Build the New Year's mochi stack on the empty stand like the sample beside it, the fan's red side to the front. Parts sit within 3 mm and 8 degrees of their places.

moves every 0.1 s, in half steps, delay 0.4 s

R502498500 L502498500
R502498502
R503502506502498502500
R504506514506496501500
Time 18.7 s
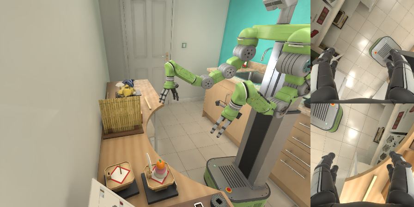C526 R525627519498599484419489443126t518426647i518574647m482574647r482426647e597595535 L591626429483596520569497573126t518574647i518426647m482426647r482574647e666601440

R505512524510494503500
R504516534515492504500
R503522544521488504500
R502526552527484505500
R503528560531482505500
R506528568535480504500
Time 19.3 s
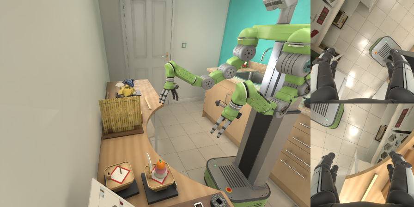C526 R525629522496599489421490440126t518426647i518574647m482574647r482426647e598596535 L590626429483596520569497573126t518574647i518426647m482426647r482574647e666601440

R507526578539476504500
R506522586544472501500
R506518594548468499500
R507510598554464496500
R509504600558460494500
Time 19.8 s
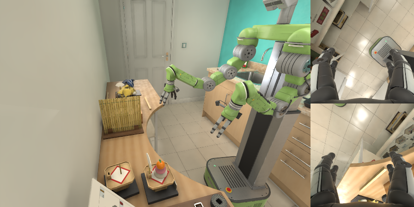C526 R525636538493599513431504427126t518426647i518574647m482574647r482426647e601600536 L590626429483596520569497573126t518574647i518426647m482426647r482574647e666601440

R509494600563458489500
R509482598567456485500
R506470592570452480500
R503462582576450473500
R500452568579448469500
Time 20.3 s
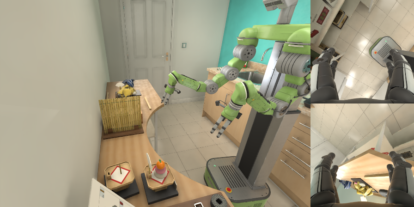C526 R526639564485585551457541419126t518426647i518574647m482574647r482426647e608606537 L590626429483596520569497573126t518574647i518426647m482426647r482574647e666601440

R496446553582448463500
R492442533586448458500
R487442511589448452500
R483446488593446447500
R480458462595446447500
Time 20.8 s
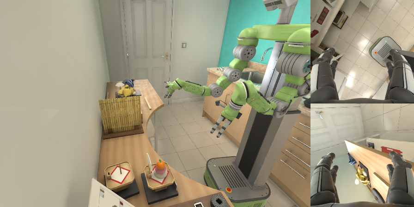C526 R525629586469545583502588453126t518426647i518574647m482574647r482426647e619614538 L590626429483596520569497573126t518574647i518426647m482426647r482574647e666601440

R475478434591444450500
R471504407579440455500
R471530384562434465500
R473552370541430473500
R473560368524430477500
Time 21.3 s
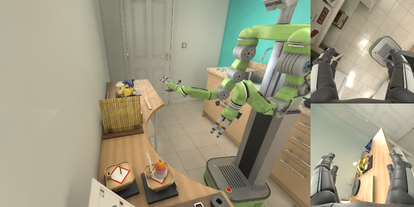C526 R520615583438498578546580538126t518426647i518574647m482574647r482426647e634620539 L591626429483596520569497573126t518574647i518426647m482426647r482574647e665601440

R469552383512434479500
R460530408506440481500
R454506433502444486500
R456488453503446490500e455430511
R463478460503446490500e451444515 Le500502500
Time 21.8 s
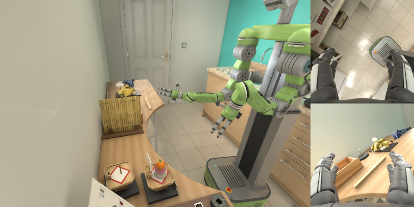C526 R511625552405495530525543587126t518426647i518574647m482574647r482426647e647624539 L591626429483596520569497573126t518574647i518426647m482426647r482574647e665601440

R467482457504440483500
R478488468506442481500
R494476481507448489500
R507470493509452495500
R519466512512456497500
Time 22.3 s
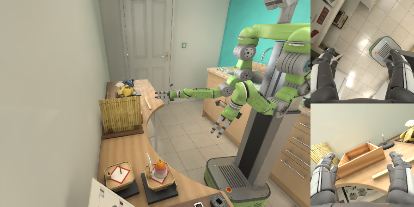C526 R501625536401504486488538592126t518426647i518574647m482574647r482426647e641614541 L591626429483596520569497573126t518574647i518426647m482426647r482574647e665601440

R530466535512458499500
R539468564514464502500
R550472601519470504500
R561480648523482504500
R569488686523498504500
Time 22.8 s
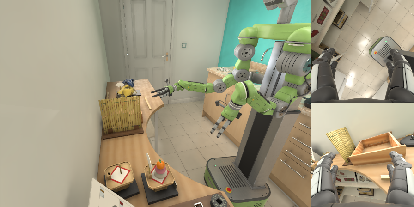C526 R502620533416515448454533583126t518426647i518574647m482574647r482426647e630609547 L590626429483596520569497573126t518574647i518426647m482426647r482574647e665601440

R579498703520510502500
R591502699518516498500
R601502686518520498500
R609504669516520498500
R616504652516518496500
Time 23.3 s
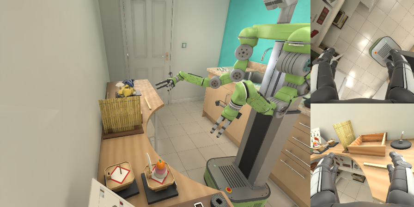C526 R516616567424523439442518579126t518426647i518574647m482574647r482426647e627604560 L590626429483596520569497573126t518574647i518426647m482426647r482574647e665601440

R622500635516516496500
R624500621514516496500
R624500605512514497500
R623500591511514495500
R619498577511512495500
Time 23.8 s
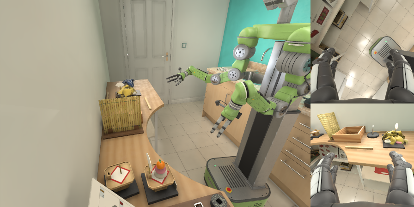C526 R542619612417533456456507589126t518426647i518574647m482574647r482426647e636602574 L591626429483596520569497573126t518574647i518426647m482426647r482574647e665601440

R614498564509512495500
R606498553509510495500
R597500543508508497500
R589498536506508497500
R580498527506508497500
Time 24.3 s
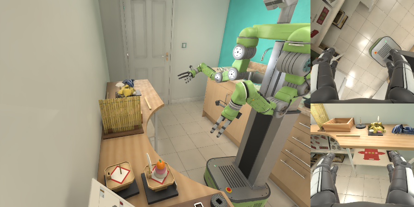C526 R573621637414541470467500594126t518426647i518574647m482574647r482426647e647600581 L591626429483596520569497573126t518574647i518426647m482426647r482574647e665601440

R571496520506506497500
R558498514504504498500
R547498511502504498500
R535498508502502498500
R525498505502502498500
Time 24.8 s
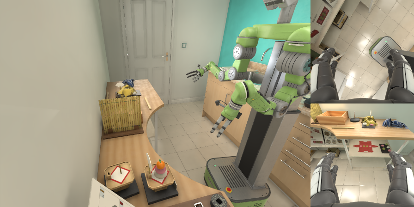C526 R596621647413545479475495597126t518426647i518574647m482574647r482426647e656599584 L591626429483596520569497573126t518574647i518426647m482426647r482574647e665601440

R512498501
hold
hold
hold
hold
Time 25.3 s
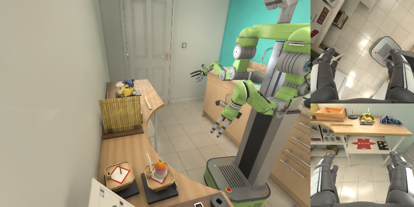C526 R605621650413547482477494597126t518426647i518574647m482574647r482426647e660598584 L591626429483596520569497573126t518574647i518426647m482426647r482574647e665601440

hold
R502498498
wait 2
B501500500
R502498498 B505499501
B513499502
B521498504
R494500497 L494504499 B529497505
B537496507
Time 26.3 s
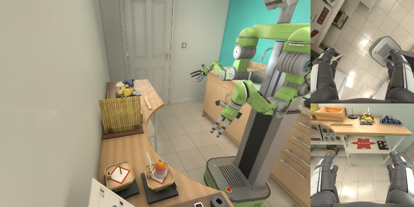C526 R605621650413547482477494597126t518426647i518574647m482574647r482426647e660598584 L590626429483596520569497573126t518574647i518426647m482426647r482574647e665601440

B544496508
B550496509
B554496509
B559495510
B562494511
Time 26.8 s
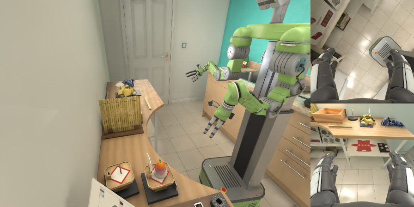C526 R589621648414547481475494597126t518426647i518574647m482574647r482426647e647598584 L578626427482596520567497574126t518574647i518426647m482426647r482574647e654601439

B565494512
B567494512
B568494512
B568494511
B566495511
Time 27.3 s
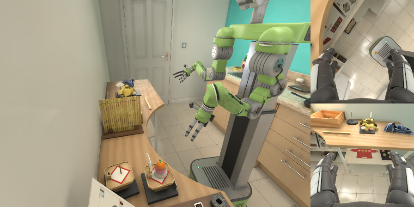C526 R554621644414547478472494596126t518426647i518574647m482574647r482426647e615598581 L551626423482596519565497576126t518574647i518426647m482426647r482574647e628601437

B564495511
B561495511
B557495510
B552495509
B547496508
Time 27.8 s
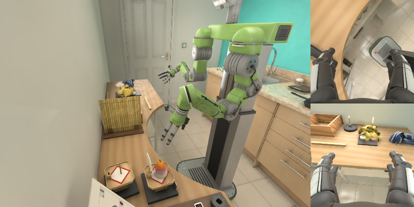C526 R513621637416547474468494595126t518426647i518574647m482574647r482426647e577598577 L519626416481596519562497579126t518574647i518426647m482426647r482574647e595601434

B540496507
B533497506
B525497505
B518499503
B509499502
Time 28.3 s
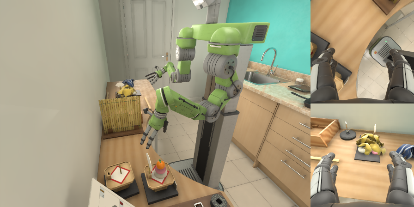C526 R481621630417547472465494593126t518426647i518574647m482574647r482426647e546598572 L494626409481597518559497581126t518574647i518426647m482426647r482574647e569601430

hold
hold
hold
hold
hold
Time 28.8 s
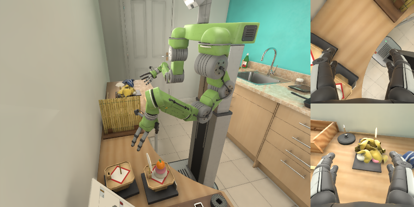C526 R469621627417547471464494593126t518426647i518574647m482574647r482426647e533598570 L485626407481596518558497582126t518574647i518426647m482426647r482574647e558601428

R496516494502498502500 L480480491502496504500
R494536492504498504500 L462456485504494510500
R492556490506496506500 L447434480506492514500
R488568488508494508500 L441426480508490516500
R488574486508494510500 L437420478509488518500
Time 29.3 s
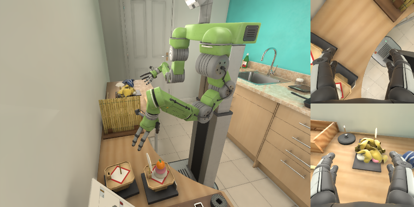C526 R470621627417547470464494593126t518426647i518574647m482574647r482426647e533598570 L486626407480596518558497582126t518574647i518426647m482426647r482574647e558601428

R488572486508494510500 L437422478507488518500
R490558488508496508500 L443430478506490516500
R494542492506498504500 L455444483506492514500
R498522496 L474466489
hold
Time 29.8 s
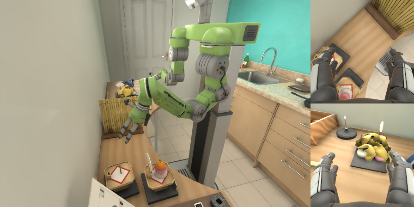C526 R467637625415542469460487591126t518426647i518574647m482574647r482426647e532603569 L470608402467592521551499586126t518574647i518426647m482426647r482574647e547595421

R504498498500500500500
R504496498
hold
hold
hold
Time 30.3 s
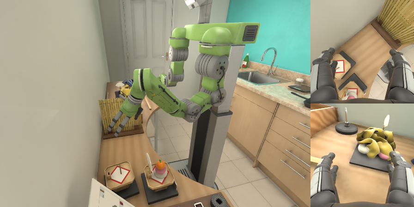C526 R465645623414541468459483589126t518426647i518574647m482574647r482426647e532605569 L462599399459589522547500588126t518574647i518426647m482426647r482574647e539592416

L504500496
hold
L504498496
hold
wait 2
R486500496
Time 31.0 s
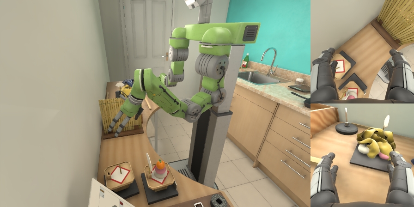C526 R465645623414541468459483589126t518426647i518574647m482574647r482426647e532605569 L462599399459588522547500588126t518574647i518426647m482426647r482574647e539592416

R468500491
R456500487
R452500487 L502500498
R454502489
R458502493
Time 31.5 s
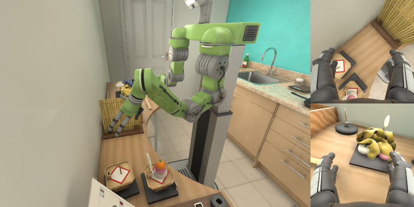C526 R463646623415541468459483589126t518426647i518574647m482574647r482426647e531605569 L462599399459588522547500588126t518574647i518426647m482426647r482574647e539592416

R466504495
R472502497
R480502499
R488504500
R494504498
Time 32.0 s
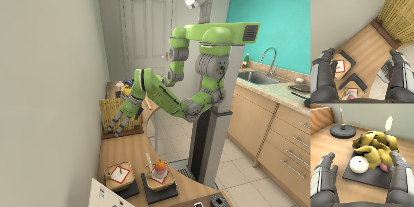C526 R451646621415541468458483589126t518426647i518574647m482574647r482426647e527606568 L462599399459589522547500588126t518574647i518426647m482426647r482574647e539592416

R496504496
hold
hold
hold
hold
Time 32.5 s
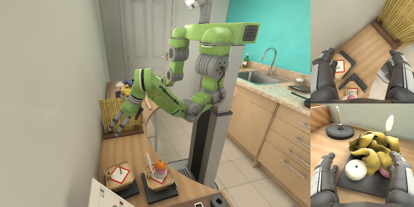C526 R447648620415541468458483589126t518426647i518574647m482574647r482426647e525605569 L462599399459589522547500588126t518574647i518426647m482426647r482574647e539592416

R506500498
R510500498
R514500498
R520500497
R524500497
R526500497
R528500501
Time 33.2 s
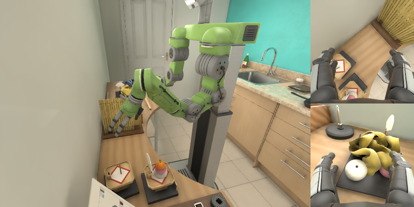C526 R447648620414541468459483589126t518426647i518574647m482574646r482427647e525606569 L462599399459589522547500588126t518574647i518426647m482426647r482574647e539592416

R528500501
R528500503r500499499
R528500503m500499500r500498499
R528500505
R528500505m500499501
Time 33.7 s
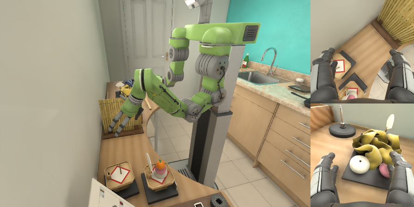C526 R452648620414541469459483589126t518426647i518574647m482575646r482427647e527606568 L462599399459589522547500588126t518574647i518426647m482426647r482574647e539592416

R526500505m500499501
R524500503
hold
hold
Rm500498500r500499500
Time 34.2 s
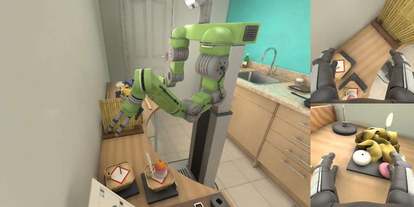C526 R458648621414541468459483589126t518426647i518574647m482574646r482426646e529606568 L462599399459588522547500588126t518574647i518426647m482426647r482574647e539592416

R504500498
R504498498t500503500i500497500m500496500r500503500 L502498496500498502500
R508486500500502500500t500508500i500492500m500492500r500509500 L500488486502496504500
R512470500500504498500t500512500i500488500m500487500r500512500 L499476472504492506500
R520456503498512492500t500510500i500489500m500488500r500511500 L500460450504486508500
R528452503496518488500t500508500i500489500m500488500r500511500 L506452432506482510500
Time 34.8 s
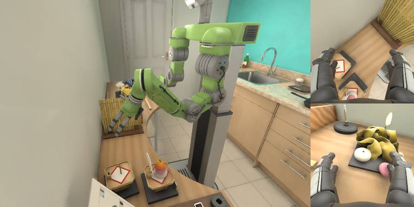C526 R461648622414541468459483589126t518426647i518574647m482574646r482426647e530606568 L462599399459588522547500588126t518574647i518426647m482426647r482574647e539592416

R530456501494526486500t500505500i500489500m500488500r500511500 L517448416506478512500
R526464501494532484500t500505500i500489500m500488500r500511500 L527450413504474512500
R516474498494534486500t500506500i500489500m500490500r500511500 L539454411502472512500
R504482496494536488500t500507500i500496500m500495500r500504500 L547462409502470510500
R492490494494536490500t500508500i500496500m500497500r500504500 L555468410502470508500
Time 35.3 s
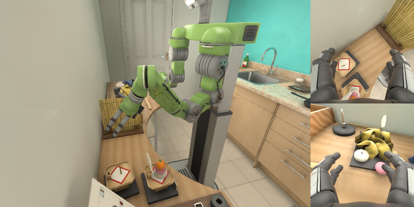C526 R465641623414545475465486593102t518440647i518559647m482558647r482441647e532606563 L462592390452585520538500592126t518574647i518426647m482426647r482574647e538590411

R486492492496536490500t500503500i500499500r500501500 L559472412500472506500
R482494489496536490500i500492500m500492500r500508500 L565476412500472506500
R480496489494538490500t500500499i500499500m500499500r500502500 L569480412500470504500
R478498489494538492500t500501500 L575484414500470504500
R476500489494538492500t500506500i500495500m500496500r500505500 L577486416498470502500
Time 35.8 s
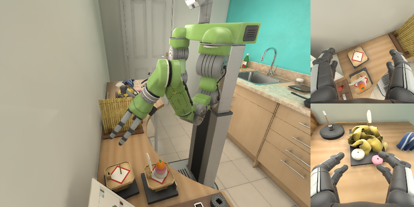C526 R467636623417555498493494600080t518450647i518547647m482545647r482453647e535608549 L471581367441580509515499599126t518574647i518426647m482426647r482574647e541587402

R474502489496538494500t500503500i500501500m500502500r500499500 L579490418498470502500
R472502491496538494500t500503500i500497500m500498500r500502500e503506468 L579490418500470502500
R474504491494538494500i500503500m500503500r500497500e503506478 L581492418500472502500e531490475
R474504491494540494500 L580496420498472500500e531490477
R472506493494540494500 L578496428498474500500e529494475
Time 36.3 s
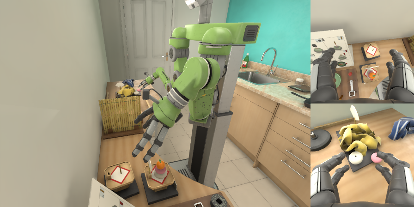C526 R462635621425563522526497597073t518453647i518543647m482542647r482458647e535609537 L489576344437577494489499599126t518574647i518426647m482426647r482574647e548586394

R472508495494538494500 L570498438498476500500e525498473
R472508495494538496500 L553496454498482500500e519498479
R474510497496536496500 L537498469498488498500e512498486
R480508497496530498500 L518500487e504498494
R486506500498520498500 Le502500498
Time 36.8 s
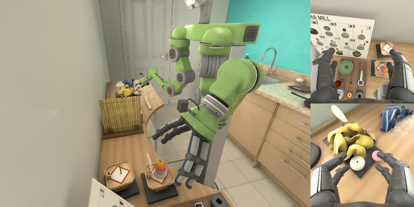C526 R455636619440568542557499582071t518456647i518543647m482543647r482457647e536610532 L509574323439576478465499594126t518574647i518426647m482426647r482574647e556584387

R494504500498510500500 L502498502500498500500
R498502502500504500500
hold
hold
hold
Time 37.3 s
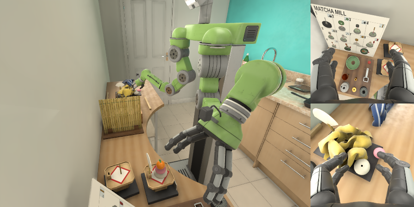C526 R450638618456572554577500563072t518456647i518544647m482543647r482457647e532609533 L518574316442577472457500590126t518574647i518426647m482426647r482574647e559584384

hold
R502500502 L500498504
R504500504 L500498506
hold
hold
hold
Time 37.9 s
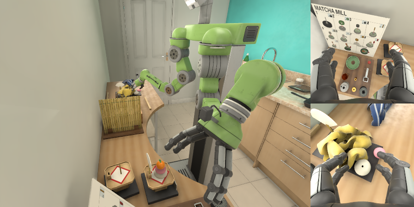C526 R449639619457572555578500562072t518456647i518544647m482543647r482457647e532609533 L518574316442577472456500590126t518574647i518426647m482426647r482574647e559584384

R498514502
R496530504
R496540506
R498540506
R498532506
R498524504
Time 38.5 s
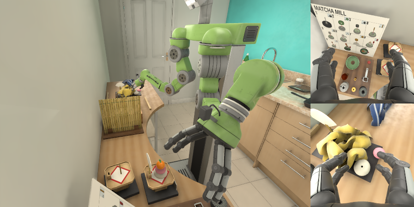C526 R449640619457572555578500562072t518456647i518544647m482543647r482457647e532609533 L517574316442577472456500590126t518574647i518426647m482426647r482574647e559584384

R500510502
hold
hold
hold
Rt500505500i500495500m500494500r500505500
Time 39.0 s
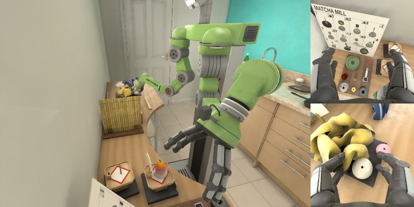C526 R448648620457572555578500562072t518456647i518544647m482543647r482457647e531611534 L517574316442577472456500590126t518574647i518426647m482426647r482574647e559584384

Rt500511500i500489500m500489500r500511500
Rt500512500i500488500m500488500r500512500
Rt500502500i500498500m500498500r500502500
Rt500503499i500494499m500493499r500507499
Rt500506498i500490497m500488497r500512497
Rt500509498i500487497m500486497r500514497
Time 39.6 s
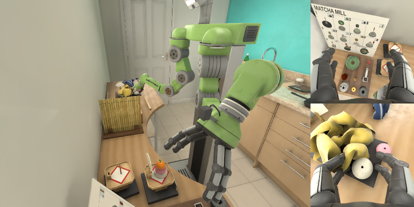C526 R448649620457572555578500562062t518461647i518539647m482539647r482461647e531611534 L517574316442577472456500590126t518574647i518426647m482426647r482574647e559584384

Rt500506499i500492498
hold
hold
Rt500496502i500507503m500496501r500504501
hold
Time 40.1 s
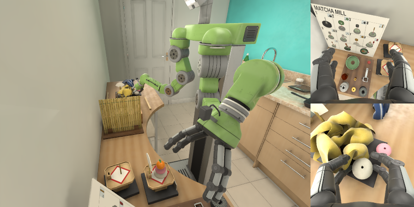C526 R448649620457572555578500562037t518472645i518526645m482533646r482467646e531611534 L517574316442577472456500590126t518574647i518426647m482426647r482574647e559584384

Ri500506502m500495500r500504500
Rr500505499
R502494500m500494499r500506499
R502482498r500506499
R502468494500498500500m500493499r500507499
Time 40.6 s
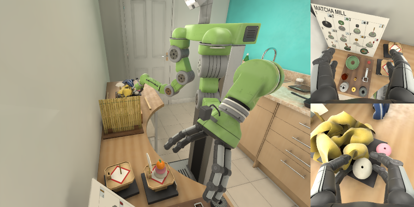C526 R448649620457572555578500562040t518472646i518527646m482533647r482467647e531611534 L517574316442577472456500590126t518574647i518426647m482426647r482574647e559584384

R502458488500496500500
R501452482498494500500m500492499
R501446476498494500500r500508499
R501444466500492500500m500491498r500508498
R499440458500488500500
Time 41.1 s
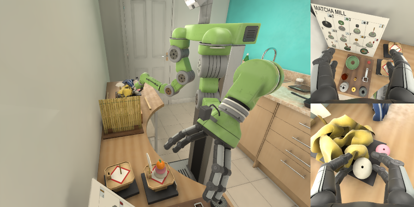C526 R448645619457572555578500562043t518471647i518530647m482533647r482468647e532611533 L517574316442577472456500590126t518574647i518426647m482426647r482574647e559584384

R496436450500484500500m500491498r500508498
R490434442500478500500m500491498r500509498
R484436433498474500500m500491498
R476438427498468500500m500490498
R470440423498464500500r500509498
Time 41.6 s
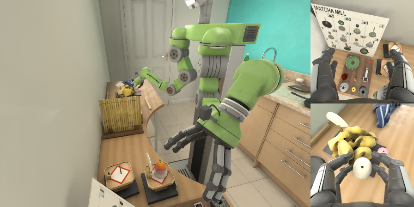C526 R448632611453572551574500568043t518471647i518530647m482532647r482468647e534608531 L517574316442577472456500590126t518574647i518426647m482426647r482574647e559584384

R466442419500462500500m500490497 L502498502
R463442417498460500500r500509498
R461446417498458500500
R458448419498456500500m500490498r500510498
R460450421498458500500
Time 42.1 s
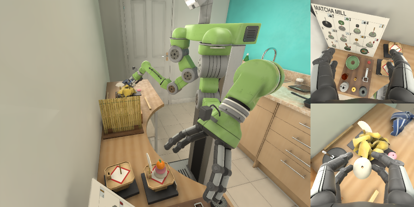C526 R443616593442572539555500583043t518471647i518530647m482531647r482469647e536604529 L517574316442577472456500590126t518574647i518426647m482426647r482574647e559584384

R460450419498458500500
R463452415498458502500
R465454413498458502500r500510498e468480509
R469456409498458500500e462486511
R473456403500458500500e460488509
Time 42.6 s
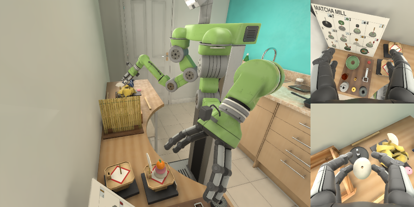C526 R433602571433572516523499597043t518471647i518530647m482530646r482469646e532599530 L517574316442577472456500590126t518574647i518426647m482426647r482574647e559584384

R479458399498458500500e456490505 Le500498500
R485460397498460500500r500511499e460488501
R489462396498462500500e468482495
R495466392498462500500e470484491
R501468390498464500500r500510498e468488487
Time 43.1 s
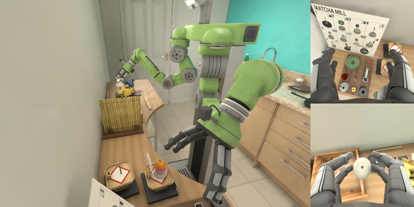C526 R424591547431572492487499599043t518471647i518530647m482530646r482470646e524594532 L517574316442577472456500590126t518574647i518426647m482426647r482574647e559584384

R505474392498466500500e472490483
R509474390498468500500m500490499r500510497e479486479
R515478390498470500500e483488477
R521480391500470500500e481494473
R523484393500472500500m500489498e481496471
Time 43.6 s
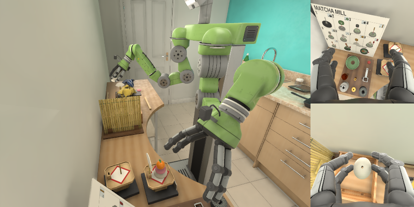C526 R422582519438572469456500590043t518471647i518530647m482530646r482470647e515591530 L517574316442577472456500590126t518574647i518426647m482426647r482574647e559584384

R523488393498476500500e485496470
R523492391498478500500r500508498e489494466
R525494391498480500500e493494464
R527496393498480500500m500488497
R527502393498482500500
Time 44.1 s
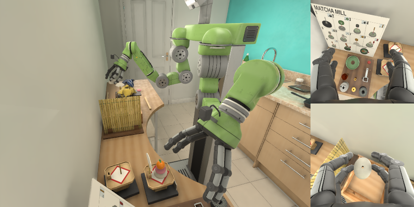C526 R427577490448572455434499575043t518471647i518530647m482531647r482471646e510589524 L517574316442577472456500590126t518574647i518426647m482426647r482574647e559584384

R527506393498484500500
R529508391498488500500
R529510391498490500500
R529514393498490502500
R531516395498492502500
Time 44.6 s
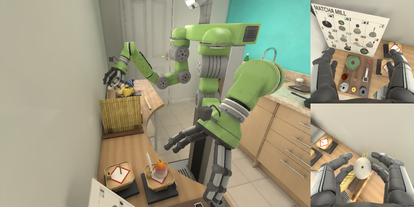C526 R433576461457572446422500562043t518471647i518530647m482530647r482470646e509587514 L517574316442577472456500590126t518574647i518426647m482426647r482574647e559584384

R531520395498494500500
R531522395
R531526395m500490497
R531528397498498502500
R531532399
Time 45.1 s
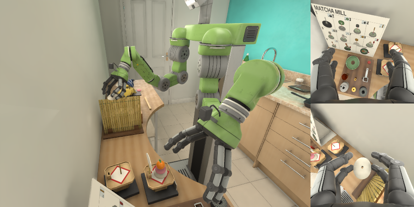C526 R441579433462572442416500555043t518471647i518530647m482530647r482470646e509587503 L517574316442577472456500590126t518574647i518426647m482426647r482574647e559584384

R531534399
R531538401
R529544403
R527548407
R525554413
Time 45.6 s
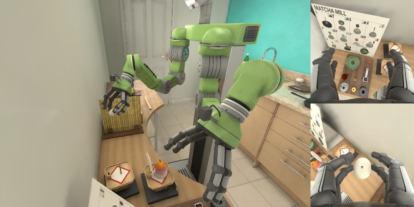C526 R449587405464572441415500553043t518471647i518530647m482529646r482470646e510587491 L517574316442577472456500590126t518574647i518426647m482426647r482574647e559584384

R523560417
R518566427
R516570438
R509566456
R505554472m500491498
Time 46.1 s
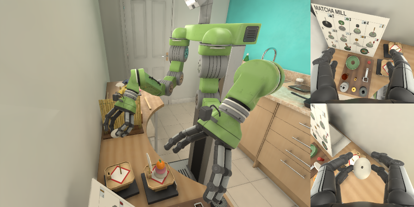C526 R456599379464572441415500553043t518471647i518530647m482529646r482470646e513586478 L517574316442577472456500590126t518574647i518426647m482426647r482574647e559584384

R500532488
R500514498
hold
hold
hold
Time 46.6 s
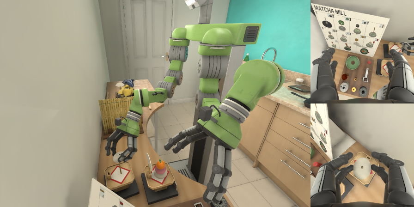C526 R460615364463572441415500553043t518471647i518530647m482529646r482470646e514586470 L517574316442577472456500590126t518574647i518426647m482426647r482574647e559584384

hold
R502498504
R502496506
Re496508494
R500496504
hold
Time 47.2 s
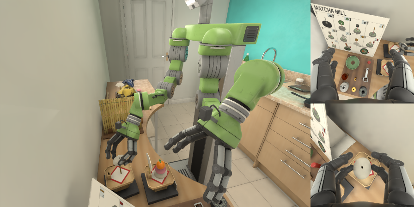C526 R460617363463572441415500553043t518471647i518530647m482529646r482470646e514586470 L517574316442577472456500590126t518574647i518426647m482426647r482574647e559584384

hold
hold
R500498498m500492499
R498500494r500510499
hold
Rm500491498
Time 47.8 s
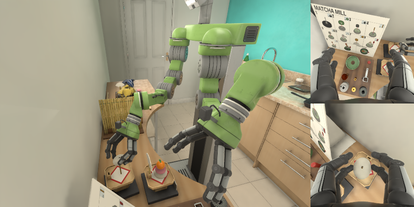C526 R460617364463572441415500553043t518471647i518530647m482529646r482470646e514587470 L517574316442577472456500590126t518574647i518426647m482426647r482574647e559584384

Rr500509498
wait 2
Rr500508498
R502502502
R504510502
R504516502m500490497
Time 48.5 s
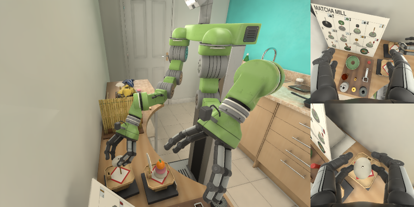C526 R459617363463572441415500553043t518471647i518530647m482531647r482471647e514586469 L517574316442577472456500590126t518574647i518426647m482426647r482574647e559584384

R504518502
R502524504r500508498
R502534504
R502542504m500490498
R502546502
R502542502r500508498
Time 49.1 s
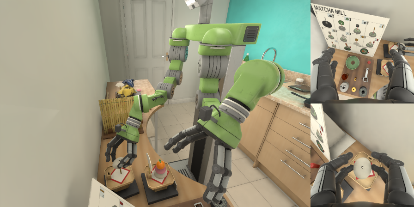C526 R460620362463572441415500553043t518471647i518530647m482530646r482470647e514587470 L517574316442577472456500590126t518574647i518426647m482426647r482574647e559584384

R502530502
R502516504
hold
hold
R502498502
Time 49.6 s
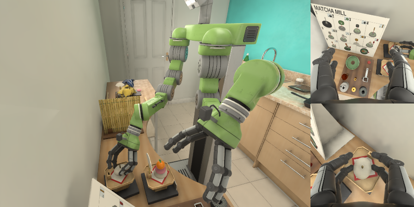C526 R460631362463572441415500553043t518471647i518530647m482530646r482470647e514590470 L517574316442577472456500590126t518574647i518426647m482426647r482574647e559584384

hold
Rt500494500i500505500m500495499r500502499
Rt500489500i500511500m500502499r500495499
Rt500490500m500505500r500493500
Rm500506500r500492500
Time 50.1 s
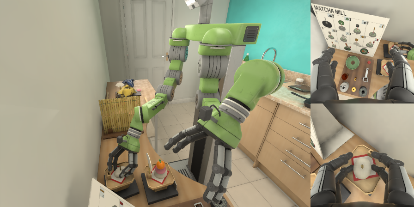C526 R460633363463572441415500553043t518471647i518530647m482530646r482470646e514591471 L517574316442577472456500590126t518574647i518426647m482426647r482574647e559584384

Rm500507501r500493501
Rm500506501
Rm500505500r500497500
Ri500501500
Rr500499500
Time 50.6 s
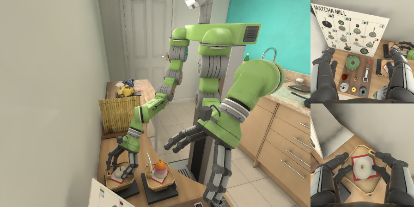C526 R460633362463572441415500553063t518460647i518539647m482534646r482464646e514591471 L517574316442577472456500590126t518574647i518426647m482426647r482574647e559584384

hold
hold
R502480504
R502462504
R502444506
R502436508e496488494 Le500498498
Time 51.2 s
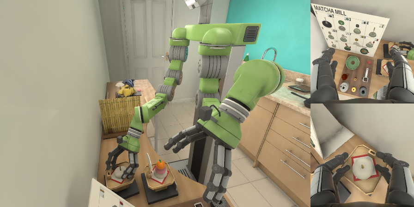C526 R460633362463572441415500553065t518459647i518541647m482541647r482459647e514591471 L517574316442577472456500590126t518574647i518426647m482426647r482574647e559584384

R500426510e494484496
R500420512e494478494
R500414516e492474494
R497412524e492478496
R491414544
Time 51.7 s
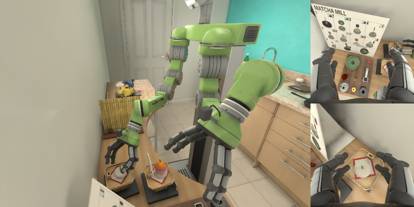C526 R460624363463572441415500553065t518459647i518541647m482541647r482459647e514589471 L517574316442577472456500590126t518574647i518426647m482426647r482574647e559584385

R484422564
R480434581
R477444593
R475452601
R473456603502502498500
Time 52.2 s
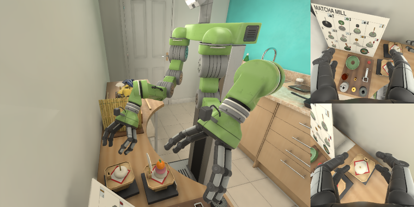C526 R459603368463571440415500553065t518459647i518541647m482541647r482459647e513585472 L517574316442577472456500590126t518574647i518426647m482426647r482574647e559583385

R471462605
R471466607
R471470609
R471472613502502500500
R471474613
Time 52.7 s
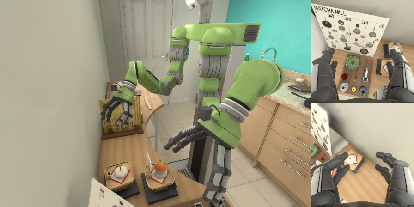C526 R452588391463571440415500553065t518459647i518541647m482541647r482459647e511586483 L517574316442577472456500590126t518574647i518426647m482426647r482574647e559583385

R473476613502504500500e493500546
R473480613e491502546
R473484613500506498500e493502548
R473486613500506498500
R474488615500508500500
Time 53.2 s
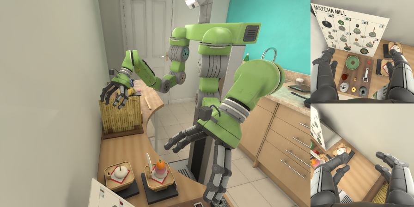C526 R444581419462571441416500554065t518459647i518541647m482541647r482459647e509587496 L517574316442577472456499590126t518574647i518426647m482426647r482574647e559583385

R476492615500510500500
R478496615500510500500
R478500615500512500500
R478504617500514500500e509506540
R480508617500514500500e509508538
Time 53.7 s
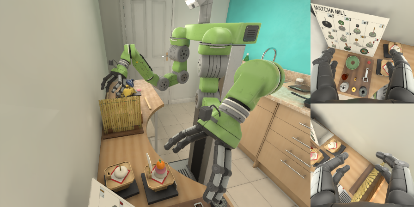C526 R437576447459571443418500558065t518459647i518541647m482541647r482459647e508588509 L517574316442577472456500590126t518574647i518426647m482426647r482574647e559583385

R482512616500516500500e511510536
R483514614500518502500e513514534 Le500498500
R485518614500520502500e513516532 Le500498502
R488520616500520502500
R490524616498520502500
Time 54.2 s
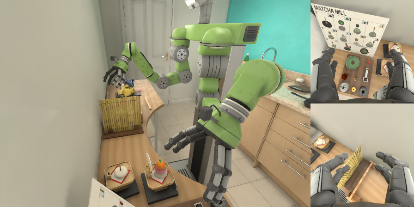C526 R431576476453570447425500566065t518459647i518541647m482541647r482459647e511589521 L517574316442577472456500590126t518574647i518426647m482426647r482574647e559583384

R497528614498520502500
R501532614498520502500
R507530612498520504500
R513534610498518504500
R521536609498518506500
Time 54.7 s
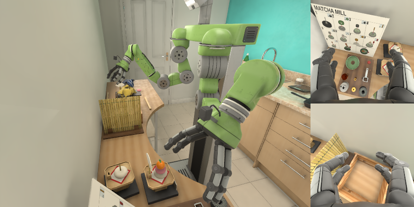C526 R426581505444569454437500577065t518459647i518541647m482541647r482459647e515593529 L517574316442577472456500590126t518574647i518426647m482426647r482574647e559583385

R527538607498516506500
R531538605498516506500
R535540605498514506500
R541542601498514506500
R545544599498512506500
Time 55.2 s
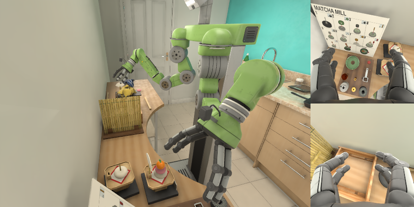C526 R428589534435566462450500586065t518459647i518541647m482541647r482459647e522598534 L517574316442577472456500590126t518574647i518426647m482426647r482574647e559583385

R551544596498512506500
R555546594498510506500
R557546592498510508500
R559548592498508508500e508506502 Le500506494
R557548592498508508500
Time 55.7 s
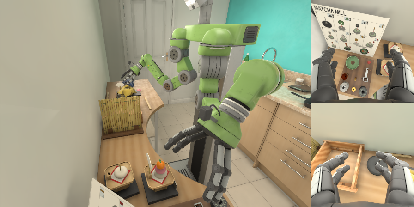C526 R436599560427561468460500592065t518459647i518541647m482541647r482459647e529602536 L517574316442577472456500590126t518574647i518426647m482426647r482574647e559583385

R553548590498508508500
R547550591498508510500
R543552593498508510500
R539552597498508510500
R533552595498506510500
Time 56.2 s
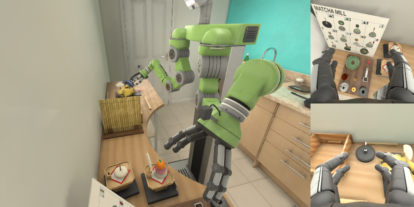C526 R450611584421555473467500595065t518459647i518541647m482541647r482459647e533605538 L517574316442577472456500590126t518574647i518426647m482426647r482574647e559584384

R525554595498506510500
R517554595500506510500
R509554594500506512500
R503552590498504512500
R495550586498504512500
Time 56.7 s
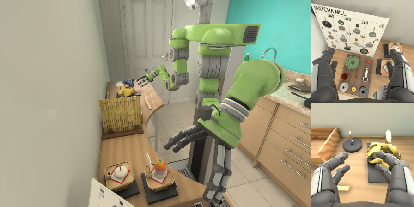C526 R460624608415546476473500596065t518459647i518541647m482541647r482459647e533606550 L517574316442577472456500590126t518574647i518426647m482426647r482574647e559584384

R492546580498504510500
R488536562500504508500
R489524542500502504500
R493512520 L502500498
hold
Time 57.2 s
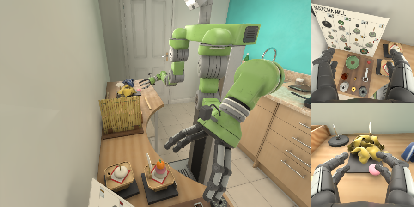C526 R462637631409535477475500597065t518459647i518541647m482541647r482459647e532604571 L517574316442577472456500590126t518574647i518426647m482426647r482574647e559584384

hold
R498498498
R498500500
R490508496
R484514494
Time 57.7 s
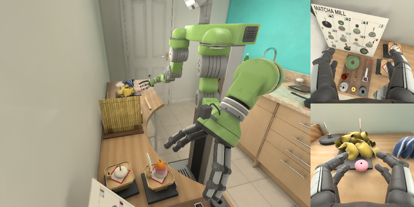C526 R460643641408531477476500597065t518459647i518541647m482541647r482459647e530598584 L517574317442577472456500590126t518574647i518426647m482426647r482574647e559584384

R480518491
R480516491
R482516491
R486512494
R492506498
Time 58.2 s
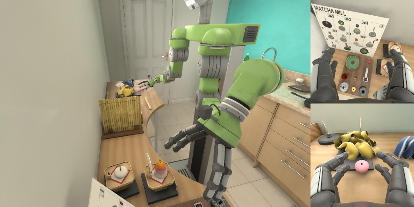C526 R458645640408531477476500597065t518459647i518541647m482541647r482459647e529599583 L518574317442577472456500590126t518574647i518426647m482426647r482574647e559584384

hold
hold
hold
hold
R502498498
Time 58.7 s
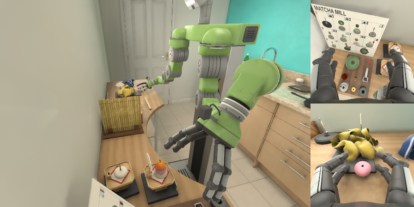C526 R454648639408531477476500597065t518459647i518541647m482541647r482459647e527599583 L517574317442577472456500590126t518574647i518426647m482426647r482574647e559584384

R502498496
hold
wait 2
Rt500506500i500494500m500494500r500506500
Rt500511500i500489500m500489500r500511500
Rt500512500i500488500m500488500r500512500
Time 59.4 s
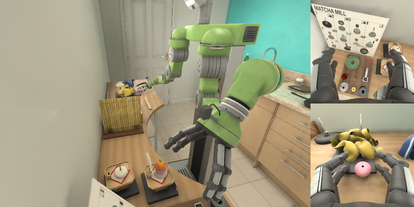C526 R454648638408531478477500597065t518459647i518541647m482541647r482459647e527599583 L517574317442577472456500590126t518574647i518426647m482426647r482574647e559584384

Rt500504500m500492500r500508500
Rt500505499i500493499m500494499r500507499
Rt500503500i500498500m500498500r500502500
Rt500501500i500498500r500502500
Rt500503499i500494499m500493499r500507499
Rt500507498i500489497m500488497r500512497
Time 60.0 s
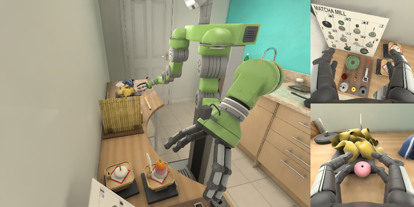C526 R454648638408531478477500597042t518470647i518529647m482530647r482471647e527599583 L517574317442577472456500590126t518574647i518426647m482426647r482574647e559584384

Rt500508497i500488496m500486496r500514496
Rt500505498
Rt500496502i500507503m500498501r500502501
Rm500497501
Ri500509503
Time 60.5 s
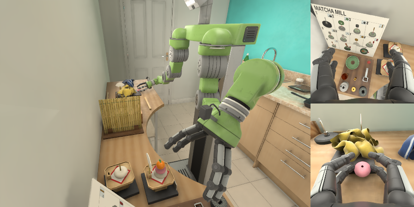C526 R454648638408531478477500597026t518478645i518520645m482528646r482473646e527599583 L517574317442577472456500590126t518574647i518426647m482426647r482574647e559584384

hold
Rm500496499r500503499
R502492500m500495499r500504499
R506478500
R516464502r500504499
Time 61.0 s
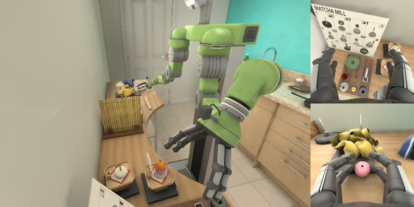C526 R454648639408531478477500597033t518475647i518525647m482527647r482473648e527599583 L517574317442577472456500590126t518574647i518426647m482426647r482574647e559584384

R528454505502500498500m500495499r500505499
R534450495502500494500
R537444475502500490500m500494498r500505498
R532446451502498488500
R520448429502496488500m500494498r500505498
R507452412502496488500r500506499
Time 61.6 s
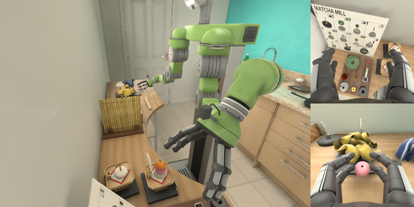C526 R457642639408532478477500597034t518475647i518525647m482527647r482473647e529600581 L517574317442577472456500590126t518574647i518426647m482426647r482574647e559584384

R497454404502494488500r500506499
R487456404502494490500
R477454403500492492500m500494499r500507499
R469454405500492492500
R463452405500490492500
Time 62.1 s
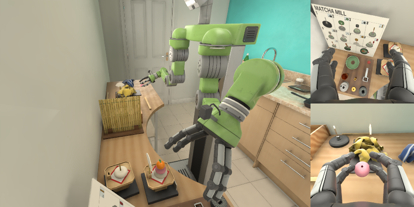C526 R464629626412543479477499597034t518475647i518525647m482526647r482474646e532604563 L518574317442577472456500590126t518574647i518426647m482426647r482574647e559584384

R457454407500490492500m500493498
R453454407500490494500
R449454408500490494500
R447452408502488494500
R447452410502488494500r500507498
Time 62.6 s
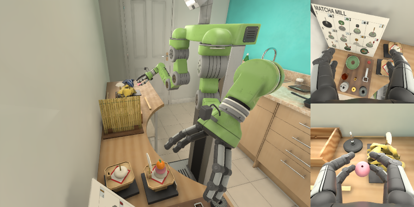C526 R458618601417551476472499596034t518475647i518525647m482526647r482474647e533604545 L517574316442577472456500590126t518574647i518426647m482426647r482574647e559584384

R445452410500490494500
R447454412500490496500m500493498
R449454410500490496500
R455454407502488496500
R459454405502488496500
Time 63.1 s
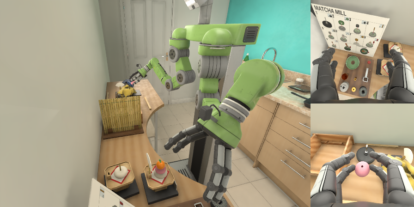C526 R445606577423557471464499593034t518475647i518525647m482525646r482474647e532601537 L517574316442577472456500590126t518574647i518426647m482426647r482574647e559584384

R465456403500486498500m500493499
R469456401500486498500
R475456399500486498500
R481456397500484498500
R487460398500484500500
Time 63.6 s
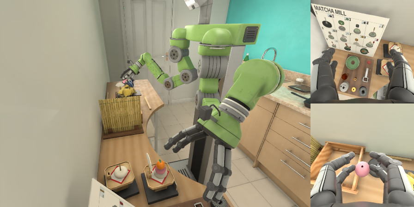C526 R433594553429561466457499590034t518475647i518525647m482525646r482475646e529597535 L517574316442577472456500590126t518574647i518426647m482426647r482574647e559584384

R493460396500482500500
R499462396500482500500
R503462396500482500500
R507466396498482500500
R511466396498480500500m500492498
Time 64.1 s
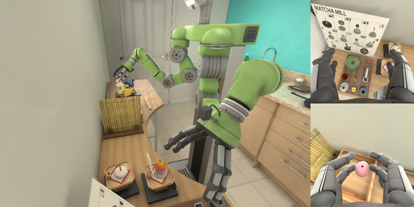C526 R427584526435563458446499584034t518475647i518525647m482525647r482475646e524592532 L517574316442577472456500590126t518574647i518426647m482426647r482574647e559584384

R515468394498480502500
R517470394498480502500
R519476395496480502500
R521478395496482502500
R523484395496482502500r500506499
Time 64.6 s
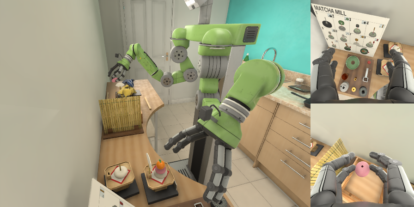C526 R428575499442564449433500574034t518475647i518525647m482525647r482475646e520588528 L517574316442577472456500590126t518574647i518426647m482426647r482574647e559584384

R523488393496482504500
R523492393494482504500
R523498395494484504500r500507499
R525502395492484504500
R525508395492484506500
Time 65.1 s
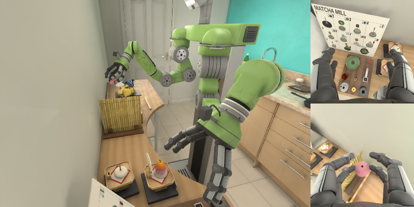C526 R433569470451562439422500563034t518475647i518525647m482525647r482475646e516585521 L517574316442577472456500590126t518574647i518426647m482426647r482574647e559584384

R527512393492484506500m500493498
R527516395492486506500r500507498
R527520397490488504500m500493497
R529526397490488504500
R529530399488488506500
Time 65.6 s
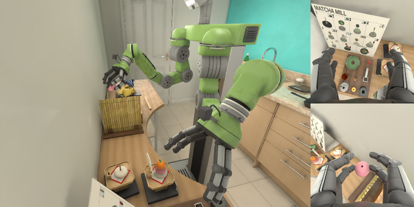C526 R439569442458557429414500551034t518475647i518525647m482525647r482475647e515586513 L517574316442577472456500590126t518574647i518426647m482426647r482574647e559584384

R529534401488488506500m500494498
R527538403488488506500
R527542403488490506500m500494499
R527548405488490506500
R527554409488490504500r500507498
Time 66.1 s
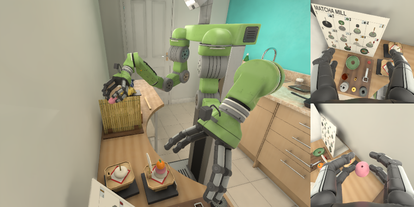C526 R447574414465550421409500541034t518475647i518525647m482525646r482475647e515589504 L517574316442577472456500590126t518574647i518426647m482426647r482574647e559584384

R525560415488492504500m500493499
R520566421490492504500
R518572427490494504500
R516578434490494504500
R514584446490496504500
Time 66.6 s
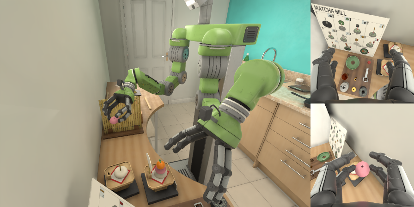C526 R455585388471542414405500532034t518475647i518525647m482525646r482475647e515594496 L517574316442577472456500590126t518574647i518426647m482426647r482574647e559584384

R509586460492498502500
R505576474494498502500r500506499
R502558486
R500536496
R500516502r500506498
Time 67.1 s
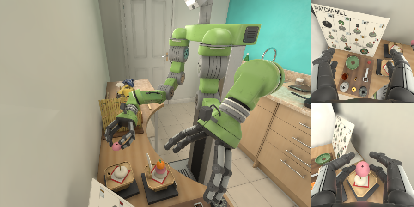C526 R460604368475534409403500526034t518475647i518525647m482525647r482475646e516598489 L517574316442577472456500590126t518574647i518426647m482426647r482574647e559584384

R500504504
hold
hold
hold
hold
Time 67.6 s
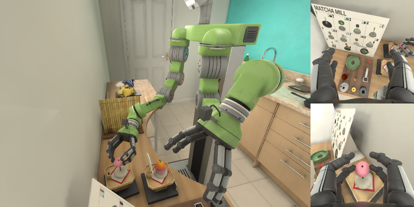C526 R461617364476531408403500525034t518475647i518525647m482525647r482475647e515601488 L517574316442577472456500590126t518574647i518426647m482426647r482574647e559584384

R500498506
hold
R502498504
hold
Rm500492498r500505499
hold
R504504504
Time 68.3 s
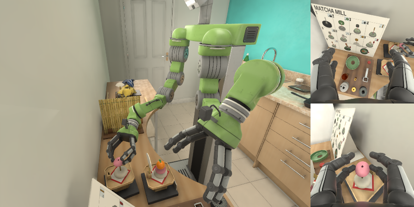C526 R460617364476531408403500525034t518475647i518525647m482525647r482475646e515601488 L517574316442577472456500590126t518574647i518426647m482426647r482574647e559584384

R504512504m500493498r500506499
R504518504
R502520502
R502526502
R502532502
R502530504
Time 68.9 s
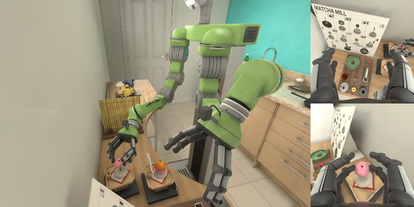C526 R461619364476532408403500525034t518475647i518525647m482525646r482474647e516602488 L517574316442577472456500590126t518574647i518426647m482426647r482574647e559584384

R502520502
R502510502
Rm500494499
hold
hold
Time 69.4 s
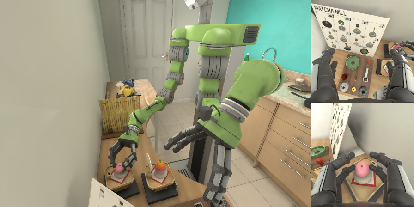C526 R461626364476532408403500525034t518475647i518525647m482525646r482475647e516604488 L517574316442577472456500590126t518574647i518426647m482426647r482574647e559584384

Rt500494500i500505500m500499499r500501499
Rt500489500i500510500m500506499r500494499
Rm500508499r500492499
Rm500508500r500491500
Rm500506501
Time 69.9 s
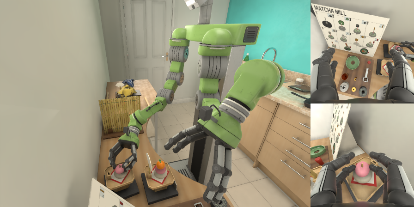C526 R461627364476532408403500525034t518475647i518525647m482525647r482475647e516604488 L517574316442577472456500590126t518574647i518426647m482426647r482574647e559584384

hold
hold
Rm500501500
hold
hold
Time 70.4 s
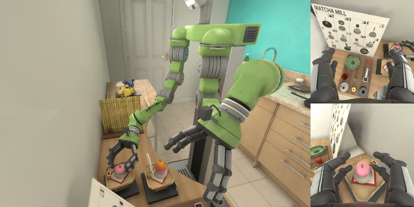C526 R461627364476532408403500525054t518465647i518535647m482535647r482465646e516604488 L517574316442577472456500590126t518574647i518426647m482426647r482574647e559584384

R502482504496500502500
R504464506494500502500
R506446508490500504500
R508438510484500504500
R510432514478498505500
R511426518472498507500
R513422520466500509500
R513420522462500511500
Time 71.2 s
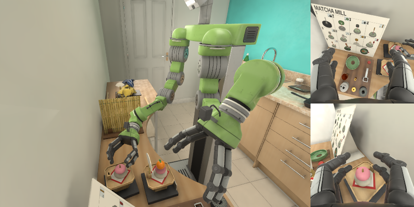C526 R461619365475526407403499525054t518464647i518535647m482536647r482465646e517604489 L517574316442577472456500590126t518574647i518426647m482426647r482574647e559584384

R509416528460504511500
R503414534462510511500
R493416540466518511500
R485418546470524511500
R474424551476530511500
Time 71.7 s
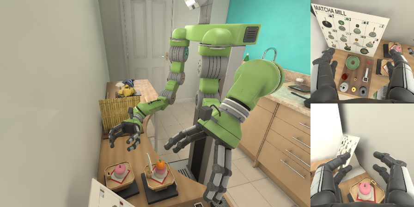C526 R464600369475498403403500525054t518464647i518535647m482536647r482465646e520609495 L517574316442577472456500590126t518574647i518426647m482426647r482574647e559584384

R468432553482534509500
R466440553486536506500
R466448555492538504500
R464456557498540502500
R464464559502540498500e514438514 Le500500496
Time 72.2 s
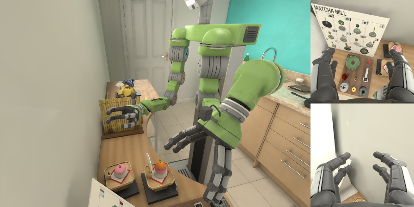C526 R459579380459472413410499543054t518464647i518535647m482536647r482465646e523613499 L517574316442577472456500590126t518574647i518426647m482426647r482574647e559584384

R466472561504540494500
R468478559508540490500
R470486559510540486500
R472488559511538482500e506474502
R474494557511534480500e502492496
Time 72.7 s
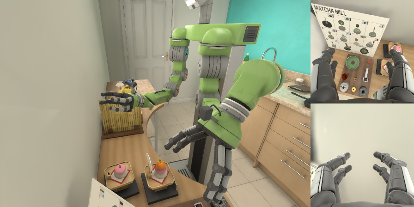C526 R449567395434468432429500570054t518464647i518535647m482536647r482465646e527598504 L518574316442577472456500590126t518574647i518426647m482426647r482574647e559584384

R476498555511534478500e498494492
R478500557511534476500e496492488
R480502557509534474500
R480502559507534476500
R482502563507534476500
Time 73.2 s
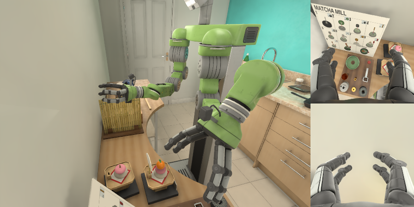C526 R440565410412484455454500589054t518464647i518535647m482536647r482465646e529590506 L517574316442577472456500590126t518574647i518426647m482426647r482574647e559584384

R484504568505534478500
R486502570503536478500
R486506572501538480500
R488506576501538480500
R490508580499538482500
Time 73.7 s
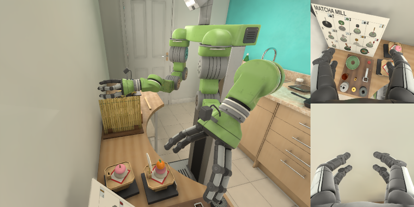C526 R434567425402506482482500598054t518464647i518535647m482536647r482465646e528586504 L517574316442577472456500590126t518574647i518426647m482426647r482574647e559584383

R492508582497538482500
R493512588496538484500
R495512592496540486500
R499518598496540488500
R503522602496540488500
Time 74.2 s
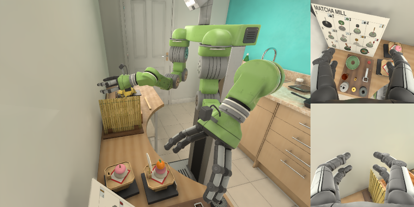C526 R431569444403522512513501599054t518464647i518535647m482536647r482465646e526582501 L517574316442577472456500590126t518574647i518426647m482426647r482574647e559584383

R505526608496540490500
R507528610494542492500
R509530610494540492500
R511530610494540492500
R511532610496538492500
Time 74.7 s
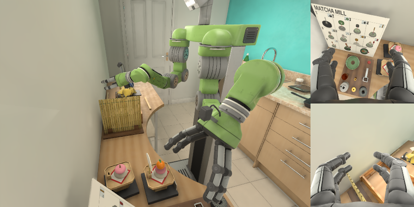C526 R430574469416534541544500590054t518464647i518535647m482536647r482465646e523582502 L517574316442577472456500590126t518574647i518426647m482426647r482574647e559584383

R511534610496538494500
R511534610494538496500
R513536612494536496500
R513534612494536496500
R513536610494536496500
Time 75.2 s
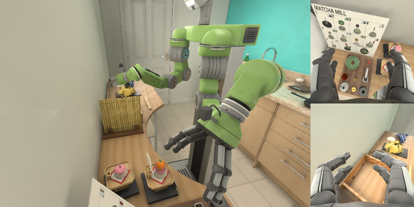C526 R432582497436542564571500571054t518464647i518535647m482536647r482465646e522585508 L517574316442577472456500590126t518574647i518426647m482426647r482574647e559584383

R513536610494536498500
R513536610496534498500
R513536610496534498500
R515536610494534498500
R515536610494534498500
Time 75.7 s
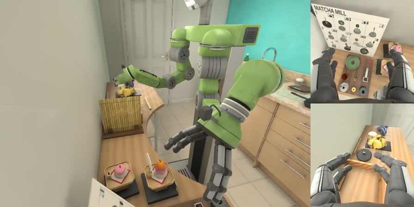C526 R436592524459548578589501546054t518464647i518535647m482536647r482465646e522587515 L517574316442577472456500590126t518574647i518426647m482426647r482574647e559584383

R515536610494534500500
R515538610494532500500
R515536606494532500500
R513532594496528500500
R510526578498522500500
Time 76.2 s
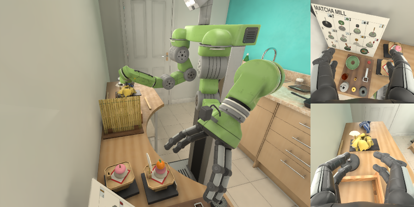C526 R439601552485553583598500518054t518464647i518535647m482536647r482465646e520590520 L517574316442577472456500590126t518574647i518426647m482426647r482574647e559584383

R510522566498518500500
R508516554498514502500
R507510534498508502500
R504504516500504500500
R502500504
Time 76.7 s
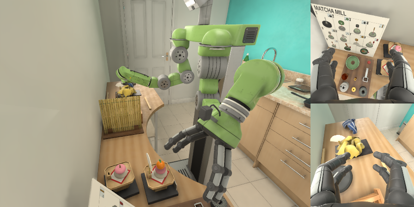C526 R442610575505557582600500494054t518464647i518535647m482536647r482465646e514592525 L517574316442577472456500590126t518574647i518426647m482426647r482574647e559584383

hold
hold
Re494536500
hold
hold
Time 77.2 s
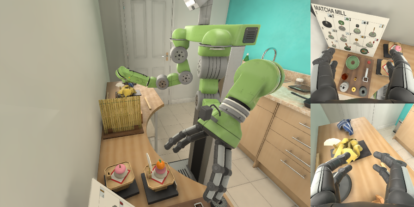C526 R443612581510558581599500488054t518464647i518535647m482536647r482465646e512593528 L517574316442577472456500590126t518574647i518426647m482426647r482574647e559584383

B499498504
B498493517
B497486536
B496480551
B496477556
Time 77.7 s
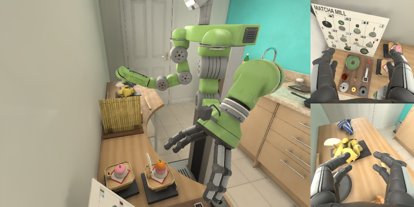C526 R443612581510557581599500488054t518464647i518535647m482536647r482465646e512595528 L517574316442577472456500590126t518574647i518426647m482426647r482574647e559584383

B496479550
B497485535
B498494517
hold
hold
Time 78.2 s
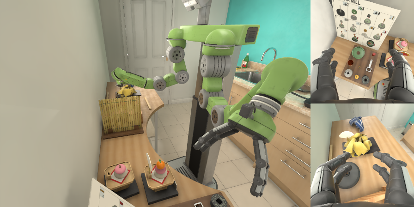C526 R430612570498557582600500503054t518464647i518535647m482536647r482465646e506595527 L542574319447577464444500583126t518574647i518426647m482426647r482574647e571584390

hold
hold
Re500514500
Re498518500
hold
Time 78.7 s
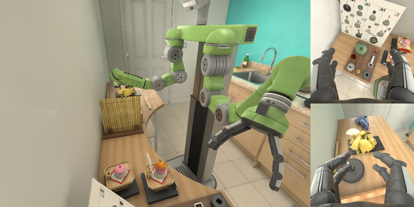C526 R426612565494557582600500507054t518464647i518535647m482536647r482465646e503595527 L549574320449577462440499580126t518574647i518426647m482426647r482574647e577584394

hold
hold
R502500502t500501500i500499500m500499500
R501506515500504500500i500498500m500498500r500501501
R499514531500508500500t500505500i500493499m500493499r500507500
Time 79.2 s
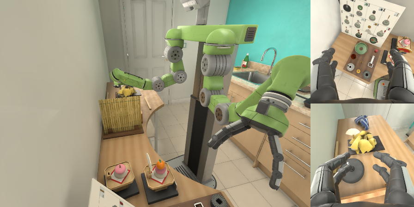C526 R426612566494558582600500508054t518464647i518535647m482536647r482465646e503597526 L549574321449577462440500580126t518574647i518426647m482426647r482574647e577584394

R499526551498514500500t500502500i500498500m500498500r500502500
R497534567498518500500t500503499i500496499m500496499r500503499
R495540575498522502500t500501500i500501500m500501500r500499500
R495542577500524502500
R495544577500524502500t500499500
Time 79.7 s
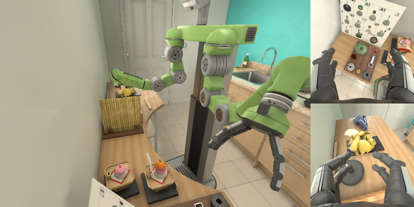C526 R426613569497557582600500504048t518467647i518531646m482532646r482468647e502597527 L550574320449577462440500580126t518574647i518426647m482426647r482574647e577584394

R495542577500522502500
R495542575500524502500
R496542571500524502500
R497542569500524500500
R495544567498524500500
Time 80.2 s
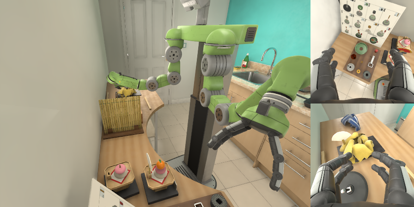C526 R424624588514558580599500483047t518468646i518531646m482532646r482468646e493598533 L549574320449577462440500580126t518574647i518426647m482426647r482574647e577584394

R495542560498524502500
R494538554500522502500
R497530540500518502500
R498520526500512502500
R501510513
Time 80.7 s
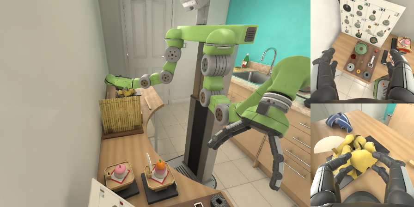C526 R423635606532558575592499461048t518468646i518531646m482532646r482468646e480596541 L549574320449577462440500580126t518574647i518426647m482426647r482574647e577584394

R501502504
hold
hold
hold
hold
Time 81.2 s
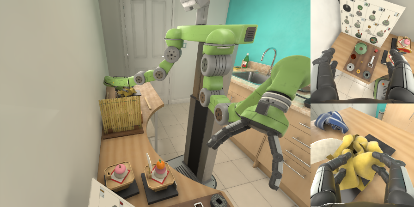C526 R423642613541559570587500450048t518468646i518531646m482532646r482468646e470591548 L549574321449577462440500580126t518574647i518426647m482426647r482574647e577584394

hold
R502500498
hold
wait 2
R503504505500506500500
R506508508500512502500
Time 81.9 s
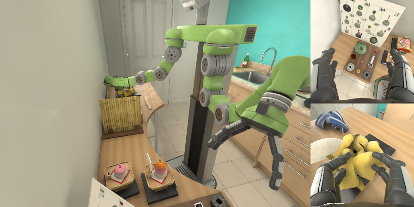C526 R422642613540559570587500451048t518468646i518531646m482532646r482468646e471591548 L549574320449577462440500580126t518574647i518426647m482426647r482574647e577584394

R509514512500518502500
R511518513498522502500
R511516513498520500500
R510512510500514502500
R508512508
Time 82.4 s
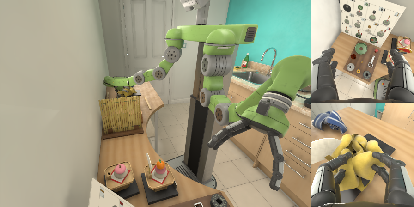C526 R423642613543559569585500447048t518468646i518531646m482532646r482468646e469590549 L549574320449577462440500580126t518574647i518426647m482426647r482574647e577584394

R508510508
R507506504
hold
R502500500
hold
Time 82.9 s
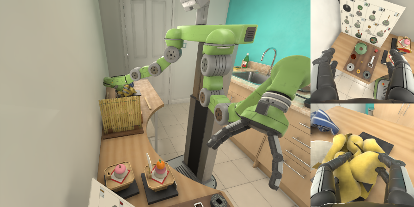C526 R425647616551559562577500436048t518468646i518531646m482532646r482468646e463584554 L549574321449577462440500580126t518574647i518426647m482426647r482574647e577584394

hold
Rt500502500i500498500m500498500r500503500
Rt500508500i500492500m500492500r500508500
Rt500501500i500498500m500498500r500502500
Rt500504499i500493499m500493499r500507499
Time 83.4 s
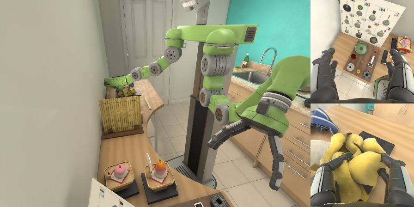C526 R426648617551560562577501436048t518468646i518531646m482532646r482468646e463585554 L549574320449577462440500580126t518574647i518426647m482426647r482574647e577584394

Rt500503500i500497500m500497500r500503500
Ri500496500m500496500r500504500
Rt500503501i500497501m500497501r500503501
Rt500499500i500500501m500500501r500501500
Rt500503500i500496499m500495499r500505499
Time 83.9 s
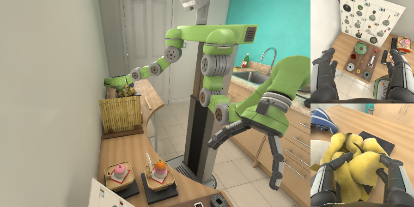C526 R426648617551560562577501436037t518472646i518525646m482526646r482474646e463585554 L549574320449577462440500580126t518574647i518426647m482426647r482574647e577584394

Rt500504498i500493497m500492497r500508497
hold
Rt500504499i500494499m500491498r500509498
hold
Ri500498500
hold
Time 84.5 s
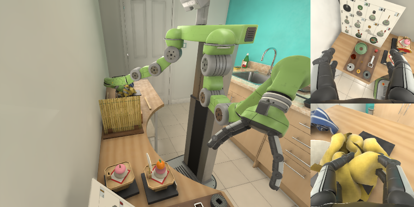C526 R426648617551560562577501436026t518478646i518520646m482524646r482477646e463585554 L549574320449577462440500580126t518574647i518426647m482426647r482574647e577584394

Rt500497501i500507502m500498500r500501500
hold
Rt500497501r500502500
R502496498t500499501i500503501m500497500r500503500
R501488494500496500500
R498476489500490500500m500496499r500504499
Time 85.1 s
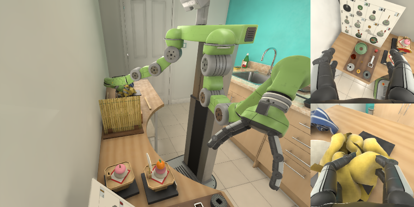C526 R426648617551560562577501436018t518481645i518515645m482523647r482477647e463585554 L549574320449577462440500580126t518574647i518426647m482426647r482574647e577584394

R499468479500484500500m500496499
R499460467500480498500m500495499r500505499
R500456453500474498500
R498454444500470498500r500505499
R496452436500466498500m500495499r500506499
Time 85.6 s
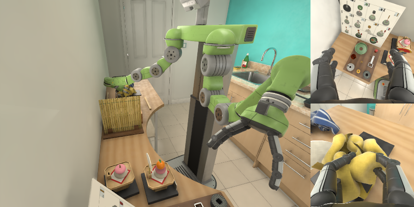C526 R425646616549560564579500439027t518478647i518521647m482524647r482476647e465587552 L549574321449577462440500580126t518574647i518426647m482426647r482574647e577584394

R494450429500468498500r500506498
R493448424500468500500m500494498
R493446423500468500500r500506498
R493446421500468498500r500506498
R492446418500468498500m500493498r500507498
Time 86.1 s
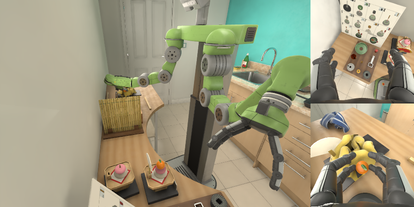C526 R424635604532560573592500460027t518478647i518522647m482523647r482477647e479594542 L549574320449577462440500580126t518574647i518426647m482426647r482574647e577584394

R490444416500468498500
R491444414500466500500
R493444412500466500500r500508498
R496446411500466500500m500492498
R498448407500466500500
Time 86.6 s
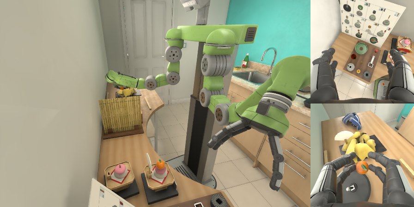C526 R421621584510560580599500488027t518478647i518522647m482523647r482477647e492596532 L549574320449577462440500580126t518574647i518426647m482426647r482574647e577584394

R501448406500466500500
R503448404500464498500
R504450402500464498500r500509498
R504452402500464500500m500491498
R506452403498464500500e511498478 Le500500502
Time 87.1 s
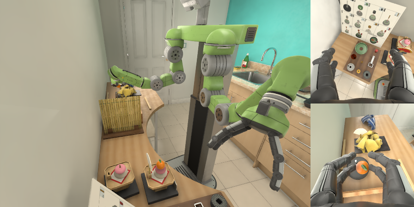C526 R419607560485560579598501519027t518478647i518522647m482523647r482477647e501594525 L549574320449577462440500580126t518574647i518426647m482426647r482574647e577584394

R508454401498464500500r500509497e508504475 Le499500504
R510454400500464500500e508498475
R510456400500464500500
R510456400500464500500m500490497r500509497
R512458400498464500500r500510497
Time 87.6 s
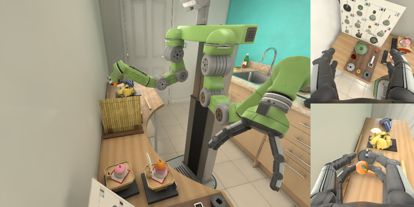C526 R420594535461559570587500549027t518478647i518522647m482523647r482477647e507592520 L549574320449577462440500580126t518574647i518426647m482426647r482574647e577584394

R513458398498464500500
R515460399500462500500
R515464399500462500500m500489497
R515468397498462500500
R515470397498462500500
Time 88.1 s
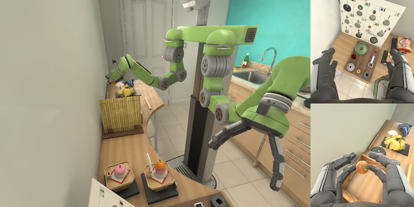C526 R422582508441559555568500573027t518478647i518522647m482523647r482477647e509589514 L549574320449577462440500580126t518574647i518426647m482426647r482574647e577584395

R518472395498460500500
R518476395500460500500m500489496r500511497
R518480393500460500500
R520484396498460500500m500488496
R520488394498458502500
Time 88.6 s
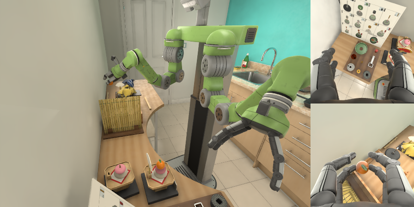C526 R426573481427560533541500591027t518478647i518522647m482523647r482477647e510585506 L549574320449577462440500580126t518574647i518426647m482426647r482574647e577584395

R520494394498458502500
R522500394498460500500
R524504395498460500500r500512497
R526508395498458500500m500488497
R526512395498458500500
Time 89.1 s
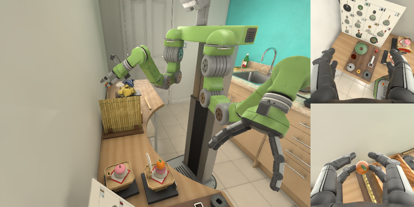C526 R431569453420560506507499600027t518478647i518522647m482522646r482477647e511583498 L549574320449577462440500580126t518574647i518426647m482426647r482574647e577584395

R528518396498458502500
R527522398498458502500r500513496
R531528400498458500500
R533530401498458500500
R534538405498460500500
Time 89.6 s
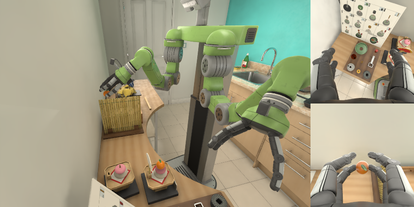C526 R437570424423560479473499596027t518478647i518522647m482522647r482477647e511582491 L549574320449577462440500580126t518574647i518426647m482426647r482574647e577584395

R535544408498460500500
R536552412498460500500
R537558416498462502500m500487496
R537566420498464500500r500514495
R535572426498464500500
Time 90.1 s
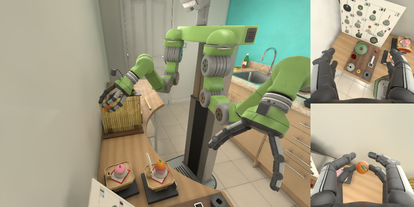C526 R445577398435560454442499581027t518478647i518522647m482522647r482477647e511584485 L549574320449577462440500580126t518574647i518426647m482426647r482574647e577584395

R532576433496466499500
R527584443496470499500
R518584455498476500500
R514582466498480500500
R509566479498486500500
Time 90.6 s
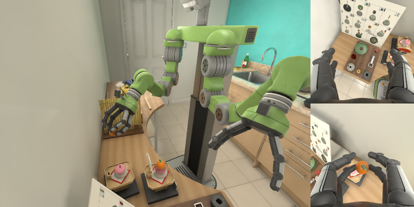C526 R455592375453560436419499559027t518478647i518522647m482522647r482478647e510588481 L549574320449577462440500580126t518574647i518426647m482426647r482574647e577584395

R504546491498492500500
R500522498498496500500m500486496
hold
Rr500514495
hold
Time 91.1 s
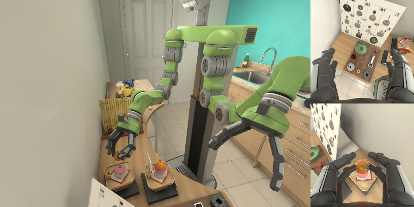C526 R460613364466560427409500542027t518478647i518522647m482522647r482478647e510593479 L549574320449577462440500580126t518574647i518426647m482426647r482574647e577584395

hold
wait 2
R501498504
Rm500485495r500514496
hold
hold
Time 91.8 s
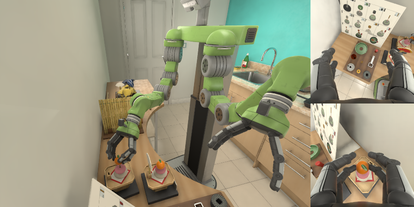C526 R460616363468559426408500540027t518478647i518522647m482523647r482478646e509594479 L549574320449577462440500580126t518574647i518426647m482426647r482574647e577584395

R501502504501496504500r500515495
R503508505503494507500
R503512505
R502512502
R502514502m500485495
R502514502
R502516502
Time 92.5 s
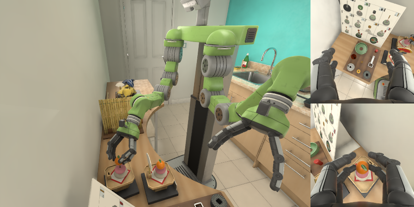C526 R460617363468559426407497538027t518478647i518522647m482522647r482478647e509594480 L549574320449577462440500580126t518574647i518426647m482426647r482574647e577584395

R502514502r500516495
R501508504
hold
hold
hold
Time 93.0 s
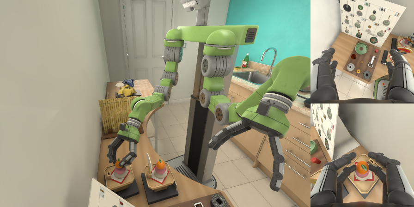C526 R460621363468559426407497538027t518478647i518522647m482522647r482478647e510596480 L549574320449577462440500580126t518574647i518426647m482426647r482574647e577584395

hold
Rt500497500i500503500m500487495r500513495
Rt500492500i500508500m500494496r500507496
Rt500491500i500509500m500496497r500504497
Rt500494500m500498498r500503497
Rm500499499r500502498
Rm500500499r500501499
Rm500501500r500499500
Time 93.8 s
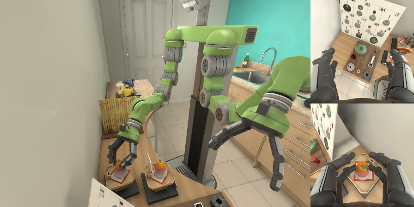C526 R460622363468559426407497538033t518475647i518525647m482522646r482477646e510596481 L549574320449577462440500580126t518574647i518426647m482426647r482574647e577584395

Rm500502500r500498501
Rm500503501r500497501
Rm500504501r500495501
Rm500505501r500495501
R502494502t500502500i500497500m500501501r500498501
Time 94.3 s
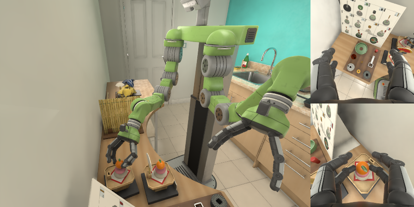C526 R460622363468559426407497538046t518469647i518531647m482525645r482476645e510596481 L549574320449577462440500580126t518574647i518426647m482426647r482574647e577584395

R502480502t500504499i500494499m500495500r500505500
R501464504t500502500i500498500m500499501r500501501
R500448508500504500500
R500436510500506500500r500498500
R497422514498508500500m500501500
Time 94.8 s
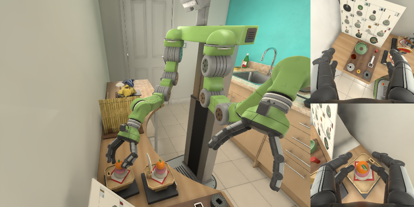C526 R460622363468559426407497538045t518469647i518531647m482529646r482471646e510596481 L549574320449577462440500580126t518574647i518426647m482426647r482574647e577584395

R496418520498512498500
R491416533498518498500
R485418546498522498500
R478426563498526498500
R471432575498530500500
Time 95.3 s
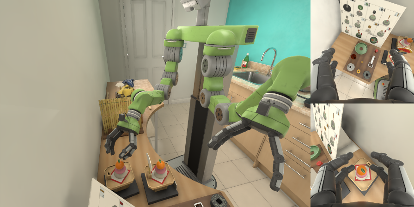C526 R460608365465559427409497541041t518471647i518528647m482528647r482472646e510593480 L549574320449577462440500580126t518574647i518426647m482426647r482574647e577584395

R466440587500534500500
R462448594502536500500
R461456598502536500500
R463460598502538500500
R465466601500538500500
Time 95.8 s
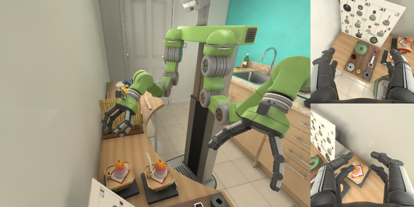C526 R455589377453558434419500558041t518471647i518528647m482528647r482472646e510589482 L549574320449577462440500580126t518574647i518426647m482426647r482574647e577584395

R466470603500538500500
R468476606502540500500
R470478606502540500500
R471484608502540500500
R473488611502540500500
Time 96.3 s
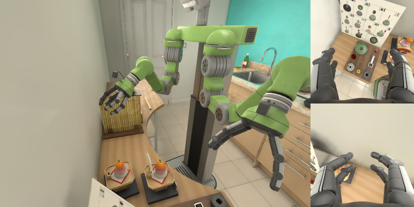C526 R445577402435558451440500580041t518471647i518528647m482528647r482472646e511588488 L549574320449577462440500580126t518574647i518426647m482426647r482574647e577584395

R475492611502540500500
R475494609502540500500
R477498612502540500500
R477504610502540500500
R479508610502538500500
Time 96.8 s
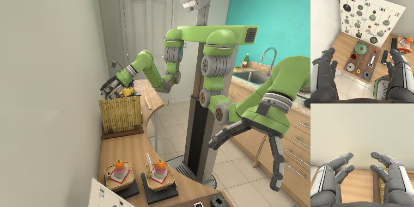C526 R436573429422558475470500595041t518471647i518528647m482528647r482472646e512588495 L549574320449577462440500580126t518574647i518426647m482426647r482574647e577584395

R479512612502536500500
R481514613502534502500
R481518613502534502500
R481522613502534500500
R483524611502532500500
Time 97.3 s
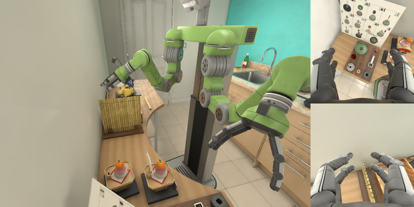C526 R430572457418558502503500600041t518471647i518528647m482528647r482472646e512589503 L549574320449577462440500580126t518574647i518426647m482426647r482574647e577584395

R483526609502530500500
R483528611502530500500
R483530611502530500500
R485532609502528500500
R485532609502526500500
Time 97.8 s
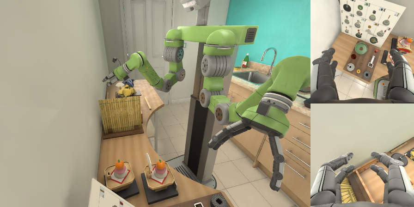C526 R425577485421557525530501595041t518471647i518528647m482528647r482472646e513593512 L549574320449577462440500580126t518574647i518426647m482426647r482574647e577584395

R485534609502526500500
R485536609502526500500
R486538608502526500500
R486538608502526500500
R486538606502524502500
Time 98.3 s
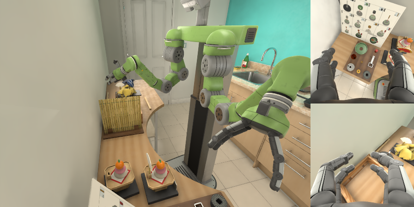C526 R420584513429556543552500585041t518471647i518528647m482528647r482472646e514598520 L549574320449577462440500580126t518574647i518426647m482426647r482574647e577584395

R486540606502524502500
R486542606502524500500
R486546606502524500500
R487546604502522500500
R487548602502522500500
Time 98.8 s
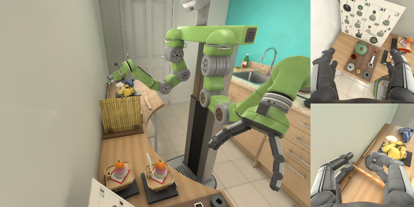C526 R416593540440555558570500572041t518471647i518528647m482528647r482472646e514602525 L549574320449577462440500580126t518574647i518426647m482426647r482574647e577584395

R485550601502522500500
R486554597502520500500
R487556595502518500500
R487560593502516500500
R488560590502516502500
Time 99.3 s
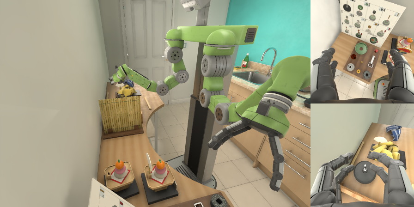C526 R413605566453554570583500556041t518471647i518528647m482528647r482472646e510606529 L549574320449577462440500580126t518574647i518426647m482426647r482574647e577584394

R489562586500514502500
R489562584502514500500
R492562580502512500500
R493560576502510500500
R494558570502506502500
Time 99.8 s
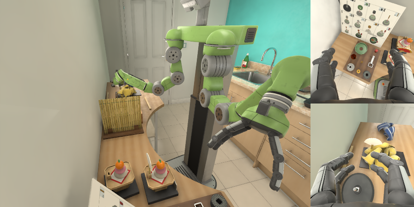C526 R409619590465553577591500541041t518471647i518528647m482528647r482472646e504608534 L549574320449577462440500580126t518574647i518426647m482426647r482574647e577584395

R496556565502504502500
R499546549
R500532535502500500500
R502520519
hold
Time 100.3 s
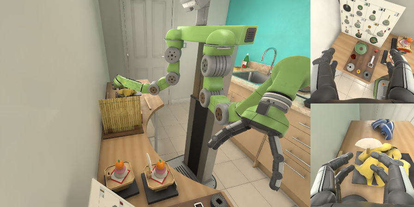C526 R407634610474552581595500531041t518471647i518528647m482528647r482472646e497609540 L549574320449577462440500580126t518574647i518426647m482426647r482574647e577584395

hold
hold
hold
hold
R502500500
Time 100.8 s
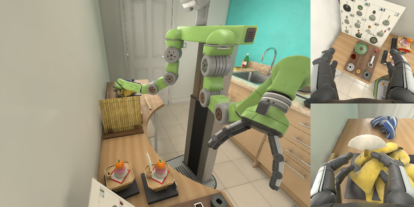C526 R406641618474551582595500530041t518471647i518528647m482528647r482472646e496610542 L549574320449577462440500580126t518574647i518426647m482426647r482574647e577584395

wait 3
R505506507504502501500
R507514516510502502500
R508518520513500505500
R507518524517500506500
R505514522517500506500
R504508517514500503500
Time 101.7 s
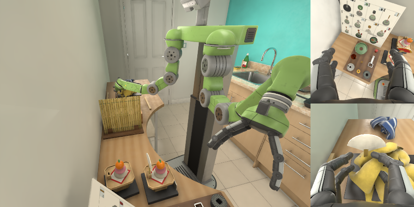C526 R407642618474550583596500529041t518471647i518528647m482528647r482472646e496610542 L549574320449577462440500580126t518574647i518426647m482426647r482574647e577584395

R502502509508500502500
R501500504
hold
hold
Rt500504501i500497501
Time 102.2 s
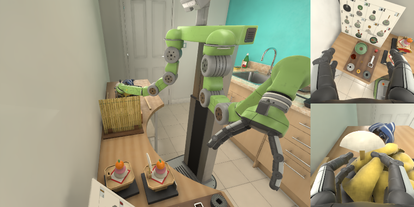C526 R408645624473538589596500529041t518471647i518528647m482528647r482472646e497613543 L549574320449577462440500580126t518574647i518426647m482426647r482574647e577584395

Rt500502501i500498501
Rt500502501
Rt500503501i500498501
hold
Rt500503501
Rt500504500i500498500
Rt500504500i500498500
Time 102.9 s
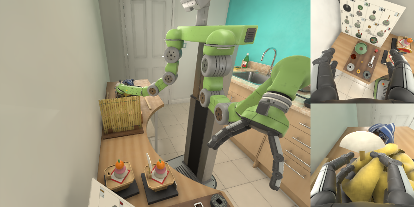C526 R408645624473537589596500529037t518474648i518527648m482528647r482472646e497613543 L549574320449577462440500580126t518574647i518426647m482426647r482574647e577584395

Rt500505500i500498501
Rt500505499i500498500
Rt500505499i500497500
Rt500505499i500496500
Rt500505500i500497500
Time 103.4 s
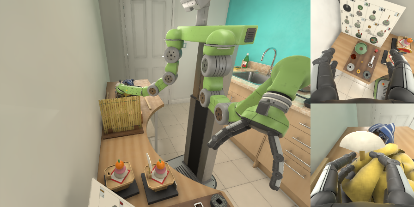C526 R408645624473537589596500529029t518479649i518524648m482528647r482472646e497613543 L549574320449577462440500580126t518574647i518426647m482426647r482574647e577584395

R502500498t500505500i500496500
Rt500505499i500496499
Rt500503499i500496499
R502498500i500496499
Rt500502499
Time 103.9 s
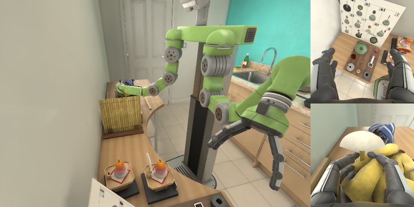C526 R408645624473537589596500529017t518487648i518520649m482528647r482472646e497613543 L549574320449577462440500580126t518574647i518426647m482426647r482574647e577584395

hold
Rt500503498
Rt500504498
hold
Rt500503499
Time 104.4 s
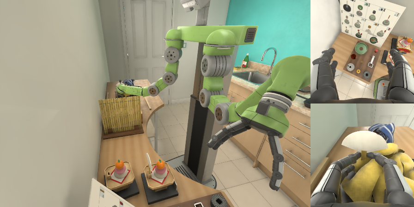C526 R408645623473537589596500529010t518491647i518517648m482528647r482472646e497613542 L549574320449577462440500580126t518574647i518426647m482426647r482574647e577584395

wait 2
R502492500
R502486500
R502482500
R502484500
hold
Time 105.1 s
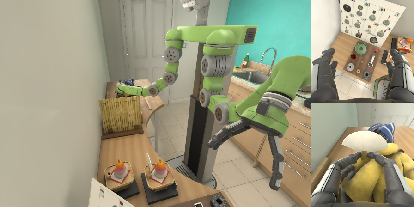C526 R408645623473537589596500529009t518492646i518517648m482528647r482472646e497613543 L549574320449577462440500580126t518574647i518426647m482426647r482574647e577584395

hold
hold
R502486502 Lt500494500i500506500m500506500r500494500
R498472500 Lt500489500i500511500m500511500r500489500
R491464494498500500500 Lt500489500i500512500m500512500r500488500
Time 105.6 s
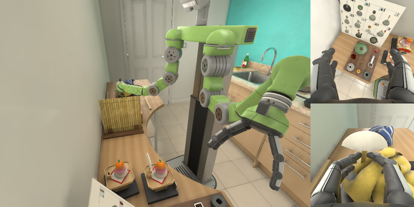C526 R408642623473537589596500529009t518492646i518517649m482528647r482472646e497613542 L549574320449577462440500580126t518574647i518426647m482426647r482574647e577584395

R485466484496500499500 Lt500491500i500511500m500511500r500489500
R485464468494498499500 Lt500494500i500511500m500511500r500489500
R491466451492494498500 Lt500495500i500511500m500511500r500489500
R500464438494492499500 Lt500495500i500511500m500511500r500489500
R507462432494492499500 Lt500493500i500511500m500511500r500489500
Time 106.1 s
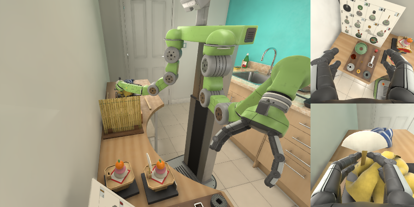C526 R407638623473538589596500529009t518492646i518517649m482528647r482472646e497612542 L549574320449577462440500580111t518564647i518437647m482437647r482563647e577584395

R513460425494492499500 Lt500492500i500511500m500511500r500489500
R516458420494490499500 Lt500491500i500511500m500511500r500488500
R517458416497488497500 Lt500491500i500512500m500512500r500488500
R517456414497484497500 Lt500491500i500512500m500512500r500488500
R516454411496482499500 Lt500492500i500512500m500512500r500488500
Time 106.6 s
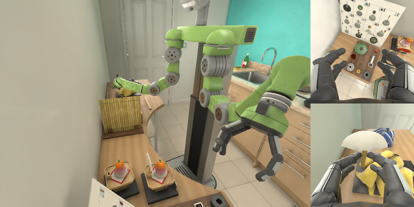C526 R405629610469542585594500534009t518492646i518517649m482528647r482472646e499611538 L549574320449577462440500580085t518554647i518453647m482453647r482547647e577584395

R516452409498482500500 Lt500489500i500513500m500513500r500487500
R517452405498482500500 Lt500488500i500513500m500513500r500488500
R517452405498480500500 Lt500488500i500506500m500506500r500494500
R517450405498480500500 Lt500487500i500505500m500505500r500495500
R517448405498480500500 Lt500498499i500504499m500504499r500496499
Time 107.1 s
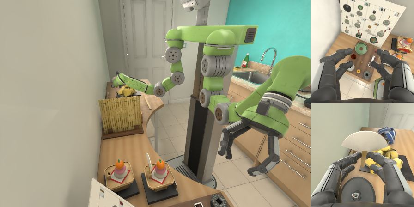C526 R409618587459546579589500546009t518492646i518517649m482528647r482472646e508611532 L549574320449577462440500580053t518540647i518470647m482470647r482529647e577584395

R516448403498478500500 Lt500496498i500509497m500509497r500491497
R516448403498478500500 Lt500495500i500501500m500501500r500499500
R516448403498478500500 Lt500495499i500503499m500503499r500497499
R515448405498478500500 Lt500494498i500507497m500507497r500493497
R516448403498476500500 Lt500498501i500497501m500497501r500503501
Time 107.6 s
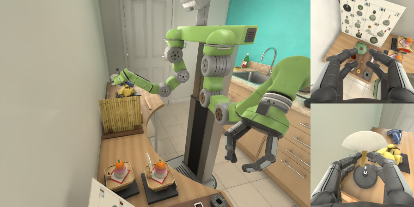C526 R413605562446547570580501561009t518492646i518517649m482528647r482472646e516609529 L549574320449577462440500580024t518522647i518483647m482483647r482517647e577584395

R516448401498476500500
R516450401498476500500
R516450401498476500500
R516452401498476500500
R516454401498474500500
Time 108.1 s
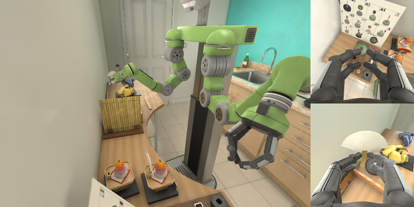C526 R417592536433548557566502575009t518492646i518517649m482528647r482472646e518605526 L549574320449577462440500580011t518516645i518489644m482489644r482511644e577584395

R516456401498474500500
R519458400498472500500
R519460398498472502500
R521464398500472502500
R521468398500470500500
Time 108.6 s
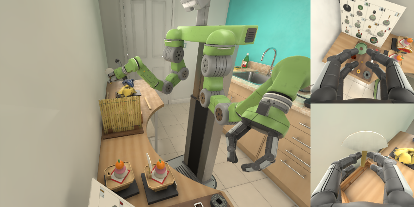C526 R421580509423549541548502588009t518492646i518517649m482528647r482472646e516599520 L549574320449577462440500580018t518517647i518483647m482483647r482517647e577584395

R521470396498468500500 L499498504
R522474394498468502500 L488496509500506500500
R524478395498468502500 L471496518500512500500
R524484395498466502500 L449494527500518498500
R526488395498464502500 L430494537500524498500
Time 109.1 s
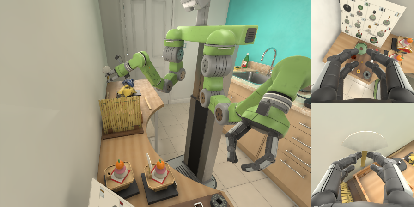C526 R426570482415549521526502597009t518492646i518517649m482528647r482472646e514594511 L549574320449577462440500580018t518517647i518483647m482483647r482517647e577584395

R526496393498462502500 L418494545500530498500
R528504394498462502500 L413496548500534498500
R530512396497462503500 L411498550503536497500
R531522398497462503500 L410498553503536497500
R532536405497460503500 L409500557501536496500
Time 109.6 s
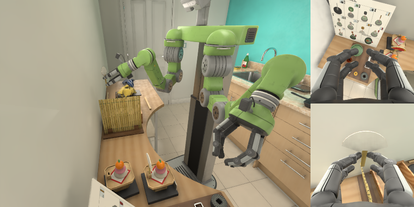C526 R433565454413548496498503600009t518492646i518517649m482528647r482472646e514591503 L540573325445577468450500586018t518517647i518483647m482483647r482517647e573583396

R531550411499462504500 L411502560501536496500
R530564421499464504500 L410504562501536494500
R530574429501466504500 L411508566500536492500
R530586441503468505500 L412514570500536492500
R528594451503472505500 L416520573500536490500
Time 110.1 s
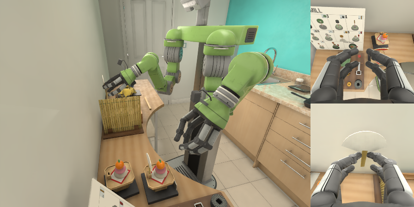C526 R440570426418547468466504594009t518492646i518517649m482528647r482472646e515593498 L516574337441580487478500598018t518517647i518483647m482483647r482517647e564578399

R525600463503476505500 L421524576498536489500
R525602471503478507500 L427530580497536487500
R523604479503480507500 L432536581495536485500
R522606484503482507500 L437542580495536485500
R519598490503484507500 L444546575493536484500
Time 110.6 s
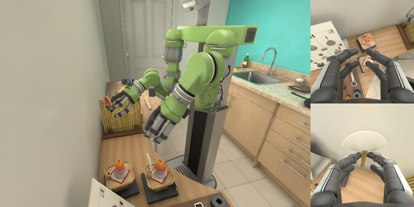C526 R448589408428545448442500581009t518492646i518517649m482528647r482472646e518602501 L493577354447584506510500599018t518517647i518483647m482483647r482517647e554573404

R518590494503488505500 L454552569491536484500
R513570497503492505500 L463552563489532483500
R510550500503494505500 L471550555491528486500
R505526503502496502500 L481538541492520490500
R503510503 L490524526495514493500
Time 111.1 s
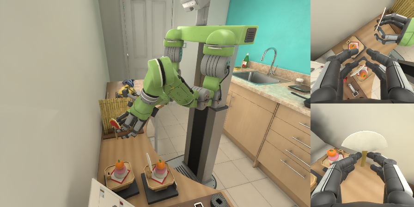C526 R454615402434544438429494571009t518492646i518517649m482528647r482472646e522611509 L475588374463591517541500591018t518517647i518483647m482483647r482517647e544571411

L497510514
Re500512500
hold
hold
L489506512498502500500
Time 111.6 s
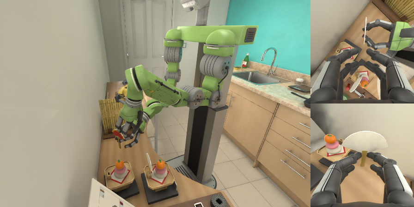C526 R456627401436543436426490567009t518492646i518517649m482528647r482472646e523614512 L469599386478596517560500580018t518517647i518483647m482483647r482517647e539573416

L478516524
L468524534497502497500
L463528537497504497500
L463530537e479514512
Re500496500 L468530534498502500500e481516510
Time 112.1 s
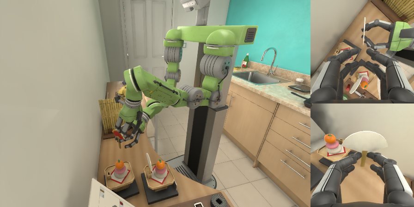C526 R456627401436543436426490567009t518492646i518517649m482528647r482472646e523615512 L468600386478596517561500579018t518517647i518483647m482483647r482517647e538573417

L473528531
L475528527
Re500510500 L479524522500500500500
L484518517
L491510510
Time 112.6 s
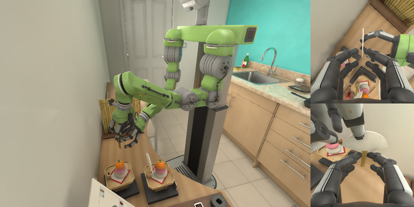C526 R456627401436543436426490567009t518492646i518517649m482528647r482472646e523614512 L459608395481597516563500577018t518517647i518483647m482483647r482517647e533578419

hold
hold
hold
hold
Lt500496500i500503500m500503500r500497500
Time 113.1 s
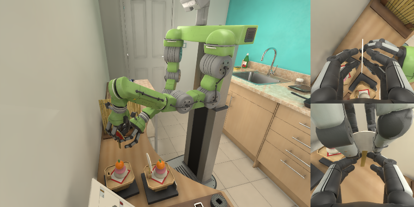C526 R456627401436543436426490567009t518492646i518517649m482528647r482472646e523615512 L453614399482597516563500577018t518517647i518483647m482483647r482517647e529582421

Lt500494500i500505500m500505500r500495500
Lt500494500i500506500m500506500r500494500
Lt500494500i500506500m500506500r500494500
Lt500494500i500506500m500506500r500494500
Lt500494500i500506500m500506500r500494500
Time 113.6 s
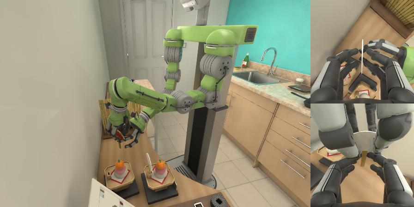C526 R456627401436543436426490567009t518492646i518517649m482528647r482472646e523615512 L453614399481597516563500577016t518516647i518484647m482484647r482516647e529582421

Lt500498499i500502499m500502499r500498499
Lt500495497i500507496m500506497r500494497
Lt500492495i500512493m500511494r500489494
hold
Li500511495
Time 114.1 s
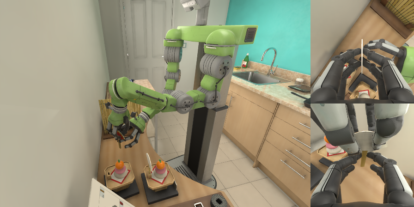C526 R456627401436543436426490567009t518492646i518517649m482528647r482472646e523615512 L453614399481597516563500577000t518507648i518491648m482492647r482508647e529582421

hold
hold
Rt500497499i500502499
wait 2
Rt500497499i500503500
Rt500497500i500502500
Rt500496500
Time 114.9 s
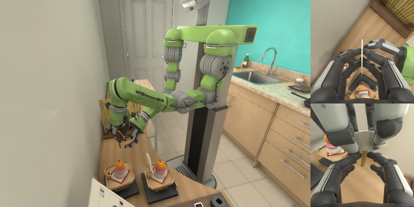C526 R456627401436543436426490567011t518491646i518518648m482528647r482472646e523615512 L453614399481597516563500577000t518506646i518492646m482493646r482507646e529582421

Rt500495501i500502499
Rt500495501
Rt500495501
Rt500495501i500502500
Rt500495501i500502500
Rt500495500i500502500
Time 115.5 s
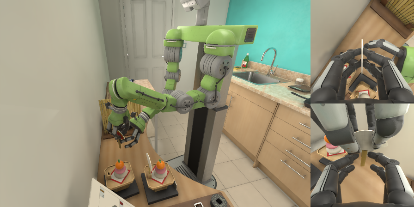C526 R456627401436543436426490567021t518484645i518521647m482528647r482472646e523615512 L453614399481597516563500577000t518506646i518492646m482493646r482507646e529582421

R503498505t500495500i500503500m500498500r500502500
R509498512t500491500i500508500m500504500r500496500
R519498523t500491500i500508500m500505500r500495500 L502498502500502500500
R528498537501500496500t500494500 L502498502498510502500
R534498549502500492500 L502498502495520503500
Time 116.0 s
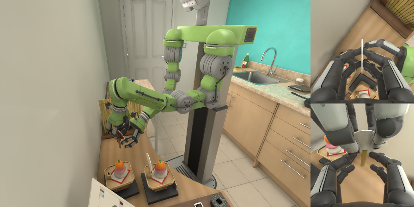C526 R456627401436543436426490567032t518476646i518524647m482528647r482472646e523615512 L453614399481597516563500577000t518506646i518492646m482493646r482507646e529582421

R536496557503502488500 L502498502492534506500
R538494560501502486500 L502498502490548508500
R536494559504504484500 L502498502488564509500
R531494554504504484500 L502498502485576511500
R523494542503502488500 L502498502484586515500
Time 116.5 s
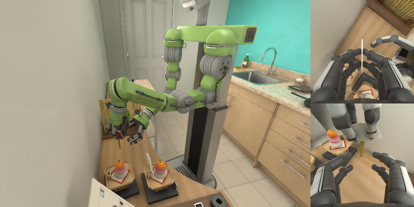C526 R462627409438546437426492567049t518467647i518532647m482533647r482467646e526616519 L453614399482597515571502571000t518506646i518492646m482493646r482507646e529582421

R516496530502502492500 L502498500482594516500
R509496514503502495500e503500507 L502498500482600516500e506478501
R503498505e499504496 L502500500480604516500
L502500500480606516500
R500502500500500500500 L502500502480606518500
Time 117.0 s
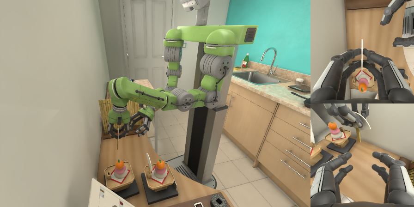C526 R469626423442554439427500568049t518467647i518532647m482533647r482467646e530615530 L453614399481597515598517514000t518506646i518492646m482493646r482507646e530579421

L502496502480604518500e500494500
L502498502480604516500
R503498503e500498498 L502496500480604516500e497502497
L502498500482600516500
Re500498500 L502500500482594516500e498506500
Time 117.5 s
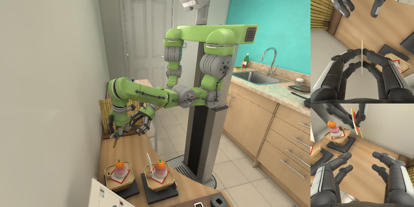C526 R470626423443556440427500569049t518467647i518532647m482533647r482467646e530615530 L453614399481597515565524428000t518506646i518492646m482493646r482507646e532575422

L502498502482588514500
L502498502485578513500
Re500498498 L502498502488566509500e496502499
L502498502490554508500
L502498502490546506500
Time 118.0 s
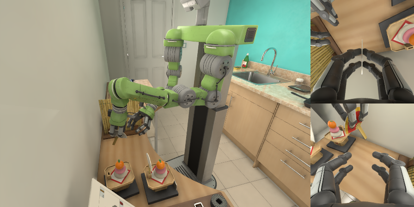C526 R470626424443556440427500569049t518467647i518532647m482533647r482467646e530615530 L453614399481597515483512402000t518506646i518492646m482493646r482507646e532575422

L498496498489532502500
L495492495489522495500
L490488490484520490500
L487486485481522485500
Re500498500 L486484478477526483500e455474498
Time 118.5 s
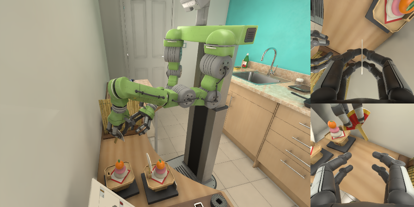C526 R470626424443556440427500569049t518467647i518532647m482533647r482467646e530615530 L453614399482597515435500424000t518506646i518492646m482493646r482507646e531575422

L486484472477526485500e457480499
Re498504498 L485486466477526485500e458484497
L487486458477528485500e460480495
L490486446477526484500
L492486437478524487500
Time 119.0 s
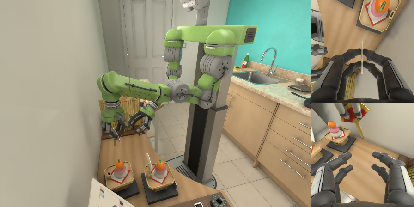C526 R470626424443556440428500569049t518467647i518532647m482533647r482467646e530614530 L450611394496600502421498439000t518506646i518492646m482493646r482507646e524568421

L496492429482520488500
L499496424486516491500
L503500423
L509504426496504499500
L510504439
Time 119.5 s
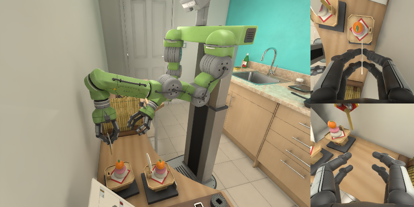C526 R470626424443556440427500569049t518467647i518532647m482533647r482467646e530615530 L447608380508598483409500459000t518506646i518492646m482493646r482507646e514562419

L510504455
L507502479
L503498495498500502500
L502498502
hold
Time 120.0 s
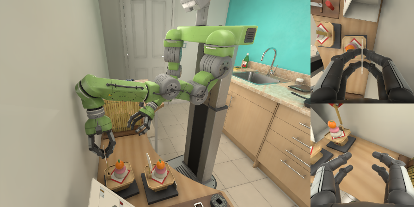C526 R470626423443556440427500569049t518467647i518532647m482533647r482467646e530615530 L448609362511597478407502464000t518506646i518492646m482493646r482507646e511558411

hold
L502502500
L504506501502500502500
Re498498498 L504510501e499520496
L503510503e498520498
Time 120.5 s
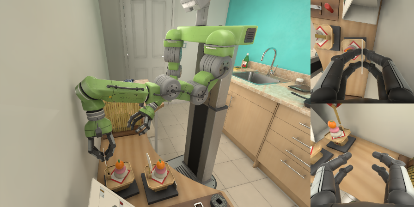C526 R470626424443556440427500569049t518467647i518532647m482533647r482467646e530615530 L449609360510597477407501464000t518506646i518492646m482493646r482507646e511559410

Re500498498 L502512502e494520499
Re500496498 L502510502e494518499
Re500494500 L502510502e496518499
L503510503e496516499
L503510503
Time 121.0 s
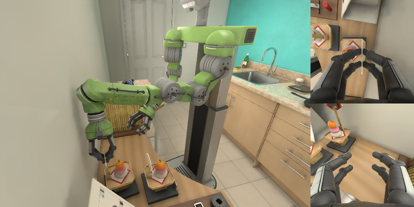C526 R470626423443556440427500569049t518467647i518532647m482533647r482467646e530615530 L449611360509597478407501464000t518506646i518492646m482493646r482507646e511562409

L503512503
L502510502
L502510502
L502510502
L502508502
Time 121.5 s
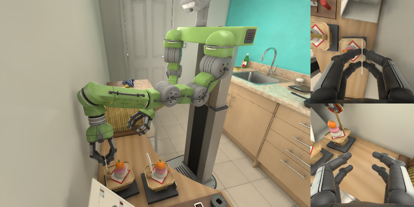C526 R470626424443556440427500569049t518467647i518532647m482533647r482467646e530614531 L449614360509597478407501464000t518506646i518492646m482493646r482507646e511566409

L502504502
hold
hold
Lt500496498i500505498m500505498r500495498
Lt500501500i500501500m500501500r500499500
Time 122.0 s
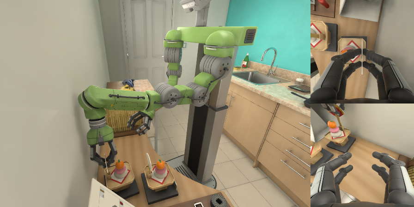C526 R470626424443556440427500569049t518467647i518532647m482533647r482467646e530614531 L449617360509597478407501464000t518506646i518492646m482493646r482507646e511568409

Li500499500m500499500r500501500
Lt500501500i500498500m500498500r500502500
Lt500502500i500498500m500498500r500502500
Lt500503500i500497500m500497500r500503500
Lt500508500i500493500m500493500r500507500
Lr500507500
Lt500505500m500495500
hold
Lt500501500
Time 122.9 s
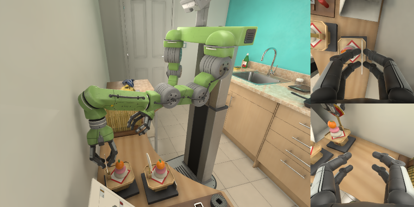C526 R470626424443556440427500569049t518467647i518532647m482533647r482467646e530614531 L449617360509597478407501464005t518510647i518489646m482490646r482510646e511568409

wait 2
L504482501t500506500i500494500m500494500r500506500
L504462501
L503444503500500500500t500505500
L507438504m500497500r500503500
L518434504
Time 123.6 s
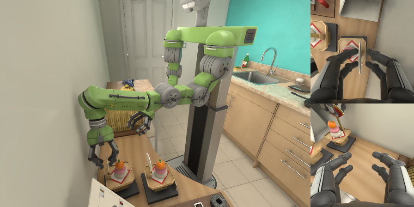C526 R470626424443556440427500569049t518467647i518532647m482533647r482467646e530614531 L449617360509597478407501464018t518517647i518483646m482483646r482517646e511568409

L532434505e514474501
L550444507e528486504
Re498502498 L562454508e537488508
L560468507e537492508
L546480506e526500504
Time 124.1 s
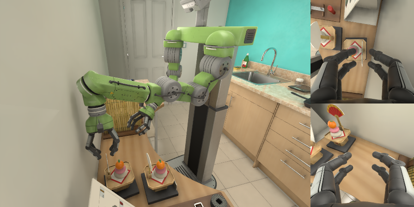C526 R470626424443556440427500569049t518467647i518532647m482533647r482467646e530614531 L451603361509597478407500464030t518523647i518477646m482477646r482523646e512561409

L524488503e510500500
Le500498498
hold
L502500502
hold
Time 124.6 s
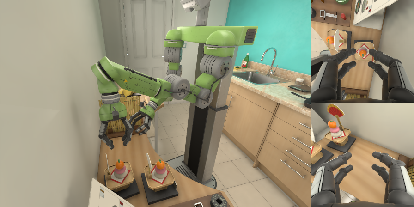C526 R470626424443556440427500569049t518467647i518532647m482533647r482467646e530614531 L464594362508597478407500464030t518523647i518477646m482477646r482523646e521559412

hold
hold
hold
hold
hold
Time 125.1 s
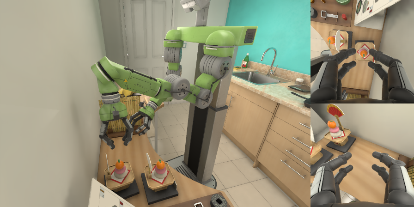C526 R470626424443556440427500569049t518467647i518532647m482533647r482467646e530615530 L464594362509597478407501464030t518523647i518477646m482477646r482523646e521559412

hold
hold
hold
hold
hold
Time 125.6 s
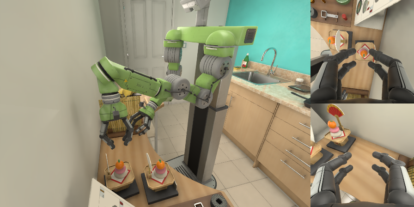C526 R470626423443556440427500569049t518467647i518532647m482533647r482467646e530615530 L464594362509597478407501464030t518523647i518477646m482477646r482523646e521559412

hold
hold
hold
hold
hold
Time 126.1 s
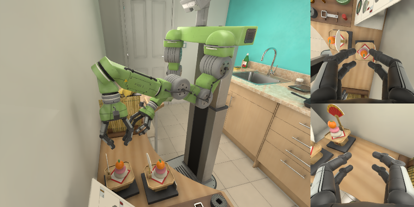C526 R470626424443556440427500569049t518467647i518532647m482533647r482467646e530615530 L464594362509597478407501464030t518523647i518477646m482477646r482523646e521559412

done
